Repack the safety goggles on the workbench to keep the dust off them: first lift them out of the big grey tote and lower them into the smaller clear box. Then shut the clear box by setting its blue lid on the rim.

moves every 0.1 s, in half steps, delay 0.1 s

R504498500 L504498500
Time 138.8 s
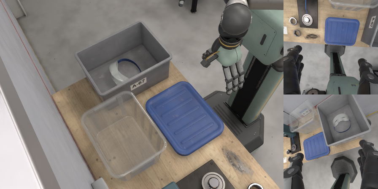C559 R521713496461581455470535589126t500425645i523574647m500574647r477574647e566688595 L551695384500600500447500585126t500576645i523426647m500426647r477426647e626639400

R492506498498500501500t500503500i500496500m500496500r500496500e497506502
R471518499496500505500t500507500i500493500m500493500r500493500e489518505
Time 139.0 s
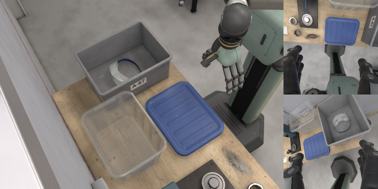C559 R519714496461580454470535588126t500426645i523571647m500571647r477571647e566689595 L552695384500600500447500585126t500576645i523426647m500426647r477426647e626639401

R452532502494500506500t500510500i500490500m500490500r500490500e458544505
R437544502491498508500t500511500i500490500m500490500r500490500e443572508 L502500499
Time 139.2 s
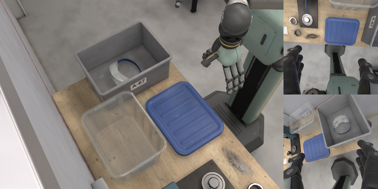C559 R513718496459578452468537587114t500433646i523565647m500565647r477565647e562693595 L552695384500600500447500585126t500576645i523426647m500426647r477426647e626639401

R428552499491498508500t500509499i500490499m500490499r500490499e465562508
R424554496491500508500t500507499i500490499m500490499r500490499e494536506
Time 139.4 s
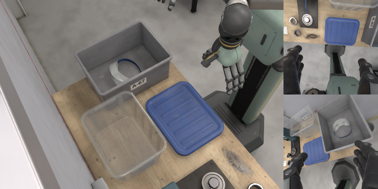C559 R504725496458575449467539586102t500438645i523558647m500558647r477558647e557701596 L551695384500600500447500585126t500576645i523426647m500426647r477426647e626639401

R424554492491504508500t500506500i500489500m500489500r500489500e497526507
R426556488490506506500t500506500i500495500m500495500r500495500
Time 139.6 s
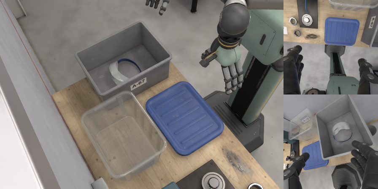C559 R495731496455572447467542585094t500441645i523552647m500552647r477552647e557704597 L551695384500600500447500585126t500576645i523426647m500426647r477426647e626639401

R424558482490508504500t500507500i500495500m500495500r500495500
R424558477494512502500t500504500i500499500m500499500r500499500
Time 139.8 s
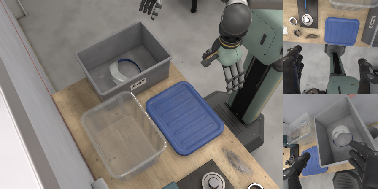C559 R489736494454570446469544584090t500444645i523551647m500551647r477551647e554706596 L552695384500600500447500585126t500576645i523426647m500426647r477426647e626639401

R426562469494516499500t500508501i500493500m500493500r500493500
R429560460495522496500t500499500i500499500m500499500r500499500
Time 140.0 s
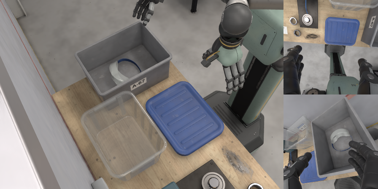C559 R478745490451570448476546585083t500447646i523548647m500548647r477548647e546709593 L551695384500600500447500585126t500576645i523426647m500426647r477426647e626639401

R438556454497526492500t500502499
R448550448501530490500t500502499e372592408
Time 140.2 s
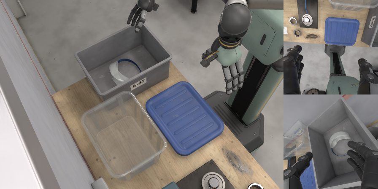C559 R473750487449571451483547587084t500447646i523548647m500548647r477548647e534718587 L551695384500600500447500585126t500576645i523426647m500426647r477426647e626639401

R458542446504530488500e390558402
R472524452505526490500e422508419 Le498502501
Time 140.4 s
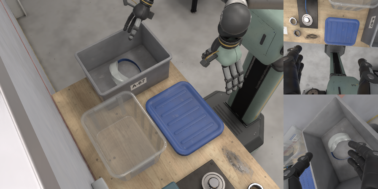C559 R468755481448574458495547588083t500448645i523549646m500549646r477549646e522725576 L551695384500600500447500585126t500576645i523426647m500426647r477426647e626638400

R484516463505522492500e449474442 Le497504507
R487512468505520492500e460458449 Le494504506
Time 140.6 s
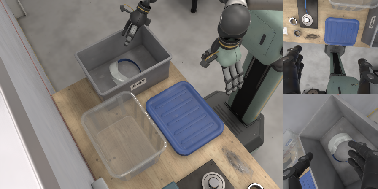C559 R465758476447577465506545589082t500449645i523549646m500549646r477549646e517723570 L551695383500600500447500585126t500576645i523426647m500426647r477426647e626639400

R488514467505522490500e463446445
R486514464507524488500e462434434 L503500501
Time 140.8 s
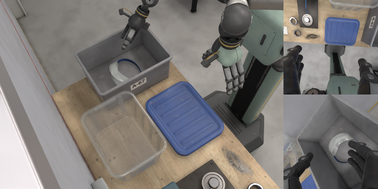C559 R464759474448579469513544589082t500449645i523549646m500549646r477549646e513717564 L552695384500600500447500585126t500576645i523426647m500426647r477426647e626639400

R483514459507528488500e464430426
R482512457507530486500e467430412
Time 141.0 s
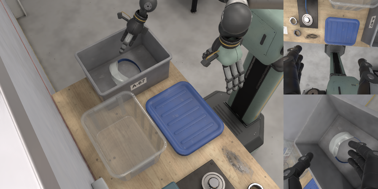C559 R461762468449583478527540588082t500449645i523549646m500549646r477549646e509709556 L551695384500600500447500585126t500576645i523426647m500426647r477426647e626639400

R483510459509532485500e473432406
R484506460509534487500e480434401
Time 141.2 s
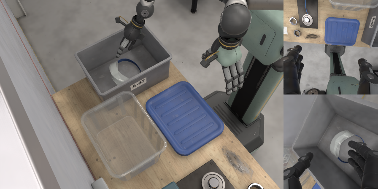C559 R458763464452587486540535585082t500449645i523549646m500549646r477549646e506702546 L551695383500600500447500585126t500576645i523426647m500426647r477426647e626639400

R483504466509534487500e487442402
R480502468507534488500e494448402
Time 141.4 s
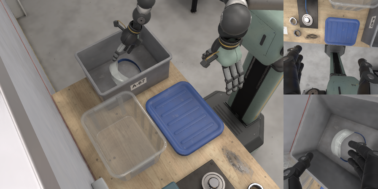C559 R456764461455589495552531580082t500449645i523549646m500549646r477549646e505695536 L551695384500600500447500585126t500576645i523426647m500426647r477426647e626638400

R476502473506534491500e498462404
R472504478507534493500e501474412
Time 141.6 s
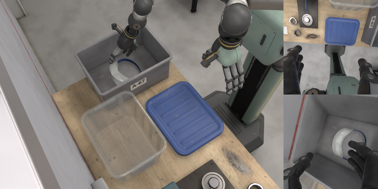C559 R454764459457590501560528575082t500449645i523549646m500549646r477549646e505691526 L552695384500600500447500585126t500576645i523426647m500426647r477426647e626639401

R471514488504534495500e500484419
R472528497503536498500e501496431
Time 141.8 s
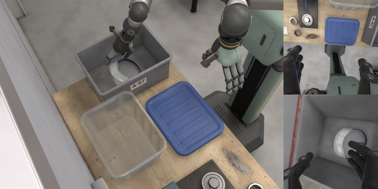C559 R450765457459591508570525567082t500449645i523549646m500549646r477549646e505688517 L551695383500600500447500585126t500576645i523426647m500426647r477426647e626639400

R478548507501530502500e500502448
R490572514e498506475
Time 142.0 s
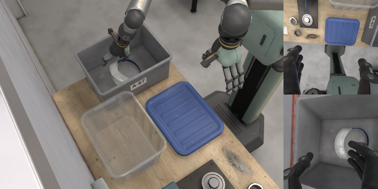C559 R447770458461591514578525558082t500449645i523549646m500549646r477549646e505688512 L551695383500600500447500585126t500576645i523426647m500426647r477426647e626639400

R498578515e494516494
R504564510e491524496
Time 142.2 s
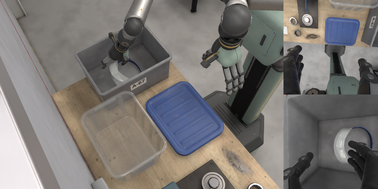C559 R446779459460591514578525557082t500449645i523549646m500549646r477549646e505690511 L552695383500600500447500585126t500576645i523426647m500426647r477426647e626639400

R505542504498500501500
R503518501
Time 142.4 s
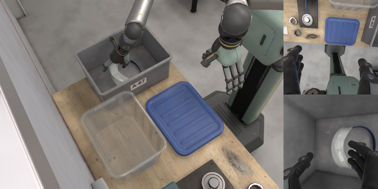C559 R446785460460591514578526557082t500449645i523549646m500549646r477549646e504692511 L551695384500600500447500585126t500576645i523426647m500426647r477426647e626639400

hold
hold
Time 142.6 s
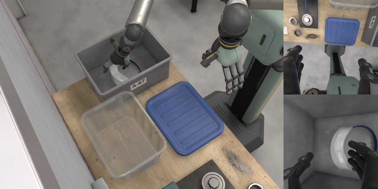C559 R446785460460591514578526557082t500449645i523549646m500549646r477549646e504692511 L551695383500600500447500585126t500576645i523426647m500426647r477426647e626639400

hold
hold
hold
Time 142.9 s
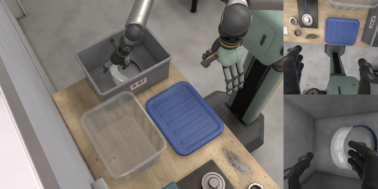C559 R446785460460591514578526557082t500449645i523549646m500549646r477549646e504692511 L551695384500600500447500585126t500576645i523426647m500426647r477426647e626639400

R504496500
hold
R504496500
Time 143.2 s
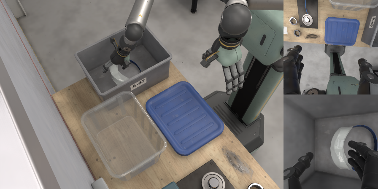C559 R447785460460591514578526557082t500449645i523549646m500549646r477549646e504692512 L551695384500600500447500585126t500576645i523426647m500426647r477426647e626639400

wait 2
R504516502t500502500i500498500m500498500r500498500
R503534505t500506500i500495500m500495500r500495500
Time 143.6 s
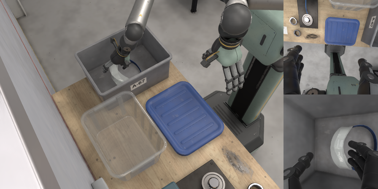C559 R447786460460591513578526557082t500449645i523549646m500549646r477549646e503693512 L552695384500600500447500585126t500576645i523426647m500426647r477426647e626639400

R502546506
R502548503500502500500i500495500m500495500r500495500
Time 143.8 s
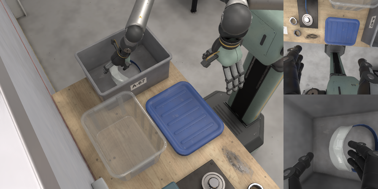C559 R447791461460591514578526557075t500453645i523545646m500545646r477545646e502696511 L552695384500600500447500585126t500576645i523426647m500426647r477426647e626639400

R504550502i500495500m500495500r500495500
R503546501t500502500i500495500m500495500r500495500
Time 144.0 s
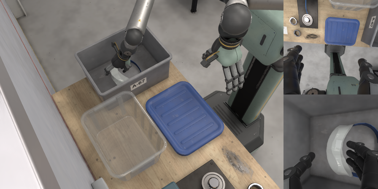C559 R447796461460591514579526556072t500454645i523543646m500543646r477543646e502699511 L551695384500600500447500585126t500576645i523426647m500426647r477426647e626639400

R503542501t500502500i500495500m500495500r500495500
R503534501t500505500i500495500m500495500r500495500
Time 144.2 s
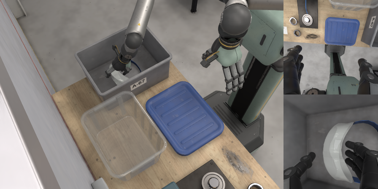C559 R447801461460591514579526556068t500455645i523541646m500541646r477541646e501702510 L551695384500600500447500585126t500576645i523426647m500426647r477426647e626639400

R504518500t500505500i500495500m500495500r500495500
Rt500505500i500495500m500495500r500495500
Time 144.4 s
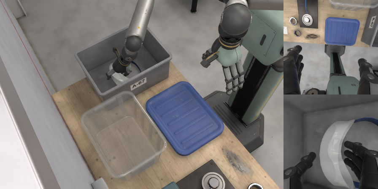C559 R447804461460591514579526556063t500457645i523538646m500538646r477538646e501703509 L551695384500600500447500585126t500576645i523426647m500426647r477426647e626639400

R502496499t500505500i500495500m500495500r500495500
Rt500505500i500495500m500495500r500495500
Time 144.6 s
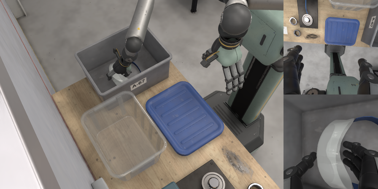C559 R447805461460591514579526556057t500460645i523535647m500534646r477535647e501703509 L551695384500600500447500585126t500576645i523426647m500426647r477426647e626639400

Rt500505500i500495500m500495500r500495500
Rt500505500i500495500m500495500r500495500
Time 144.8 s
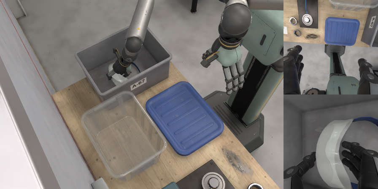C559 R447804461460591514579526556053t500462645i523533647m500532647r477533647e501703509 L552695384500600500447500585126t500576645i523426647m500426647r477426647e626639400

Rt500505500i500495500m500495500r500495500
Rt500499500i500501500m500495500r500501500
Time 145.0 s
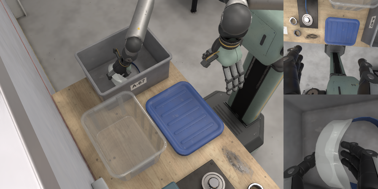C559 R447804461460591514579526556048t500464645i523531647m500530647r477531647e501703509 L551695384500600500447500585126t500576645i523426647m500426647r477426647e626639400

Rt500499500i500501500m500495500
R503498501m500495500
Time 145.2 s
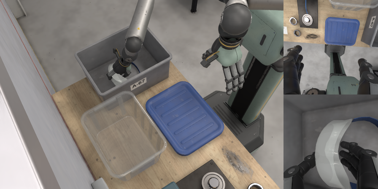C559 R447804461460591514579526556046t500463645i523531647m500527647r477532647e501703509 L551695384500600500447500585126t500576645i523426647m500426647r477426647e626639400

Rm500495500
Rm500495500r500499500
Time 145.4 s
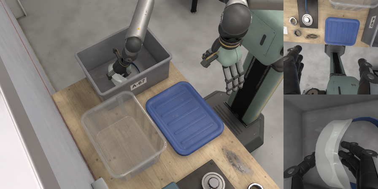C559 R447804461460591514579526556043t500463645i523532647m500523647r477532647e501703509 L551695384500600500447500585126t500576645i523426647m500426647r477426647e626639400

Rm500495500
Rt500501500i500499500m500499500
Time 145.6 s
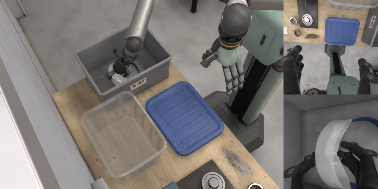C559 R447804461460591514579526556041t500462645i523532647m500521647r477531647e501703509 L551695384500600500447500585126t500576645i523426647m500426647r477426647e626639400

Rt500509499i500495499m500497499r500496499
Rt500517496i500492498m500494497r500492498
Rt500521495i500490498m500491497r500490498
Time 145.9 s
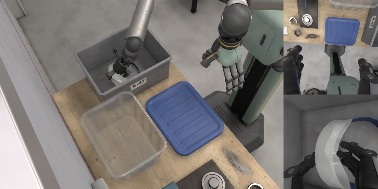C559 R447804461460591514579526556038t500465645i523530646m500521646r477530646e501703509 L551695384500600500447500585126t500576645i523426647m500426647r477426647e626639400

Ri500490498m500490497
R502498499t500519495i500489498m500489497r500489498
hold
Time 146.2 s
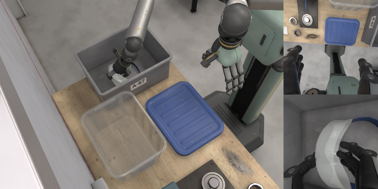C559 R447804461460591514579526556038t500466644i523530646m500521646r477530646e501703509 L551695384500600500447500585126t500576645i523426647m500426647r477426647e626639400

hold
hold
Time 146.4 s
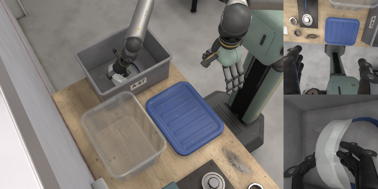C559 R447804461460591514579525556038t500466644i523530646m500521646r477530646e501703509 L551695384500600500447500585126t500576645i523426647m500426647r477426647e626639400

R503480501
R503456501499500503500
R503426501497500507500
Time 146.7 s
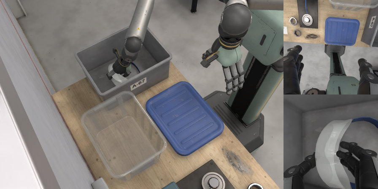C559 R446800461460590514578526556037t500466644i523530646m500521646r477530646e501701510 L551695383500600500447500585126t500576645i523426647m500426647r477426647e626639400

R506404501496500512500
R506388501493500519500
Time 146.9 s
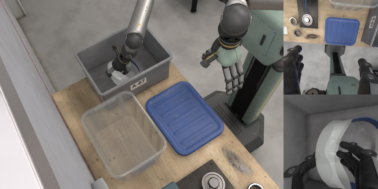C559 R446793461457590513578529556037t500466644i523530646m500521646r477530646e502696514 L551695383500600500447500585126t500576645i523426647m500426647r477426647e626639400

R507384503492500524500
R505380504490500525500
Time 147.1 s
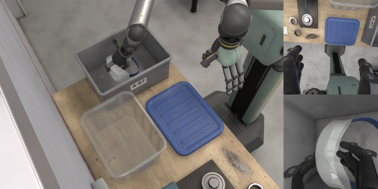C559 R447781461450586510575537555037t500466644i523530646m500521646r477530646e504690519 L552695384500600500447500585126t500576645i523426647m500426647r477426647e626639400

R504382502492498524500e525448532
R504382500495492518500e536432522
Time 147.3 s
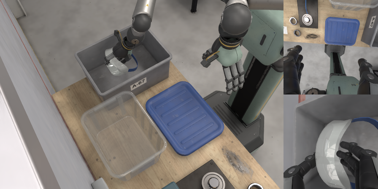C559 R447768461442582507571546554037t500466644i523530646m500521646r477530646e507684523 L552695384500600500447500585126t500576645i523426647m500426647r477426647e626639400

R507388493501484509500e535438518
R513410461508470497500e524458497
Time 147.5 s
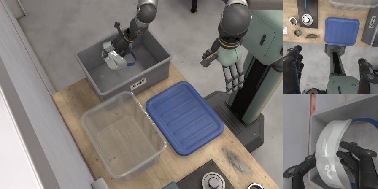C559 R447755461438578503566550556037t500466644i523530646m500521646r477530646e511677526 L551695384500600500447500585126t500576645i523426647m500426647r477426647e626639400

R519442426511458488500e513476468
R522470401512452485500e506486446
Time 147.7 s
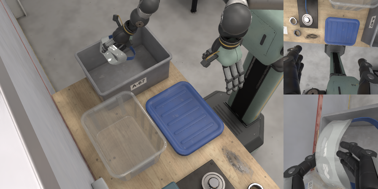C559 R449746453441581496557545569037t500466644i523530646m500521646r477530646e513674523 L552695384500600500447500585126t500576645i523426647m500426647r477426647e626639400

R524488392512452485500
R526496388510450486500
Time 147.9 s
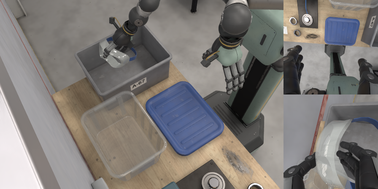C559 R451744441447584490546539580037t500466644i523530646m500521646r477530646e513673516 L551695384500600500447500585126t500576645i523426647m500426647r477426647e626639401

R529498389509450487500
R530498391508450490500
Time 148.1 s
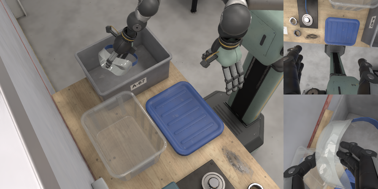C559 R454745428454587483532534589037t500466644i523530646m500521646r477530646e513673509 L551695383500600500447500585126t500576645i523426647m500426647r477426647e626639401

R528498392507450493500
R527498390506450494500
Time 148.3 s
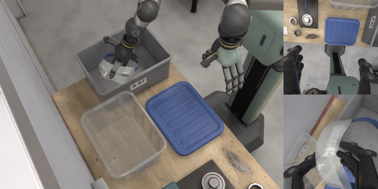C559 R456745419458589479519531593037t500466644i523530646m500521646r477530646e514674500 L551695383500600500447500585126t500576645i523426647m500426647r477426647e626639401

R525498391506450494500
R525500391504452495500
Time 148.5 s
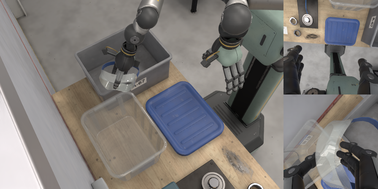C559 R459745404467590473498527596037t500466644i523530646m500521646r477530646e516676490 L552695384500600500447500585126t500576645i523426647m500426647r477426647e626639401

R525498391501452497500
R526500393502452499500
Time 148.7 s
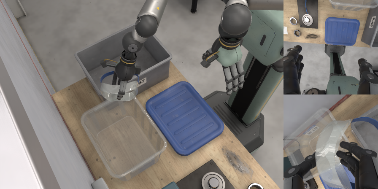C559 R461745395472591470485527595037t500466644i523530646m500521646r477530646e519678480 L551695383500600500447500585126t500576645i523426647m500426647r477426647e626639401

R525502394500452500500
R523506395498454501500
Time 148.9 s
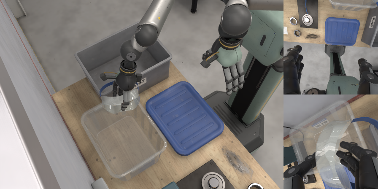C559 R464745383478592467468526591037t500466644i523530646m500521646r477530646e525683468 L551695383500600500447500585126t500576645i523426647m500426647r477426647e626639401

R520508404497458502500e556582391
R517518437498466504500e528560440
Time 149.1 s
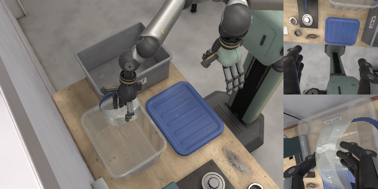C559 R466746368485591462449526582037t500466644i523530646m500521646r477530646e531691456 L552695383500600500447500585126t500576645i523426647m500426647r477426647e626639401

R510528475496476505500e499532487
R500520500495488503500e489514505
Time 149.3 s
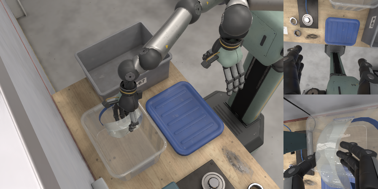C559 R468748364487591461442525578037t500466644i523530646m500521646r477530646e532694454 L552695382500600501447500585126t500576645i523426647m500426647r477426647e626639401

hold
hold
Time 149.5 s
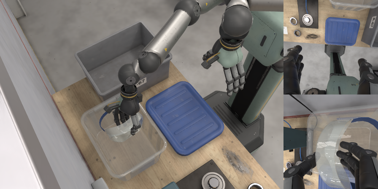C559 R467750364488590459439525575037t500466644i523530646m500521646r477530646e531694454 L552695383500600500447500585126t500576645i523426647m500426647r477426647e626639401

R505498504
R505502504
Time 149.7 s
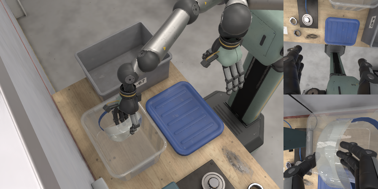C559 R467750365488590459439526575037t500466644i523530646m500521646r477530646e531694455 L552695383500600500447500585126t500576645i523426647m500426647r477426647e626639401

R502520503
R500542504
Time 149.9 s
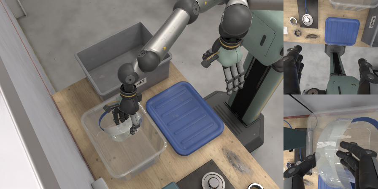C559 R467752364487590459439526575037t500466644i523530646m500521646r477530646e530695455 L552695383500600500447500585126t500576645i523426647m500426647r477426647e626639401

R502564506
R500576504499502498500
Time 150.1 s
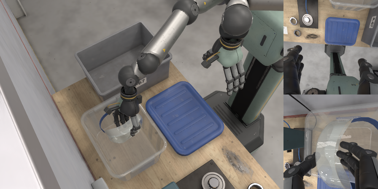C559 R467757364487590459439525575037t500466644i523530646m500521646r477530646e528697456 L552695383500600500447500585126t500576645i523426647m500426647r477426647e626639401

R502586503
R501588502
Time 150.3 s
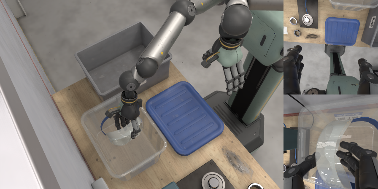C559 R467766364488591459440526576037t500466644i523530646m500521646r477530646e526701456 L552695383500600500447500585126t500576645i523426647m500426647r477426647e626639401

R501592502
R501592502
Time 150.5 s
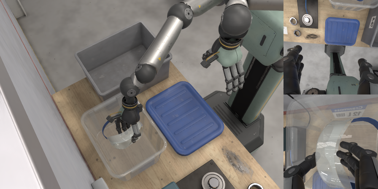C559 R467779364488591459440526576037t500466644i523530646m500521646r477530646e525706456 L552695383500600500447500585126t500576645i523426647m500426647r477426647e626639401

R500590504
R501584502
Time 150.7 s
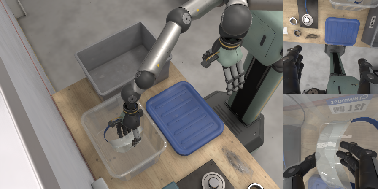C559 R467787364488591459440526576037t500466644i523530646m500521646r477530646e524712455 L552695383500600500447500585126t500576645i523426647m500426647r477426647e626639401

R501568502
R502552503
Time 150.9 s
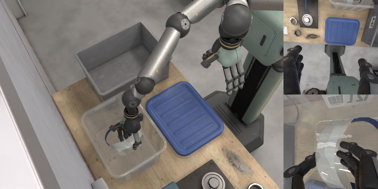C559 R466796364488591460440526576037t500466644i523530646m500521646r477530646e525718454 L552695383500600500447500585126t500576645i523426647m500426647r477426647e626639401

R502536503
R503530505
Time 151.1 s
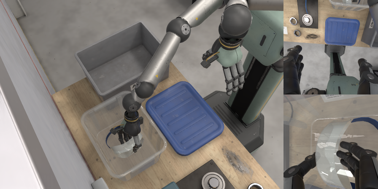C559 R466802364488591459440526576037t500466644i523530646m500521646r477530646e526722453 L552695383500600500447500585126t500576645i523426647m500426647r477426647e626639401

R503514505
hold
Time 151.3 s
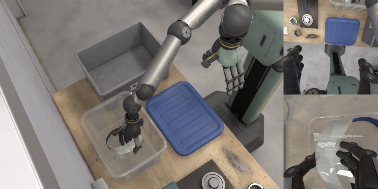C559 R466804364487591460440525576038t500465644i523529646m500520646r477530646e526723453 L552695383500600500447500585126t500576645i523426647m500426647r477426647e626639401

hold
hold
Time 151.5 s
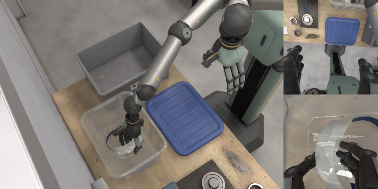C559 R466804364487591460440525576038t500465644i523529646m500520646r477530646e526723453 L552695383500600500447500585126t500576645i523426647m500426647r477426647e626639401

R503504505t500510498i500495499m500495498r500495499
Rt500501500i500499500m500500501r500500501
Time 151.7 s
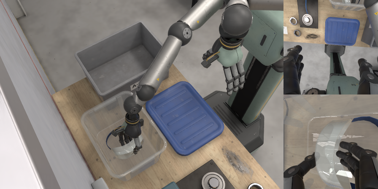C559 R466804364487591460440525576038t500464644i523529646m500520646r477530646e526723452 L552695383500600500447500585126t500576645i523426647m500426647r477426647e626639401

Rt500499500i500501500m500501500r500501500
Rm500501500r500501500
Ri500501500m500501500r500501500
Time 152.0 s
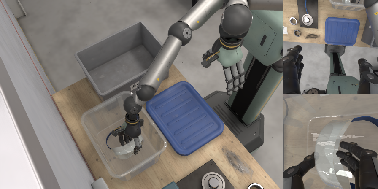C559 R466804364487591460440525576042t500463645i523530646m500522646r477531646e526723453 L552695383500600500447500585126t500576645i523426647m500426647r477426647e626639401

Rt500499500i500502500m500501500r500501500
Rt500496500i500506500m500506500r500505500
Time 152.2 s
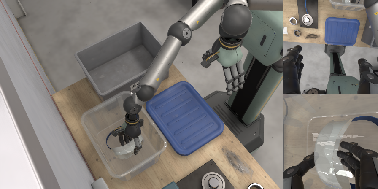C559 R466805364488591459440526576042t500462645i523531646m500522646r477532646e526723453 L552695383500600500447500585126t500576645i523426647m500426647r477426647e626639401

Rt500491500i500511500m500515500r500510500
Rt500490500m500517500
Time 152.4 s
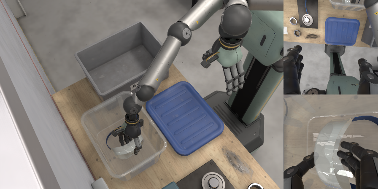C559 R466805364488591459440526576050t500459645i523535646m500527647r477535646e526724453 L552695383500600500447500585126t500576645i523426647m500426647r477426647e626639401

Rt500494500m500514500
Rt500499500
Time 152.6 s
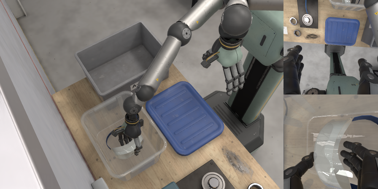C559 R466805364488591459440526576064t500455645i523540646m500536647r477540647e526723453 L552695383500600500447500585126t500576645i523426647m500426647r477426647e626639401

Rt500502500
Rt500503500
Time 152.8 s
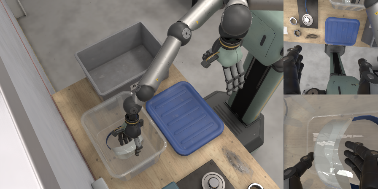C559 R466805364488591459440526576068t500456645i523542646m500541647r477541646e526723453 L552695383500600500447500585126t500576645i523426647m500426647r477426647e626639401

Ri500500501
hold
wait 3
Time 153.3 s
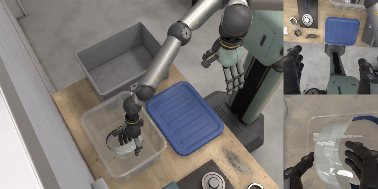C559 R466805364488591459440526576067t500456645i523542647m500541647r477541646e526723453 L552695383500600500447500585126t500576645i523426647m500426647r477426647e626639401

R504498507
R505498508
hold
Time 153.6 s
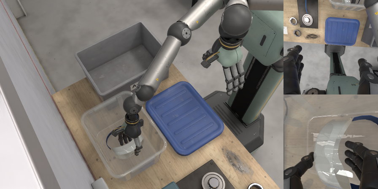C559 R466805364488591459440526576067t500456645i523542647m500541647r477541646e525723453 L552695383500600500447500585126t500576645i523426647m500426647r477426647e626639401

hold
hold
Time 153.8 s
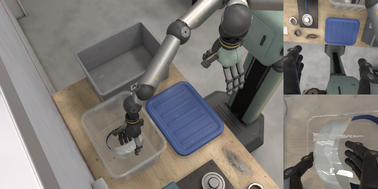C559 R466805364488591459440526576067t500456645i523542647m500541647r477541646e525722454 L552695383500600500447500585126t500576645i523426647m500426647r477426647e626639401

R503480505t500499500i500501500m500502500r500501500 Lt500499500i500501500m500501500r500501500
R503458505t500496500i500504500m500505500r500505500 L502500503t500495500i500505500m500505500r500505500
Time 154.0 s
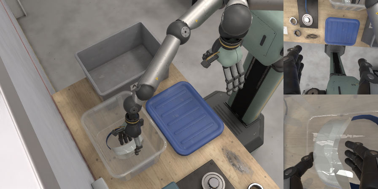C559 R466803364488591459440526576067t500456645i523542647m500541647r477541646e525721454 L552695383500600500447500585126t500576645i523426647m500426647r477426647e626639401

R503434505t500492500i500508500m500508500r500508500 L502510503t500492500i500508500m500508500r500508500
R505416504t500489500i500510500m500510500r500511500 L504520502499500503500i500505500m500505500r500505500e514506455
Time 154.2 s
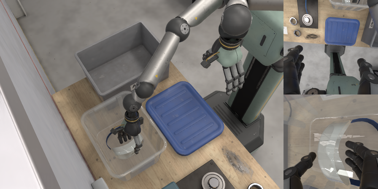C559 R466794364488590459440526576077t500452645i523547647m500547647r477547647e524716455 L552697383500600500447500585120t500570645i523432647m500432647r477432647e626639399

R502398503t500488500i500512500m500511500r500511500 L503532501499500506500i500504500m500504500r500504500e526510436
R505394504t500488500i500512500m500512500r500512500e513456494 L504544500498502508500t500498500i500504500m500504500r500504500e524516426
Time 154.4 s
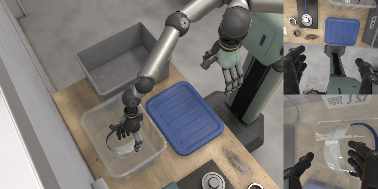C559 R466783364488590459440526576090t500445645i523554647m500553647r477554647e524709456 L552701383498600500447499585116t500568645i523434647m500434647r477434647e630640392

R505390504t500488500i500511500m500512500r500511500 L503558501499502510500t500498500
R504392507m500508500 L501568502499500513500t500499500i500499500m500499500r500499500
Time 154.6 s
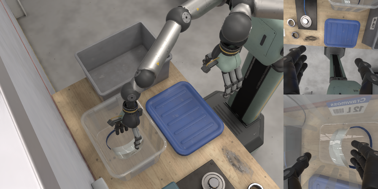C559 R466774364488590459440526576101t500441645i523559647m500559647r477559647e525704456 L552706383495600499448498585113t500567645i523437647m500437647r477437647e633642383

R513394520501500502500 L501576502499500513500t500494501i500502500m500502500r500502500
R524404537502500503500 L501578502499502513500t500500499i500501500m500501500r500501500
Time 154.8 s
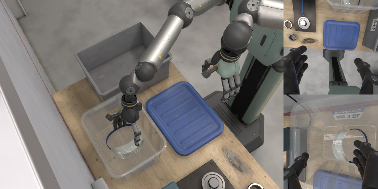C559 R468760366487590459440525576109t500437645i523562647m500563647r477562647e526697458 L551717382490599499448496585111t500565646i523437647m500437647r477437647e635646374

R540430562502502503500e471428573 L502578503498502511500t500499500i500501500m500501500r500501500
R553460580502502503500e453450597 L502574506498500511500t500493501i500503501m500503501r500503501
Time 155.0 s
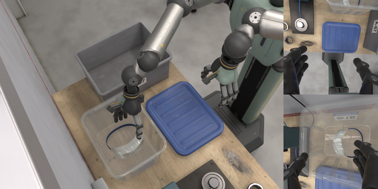C559 R473754373485591460441524577109t500436645i523562647m500563647r477563647e523687467 L552725382486599498449495586110t500565645i523437647m500437647r477437647e636650367

R560480590502500503500e450466608 L500576507499500513500t500500499i500499500m500499500r500499500e498546442
R562498593502500503500 L500578504499502513500t500501500i500499500m500499500r500499500e494550442
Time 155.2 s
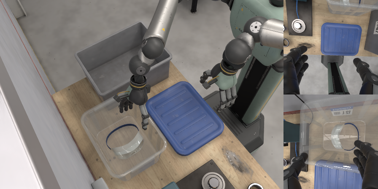C559 R478753380484590460440523577110t500435645i523562647m500563647r477563647e517683479 L551732383482598497449493586106t500562646i523438647m500438647r477438647e637655361

R564506592502502503500 L502582499499502513500t500503499r500499499
R565508591502502503500 L502582499499500513500
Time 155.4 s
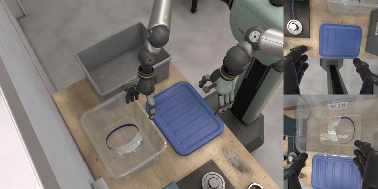C559 R484753390482590461441522577110t500435645i523562647m500563647r477563647e513680491 L551741383478597497450492586109t500564645i523437647m500437647r477437647e636660356

R566510593504502502500 L503582501497500514500
R565510594504502502500 L503580501496502512500
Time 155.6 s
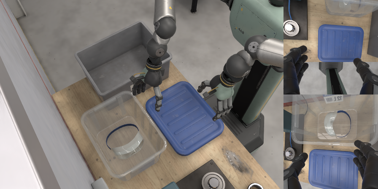C559 R494755402480590462441520578110t500435645i523562647m500563647r477563647e511679501 L551752382472596495451490586110t500564645i523437647m500437647r477438647e636664352

R562512593502502503500 L502580499498502511500e484532475
R561518592502502503500 L499580498499500513500
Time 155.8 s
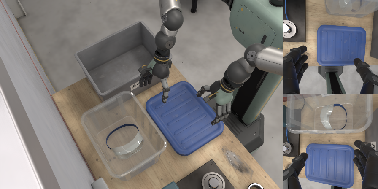C559 R500756412478590462441519579110t500435645i523562647m500563647r477563647e510678510 L551761382468595495452489587110t500564645i523437647m500437647r477437646e634668349

R557536585504504502500 L497580495499500513500
R552558574504502502500 L497580492498502511500
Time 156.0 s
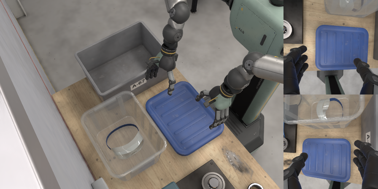C559 R505759419477590463442518579110t500435645i523562647m500563647r477563647e510679516 L550768382465593494452487587110t500565645i523437647m500437647r477437646e632672346

R540578555504502502500e488524515 L495580489496502512500e476568463
R529594538504502502500e484532494 L492578488497500514500e480582458
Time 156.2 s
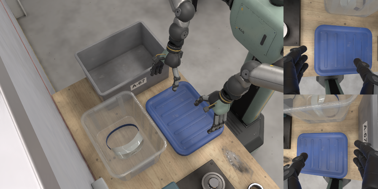C559 R510770426475590464443516580110t500435645i523562647m500563647r477563647e508681518 L549779380460591493454486588110t500565645i523437647m500437647r477437646e629679342

R521604525502502503500e478544481 L493578485e482582464
R515604516e476554477 L493572485
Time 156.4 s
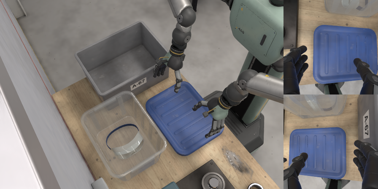C559 R512782428474590465443515581110t500435645i523562647m500563647r477563647e506686516 L548788378458591493454485587110t500565645i523437647m500437647r477437646e627688338

R512594516e476556482 L492562488499500503500
R510580515e481550486 L493550493e489548486
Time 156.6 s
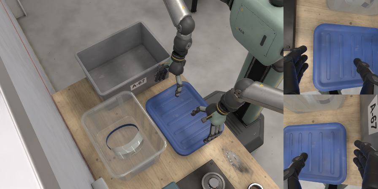C559 R513792430474590466443514581110t500435645i523562647m500563647r477563647e504692514 L547794377457590493454485588110t500565645i523437647m500437647r477437646e625693337

R510560512 L497538495e493550485
R507540507 L500526496e496538490
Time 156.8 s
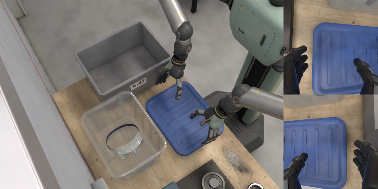C559 R514797431474590466443514581110t500435645i523562647m500563647r477563647e502696513 L547798376457590493454485588110t500565645i523437647m500437647r477437646e625698335

R504518502 L501512497e498516497
R502506503 Le499508498
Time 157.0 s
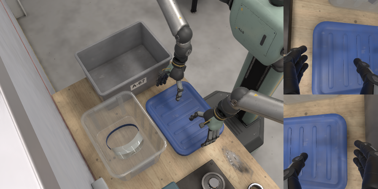C559 R514800431474590466443514581110t500435645i523562647m500563647r477563647e502698512 L547800376457590493454485588110t500565645i523437647m500437647r477437646e625700335

hold
hold
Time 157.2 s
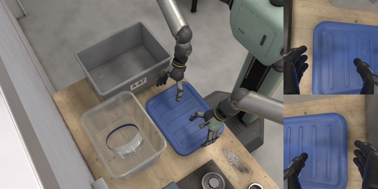C559 R514800431474590466443514581110t500435645i523562647m500563647r477563647e502698512 L547800376457590493454485588110t500565645i523437647m500437647r477437646e625700335

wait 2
R500498500
R499498498 L502496503
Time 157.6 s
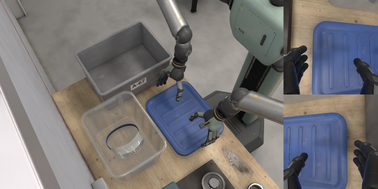C559 R514800431474590466443514581110t500435645i523562647m500563647r477563647e502698512 L547800376457590493454485588110t500565645i523437647m500437647r477437646e625700335

hold
hold
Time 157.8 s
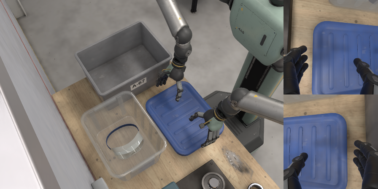C559 R513800431474590466443514581110t500435645i523562647m500563647r477563647e502698512 L547799376457590493454485588110t500565645i523437647m500437647r477437646e625700335

R503518501 L501516502
R503536501 L502536503
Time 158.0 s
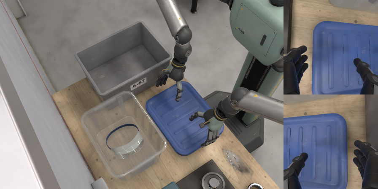C559 R514801431474590466443514581110t500435645i523562647m500563647r477563647e501699511 L547801376457590493454485588110t500565645i523437647m500437647r477437646e624701334

R503544498499500498500 L502546503
R504540495 L502542503
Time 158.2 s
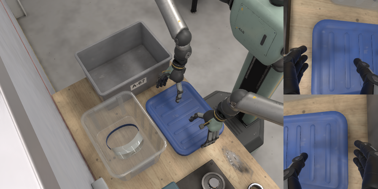C559 R514805431474590466443514581110t500435645i523562647m500563647r477563647e501703510 L547804376457590493454485588110t500565645i523437647m500437647r477437646e623704334

R507526493 L498526508
R512510490 L494510516
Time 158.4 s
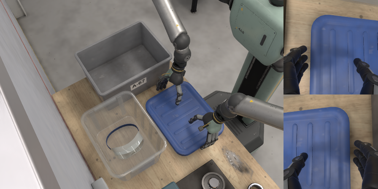C559 R514810429474590465443515581110t500435645i523562647m500563647r477563647e500705509 L547809377457590493454485588110t500565645i523437647m500437647r477437646e621707334

R513502487 L493502519
R510500486 L495500518
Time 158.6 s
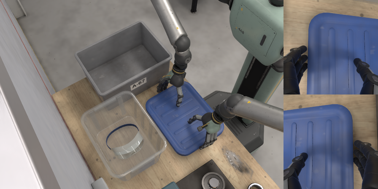C559 R515810429474590466443515581111t500435645i523562647m500564647r477564646e500706507 L546810378457590492454486588112t500565645i523437647m500435647r477436646e619707335

L495500515m500503500r500503501
R506498494i500499500m500495501r500495501 Lm500506501r500506502
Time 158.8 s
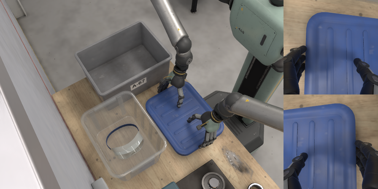C559 R516810427474590466443514581115t500435645i523565647m500568645r477568645e501706505 L545810379457590492454486588116t500564645i523437647m500431645r477431645e618707335

Ri500498500m500493501r500493501 Lm500509501r500508502
R505498497m500492502r500492502 Li500501499m500510502r500510503
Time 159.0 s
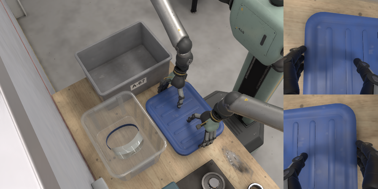C559 R516810427474590466443514581115t500435645i523565646m500568645r477568645e501706505 L545810379458590492454486588116t500564645i523436647m500431645r477431645e617707336

R505494497i500497500m500491502r500491502 L500494507m500511502r500511503
R505478497m500490502r500490502 L500478507m500512502r500512503
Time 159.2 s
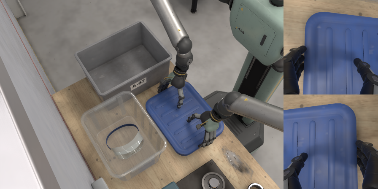C559 R515810427474590466443514581115t500435645i523564646m500568645r477568645e501705505 L545809379458590492454486588115t500565645i523437646m500432645r477432645e618706335

R505456497i500497500m500489502 L498456508m500513502r500512503
R506428498m500488503r500488503 L498428508m500513503r500513503e512456507
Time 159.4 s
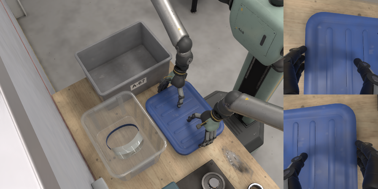C559 R515806428474590466443514581115t500435645i523563646m500568645r477567645e501703506 L545806379458590492454486588114t500565645i523437646m500433645r477433646e619704335

R505408497i500498501m500487503r500488503 L498406508m500514503r500513503e520442509
R505396497500498500500m500487503r500487503 L501396509m500514503r500514503e525436513
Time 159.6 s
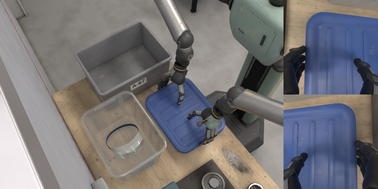C559 R515794428474590466443514581114t500435645i523562646m500567646r477567646e502697509 L545794379458590492454486588113t500565645i523437646m500434645r477434646e621698336

R505392497i500499501m500486503r500487503e524432523 L498392508m500515503r500514503e527440513
R505392497m500486503r500486503e524436527 L498392508r500514503
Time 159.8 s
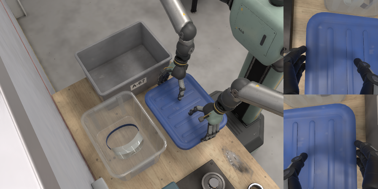C559 R515783428474590466443514581114t500435645i523561647m500566646r477566646e505690511 L546783379458590492454486587112t500565645i523437646m500435646r477435646e625691338

R504392495m500485503e524442527 L495392508m500515503
R502394492497500499500i500501500r500486503e525448524 L492394505r500514502
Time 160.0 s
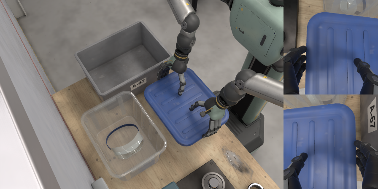C559 R515772428474590466443514581113t500435645i523561647m500566646r477565646e507683515 L545772379458590492454486587112t500565645i523437646m500435646r477435647e629686339

R494396487m500485502e526454522 L485396502i500500501
R474408474i500502500m500485502r500486502 L464408492m500515503r500514502
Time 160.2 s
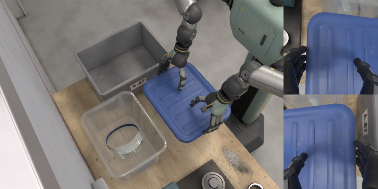C559 R514764427474590466443514581113t500435645i523561647m500565646r477565646e510678518 L544763378458590492453486587111t500565645i523437646m500436646r477436647e632681341

R452424462498498501500m500484502r500485502 L442426480r500514502
R432450449 L418454469502500503500
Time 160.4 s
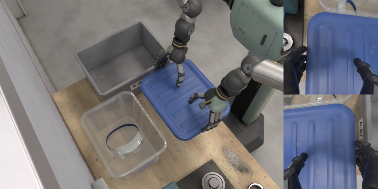C559 R508756424473590466443513581112t500435645i523562647m500565646r477565646e512675518 L539756375458590492453486587111t500565645i523437647m500436646r477436646e631678342

R423478442m500484502r500485502 L408480464r500515502
R420492437498500501500i500501499r500484502 L404494462503502505500m500516502
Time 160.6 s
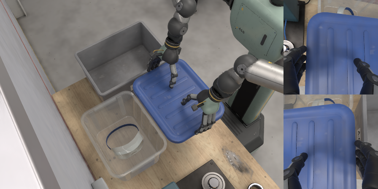C559 R497754418473590467443513581112t500435645i523563647m500565646r477565646e511676515 L527754368458590492453486587112t500565645i523437647m500435646r477435646e626679343

R422494438m500483503e498508449 L406498465502502506500m500517502e444506517
R423496440495498503500m500482503e500510448 L407498467r500516502
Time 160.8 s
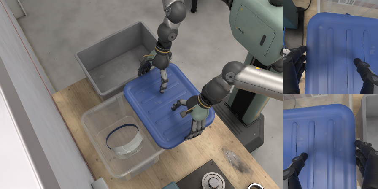C559 R489754413472591468443512581113t500435645i523563646m500565646r477565646e511677509 L520755364457590492453485587112t500564645i523437647m500435646r477435646e620679345

R426496440r500483503 L407498469502500506500m500518503r500517503
R422496438m500481503r500482503 L404498469503500508500m500519503r500518503
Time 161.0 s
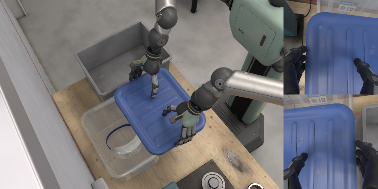C559 R477754407471590467443511581113t500435645i523564646m500566646r477566646e511678504 L508755357456589492453485587113t500564645i523437647m500434646r477434646e614680347

R423498435497498502500i500499500m500480503 L403500467
R424498433r500481503 L404502469502502506500m500520503r500519503
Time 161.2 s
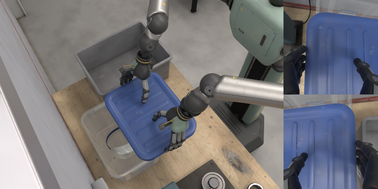C559 R470754403470590468443510581113t500435645i523564646m500566646r477566646e511680497 L500756353455589492453485587113t500564645i523437647m500434646r477434646e607682350

R427498435495498503500m500479503r500480503 L405500470503502508500m500521503r500520503
R435498439m500478503 L411498476
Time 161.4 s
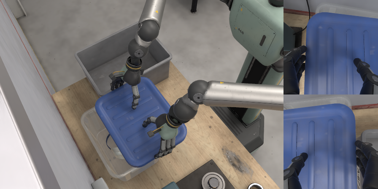C559 R458755396469589468443509581113t500435645i523563646m500566646r477566646e512683489 L489757346454588492453484587113t500564645i523437647m500434646r477434646e600685353

R448498445r500479503 L424496485m500522503r500521503
R468498457m500477503 L444494498502502506500r500522503
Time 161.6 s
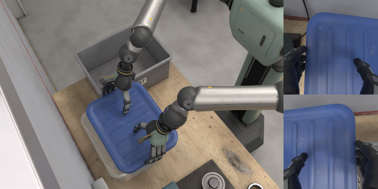C559 R452755393469589468443509581113t500435645i523563646m500566646r477566646e514686482 L483757343454588492453484587113t500564645i523437647m500434646r477434646e593687358

R487496465r500478503 L462494508m500523503
R505494475m500476503 L479492516m500524503r500523503
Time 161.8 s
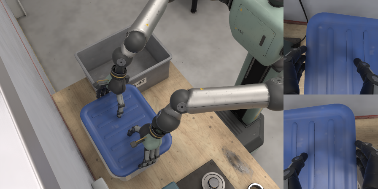C559 R448755391468589468443509581113t500435645i523563646m500566646r477566646e515688477 L479757341453588491453484587113t500564645i523437647m500434646r477434646e590689360

Rr500477503 L488494522
Rm500475503 Lm500525503r500524503
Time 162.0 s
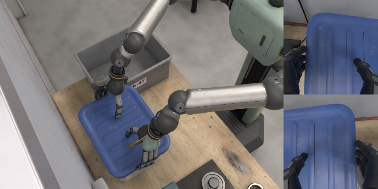C559 R448755391468589468443509581113t500435645i523563646m500566646r477566646e516688477 L479757340453588491453484587113t500564645i523437647m500434646r477434646e589689360

Rm500474503r500476503
R516498485 Lm500526502r500525503
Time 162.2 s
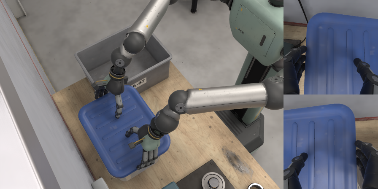C559 R448755391468589468443509581113t500435645i523563646m500566646r477566646e516688477 L479757341453588491453484587113t500564645i523437647m500434646r477434646e589689360

R516504488m500473503r500475503 L489500528
R517510489 L488506529504504502500m500527502r500526503
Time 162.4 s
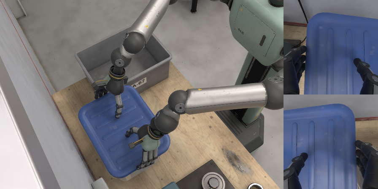C559 R448756392467589468443509582113t500435645i523563646m500566646r477565646e515689477 L479758341453588491453484587112t500564645i523437647m500435646r477435646e589689360

R519514488496498498500r500474503 L488512529
R516518485m500472503 L489514528r500526502
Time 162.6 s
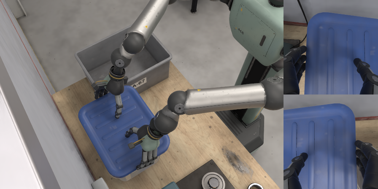C559 R447758392467589468443508582113t500435645i523563646m500565646r477565646e515689478 L479760341453588491453484587111t500564645i523437647m500436646r477435646e588690360

R517518482r500473503 L493514526m500527502
R520514480m500471503 L492510524r500526502
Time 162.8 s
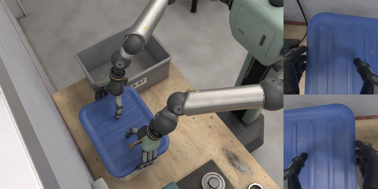C559 R447760392467589468443508582112t500435645i523563646m500565646r477565646e514690478 L479762341453588491453484587111t500565645i523437647m500436646r477436646e588691360

R521508482 L493506526
R520504483m500471503r500473502 L491502527
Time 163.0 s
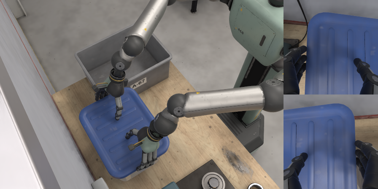C559 R447761392467589468443508582112t500435645i523563646m500565646r477565646e514691478 L479763341453588491453484587110t500565645i523437647m500436646r477436646e588692359

R517502482 L488500529
R513502482r500473502 L483500530m500527503r500526503
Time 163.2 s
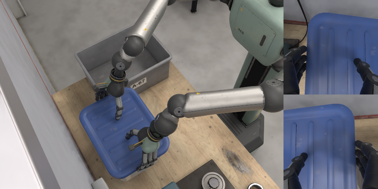C559 R447761392467589468443508582111t500435645i523563646m500564647r477563646e514691478 L479763341453588491453484587110t500565645i523437647m500436646r477436646e588692360

R510502482m500471502 L482498531
R510502482 L479498530
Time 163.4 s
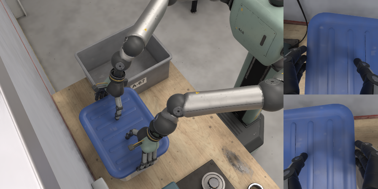C559 R446761393467589469443508582111t500435645i523563646m500563647r477563646e514691477 L478763341453588491453484587111t500565645i523437647m500436646r477436646e587692360

R511506481494496494500m500472502 L482500531506504501500
R516506480493496493500 L486500530504504500500
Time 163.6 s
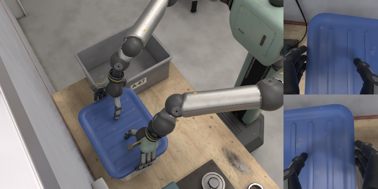C559 R445762393468589468443509582110t500435645i523563646m500563647r477563646e514692477 L477764341454588491453484587111t500565645i523437647m500436646r477436646e586693362

R519508481495496492500 L489500531503504498500r500527503
R519510481495496492500 L489502531503504498500
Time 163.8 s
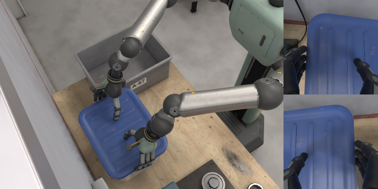C559 R445764393470590468444510582110t500435645i523563646m500563647r477563646e514693476 L477765341456589491453486587111t500564645i523437647m500436646r477436646e584693363

R519512481495496492500r500474503 L488504529503504498500
R520512480495496492500 L489504528503504498500m500529502r500528502
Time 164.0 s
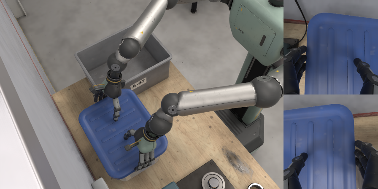C559 R445766393472590468444512582110t500435645i523563646m500563647r477563646e513695476 L477766341458590490453487587111t500564645i523437647m500436646r477436646e582694365

R520506480
R521502482 L492500529
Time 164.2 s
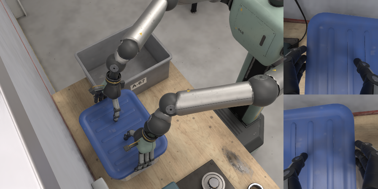C559 R445766393473591468444512582110t500435645i523563646m500563647r477563647e514695475 L477766341458590490453488587111t500564645i523437647m500436646r477436646e581694366

R520504480 Lr500528502
L489498528m500529502
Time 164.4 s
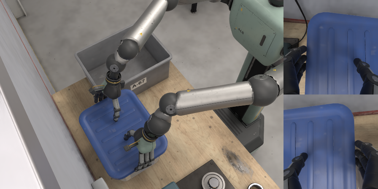C559 R445766393472591468444512582110t500435645i523563646m500563647r477563647e514695475 L477766341458590490453488587110t500564645i523437647m500436646r477437646e582694366

L489498528506502501500r500528502
hold
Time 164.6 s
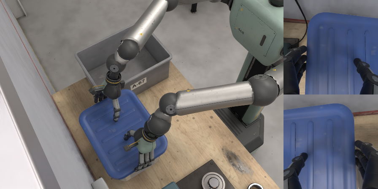C559 R445766393472591468444511582110t500435645i523563646m500563647r477563647e514695475 L477766341459591490452488587110t500564645i523437647m500437646r477437646e581694366

hold
R515502490t500498500i500502500m500473502r500475503 L496496519t500502500i500498499m500527503r500526503
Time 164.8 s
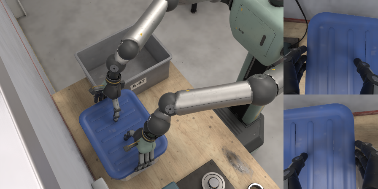C559 R445766393472591468444511582110t500435645i523563646m500563647r477563647e514695475 L477766341459591490452488587110t500565645i523437647m500437646r477437646e581695366

R509496499t500495500i500505500m500477504r500479504 L502492511t500505500i500494500m500523505r500522505
R509480504t500492500i500508500m500483505r500485505 L506476510t500509500i500491499m500521505r500520505
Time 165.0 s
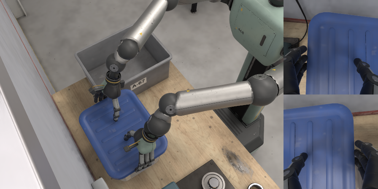C559 R444766394473591468443512582108t500433645i523565646m500559648r477559648e513695476 L477766340459591491453488587108t500566645i523435647m500440648r477441648e582694366

R516460506t500493500i500507500m500488505r500490505 L511456514t500506501i500491500m500514506r500514506
R530440514494498499500m500492504r500494504 L526438522502502503500t500506500m500510504r500510504
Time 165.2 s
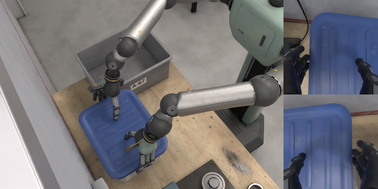C559 R445762395474591467443513581113t500428645i523571646m500558650r477558650e513693478 L478762340459591491453487587112t500572645i523429646m500443650r477443650e584692365

R545432526494498502500m500494503r500497502 L542430532500502504500m500505503r500503503
R563442543493498504500m500497502r500499501 L567442538499500506500m500499501r500498501
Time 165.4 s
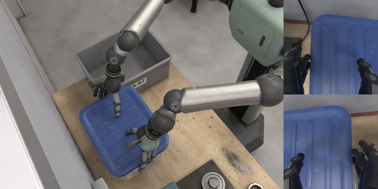C559 R448756397473590465443514581115t500427645i523572646m500559651r477559651e512687485 L482755342457590491454487588114t500574645i523426646m500443652r477443652e589686362

R574460557494500506500m500499501r500501500 L584462542498500508500t500501500m500496500r500495500
R578470566495500508500m500503499r500505499 L592472541496500509500m500493499r500493498
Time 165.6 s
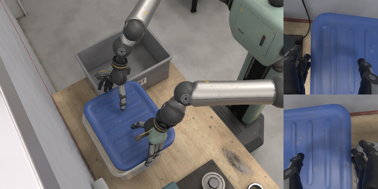C559 R456752403471588463442514580113t500426645i523572646m500557652r477558652e510683497 L491751347455589490454486588116t500575645i523426647m500442652r477441652e599682355

R576476567495500508500m500512496r500511496 L595478537495500508500m500487496r500488496e590476455
R576478567495500508500m500513495r500512495 L596478538497500507500m500487495r500488495
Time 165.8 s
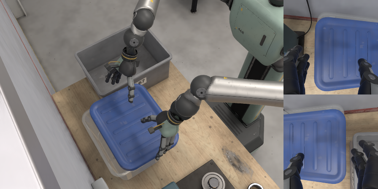C559 R467749412467586461442514580120t500426645i523572646m500564650r477565650e509680509 L503748352451586488454487588124t500575645i523426647m500433650r477433650e610679350

R575480569497500507500m500511496 L594478540497502507500
R571480564496500505500e510486572 L588480537497502507500r500495497
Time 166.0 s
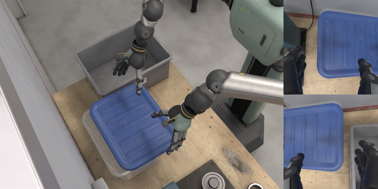C559 R473747417466585460442514580125t500426645i523572646m500569648r477570647e510679518 L511746355449585487455486588126t500575645i523426647m500428648r477429648e620678346

R563482557496500505500 L579484530496500505500
R546486542498500504500 L557486523498500504500m500499499
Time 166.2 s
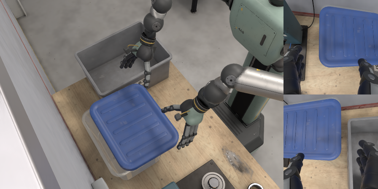C559 R480745423464583458441514580126t500426645i523572646m500571647r477571647e511677526 L519745359447583486456487589126t500575645i523426647m500427647r477427647e627677344

R529492527499500503500 L536492515r500499500
R513496513 L516498506500500500500
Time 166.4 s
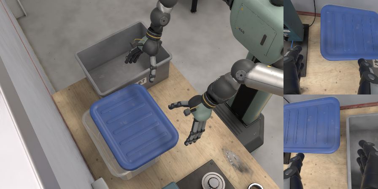C559 R483744426463583458441514580126t500426645i523572646m500572647r477572647e512677529 L524743361446583486456486589126t500575645i523426647m500427647r477426646e630678343

L504498502
hold
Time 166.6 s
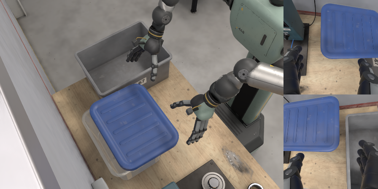C559 R483744426463583458441514580126t500426645i523572646m500572647r477572647e512677529 L524744361446583485456487589126t500575645i523426647m500426647r477426647e631678343

hold
hold
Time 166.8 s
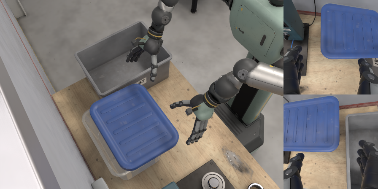C559 R483744426463583458441514580126t500426645i523572646m500572647r477572647e512677529 L524744361446583486456487589126t500575645i523426647m500426647r477426647e631677343

L504498502
R506498501
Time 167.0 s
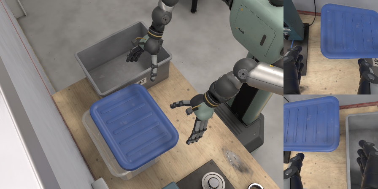C559 R484744426463583458441514580126t500426645i523572646m500572647r477572647e512677529 L524743361446583486456487589126t500575645i523426647m500426647r477426647e631677343

L506500501
hold
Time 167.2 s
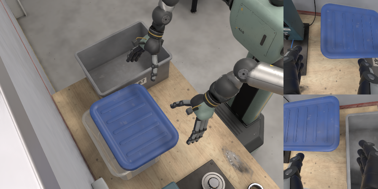C559 R484744426463583458441514580126t500426645i523572646m500572647r477572647e512677529 L524744361446583486456487589126t500575645i523426647m500426647r477426647e631678343

hold
R504498502
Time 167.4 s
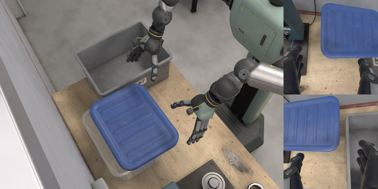C559 R484744426463583458441514580126t500426645i523572646m500572647r477572647e512677529 L524744361446583486456487589126t500575645i523426647m500426647r477426647e631678343

hold
L500504507501496502500
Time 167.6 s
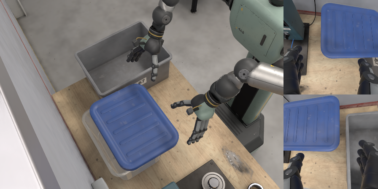C559 R484744426463583458441514580126t500426645i523572646m500572647r477572647e512677529 L524744361446583486456487589126t500575645i523426647m500426647r477426647e631678343

L501518521502490503500
L500534538503484505500
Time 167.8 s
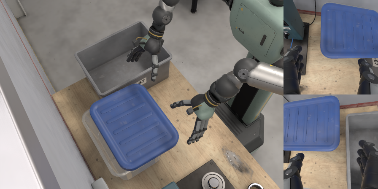C559 R484744426463583458441514580126t500426645i523572646m500572647r477572647e512677529 L524745363446582484453485587126t500575645i523426647m500426647r477426647e630678343

L498550553504476507500e451496517
L498562563507470507500
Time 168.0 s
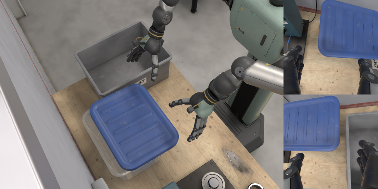C559 R484744426463583458441514580126t500426645i523572646m500572647r477572647e512677529 L524753369445581480443482580126t500575645i523426647m500426647r477426647e625677344

L498566568507468507500
L498568563505468508500
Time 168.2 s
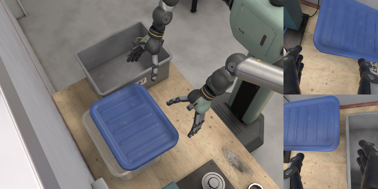C559 R484744426463583458441514580126t500426645i523572646m500572647r477572647e512677529 L523760377446580475435478573126t500575645i523426647m500426647r477426647e617677348

L496568553505472508500
L495566537506480506500
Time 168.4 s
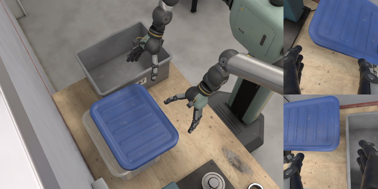C559 R484744427463583458441514580126t500426645i523572646m500572647r477572647e512677529 L522768382446579471429475565126t500575645i523426647m500426647r477426647e607679352

L491558513
L486544493e475524502
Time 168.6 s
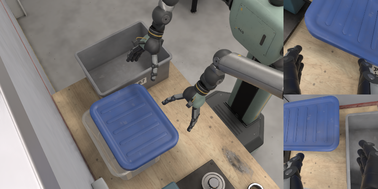C559 R484744427463583458441514580126t500426645i523572646m500572647r477572647e512677529 L521772383446579471427474564126t500575645i523426647m500426647r477426647e602682353

L480522484e487516499
L478504483
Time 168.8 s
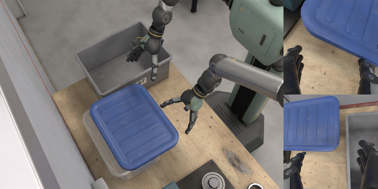C559 R484744426463583458441514580126t500426645i523572646m500572647r477572647e512677529 L518776380446579471427474564126t500576645i523426647m500426647r477426647e600683353

L476498485
L475498483
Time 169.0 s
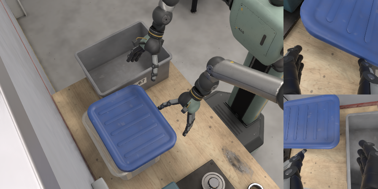C559 R484744427463583458441514580126t500426645i523572646m500572647r477572647e512677529 L515776379446579471428474564126t500576645i523426647m500426647r477426647e600684353

L475498483
L477498486
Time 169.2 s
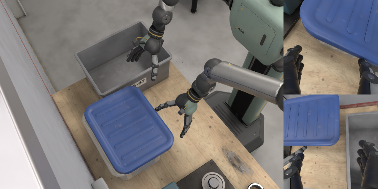C559 R484744427463583458441514580126t500426645i523572646m500572647r477572647e512677529 L513776377446579471428474564126t500576645i523426647m500426647r477426647e600685353

L481498489
L485498488
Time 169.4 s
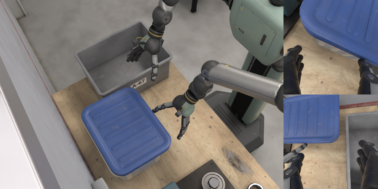C559 R484744427463583458441514580126t500426645i523572646m500572647r477572647e512677529 L511776376446579471428474564126t500576645i523426647m500426647r477426647e599686353

L486498490
L491498494
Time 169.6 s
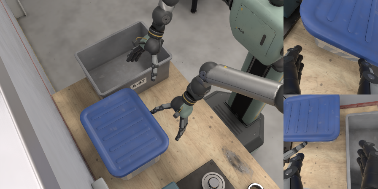C559 R484744427463583458441514580126t500426645i523572646m500572647r477572647e512677529 L509776375446579471428474564126t500575645i523426647m500426647r477426647e599686352

hold
hold
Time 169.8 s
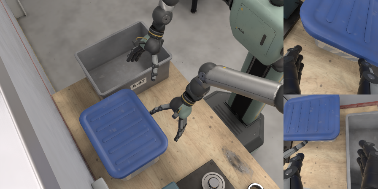C559 R484744427463583458441514580126t500426645i523572646m500572647r477572647e512677529 L509776374446579471428474564126t500575645i523426647m500426647r477426647e599687352

Lt500501500
hold
L510498505
L530498517
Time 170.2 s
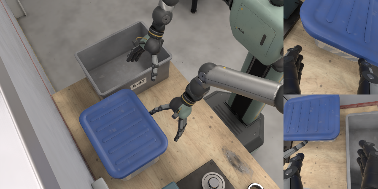C559 R484744426463583458441514580126t500426645i523572646m500572647r477572647e512677529 L509776375446579471428474564126t500576645i523426647m500426647r477426647e599686352

L553490523
L573472517500504500500t500499500e538474490
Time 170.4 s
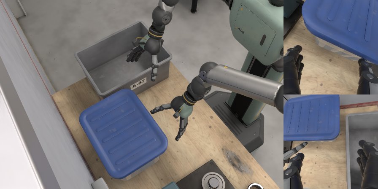C559 R484744426463583458441514580126t500426645i523572646m500572647r477572647e512677529 L514775377446579471428474564126t500576645i523426647m500426647r477426647e601685352

L585454507500508500500
L588444493500510500500
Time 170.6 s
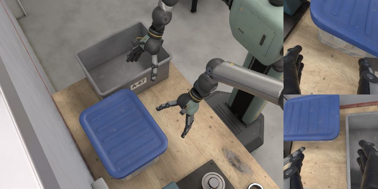C559 R484744427463583458441514580126t500426645i523572646m500572647r477572647e512677530 L523770378445579472430474566126t500575645i523426647m500426647r477426647e608681350

L584440487500512500500
L579442485500512500500
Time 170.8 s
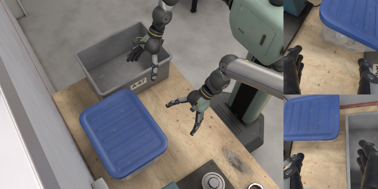C559 R484744427463583458441514580126t500426645i523572646m500572647r477572647e512677530 L532764377443579475433474569126t500575645i523426647m500426647r477426647e619679346

L566450489499510498500
L548462493499508498500
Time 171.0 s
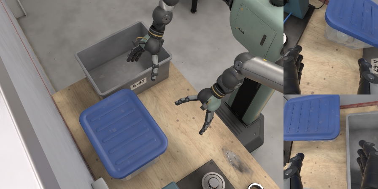C559 R484744426463583458441514580126t500426645i523572646m500572647r477572647e512677529 L540758376442579477436474572126t500575645i523426647m500426647r477426647e629678343

L528478496
L512490500
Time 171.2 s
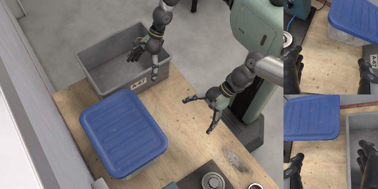C559 R484744426463583458441514580126t500426645i523572646m500572647r477572647e512677529 L542756375442579478437474573126t500575645i523426647m500426647r477426647e634678342

L503496501
hold
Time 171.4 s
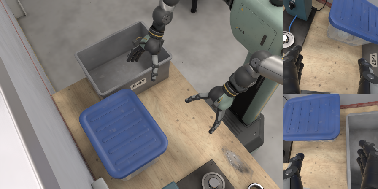C559 R484744426463583458441514580126t500426645i523572646m500572647r477572647e512677529 L543756375442579478437474573126t500575645i523426647m500426647r477426647e634678342

hold
hold
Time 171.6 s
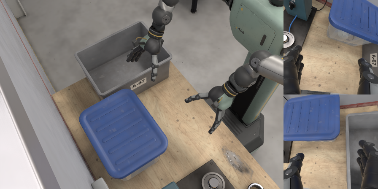C559 R484744426463583458441514580126t500426645i523572646m500572647r477572647e512677529 L543756375443579478437474573126t500575645i523426647m500426647r477426647e634678342

hold
hold
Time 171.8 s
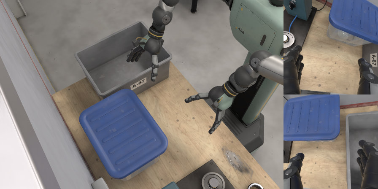C559 R484744426463583458441514580126t500426645i523572646m500572647r477572647e512677529 L543756375443579478437474573126t500575645i523426647m500426647r477426647e634678342

hold
hold
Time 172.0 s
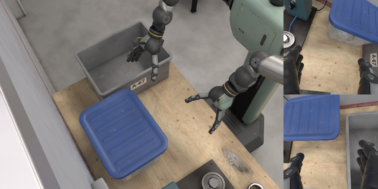C559 R484744426463583458441514580126t500426645i523572646m500572647r477572647e512677529 L543756375443579478437474573126t500575645i523426647m500426647r477426647e634678342

hold
hold
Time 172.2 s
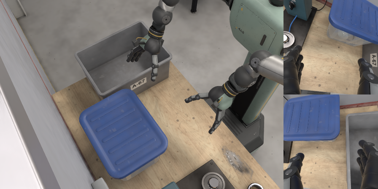C559 R484744426463583458441514580126t500426645i523572646m500572647r477572647e512677529 L543756375443579478437474573126t500575645i523426647m500426647r477426647e634678342

hold
hold
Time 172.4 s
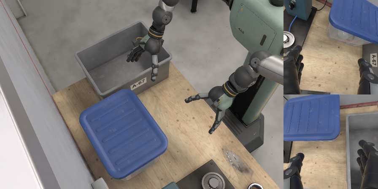C559 R484744426463583458441514580126t500426645i523572646m500572647r477572647e512677529 L543756375443579478437474573126t500575645i523426647m500426647r477426647e634678342

done
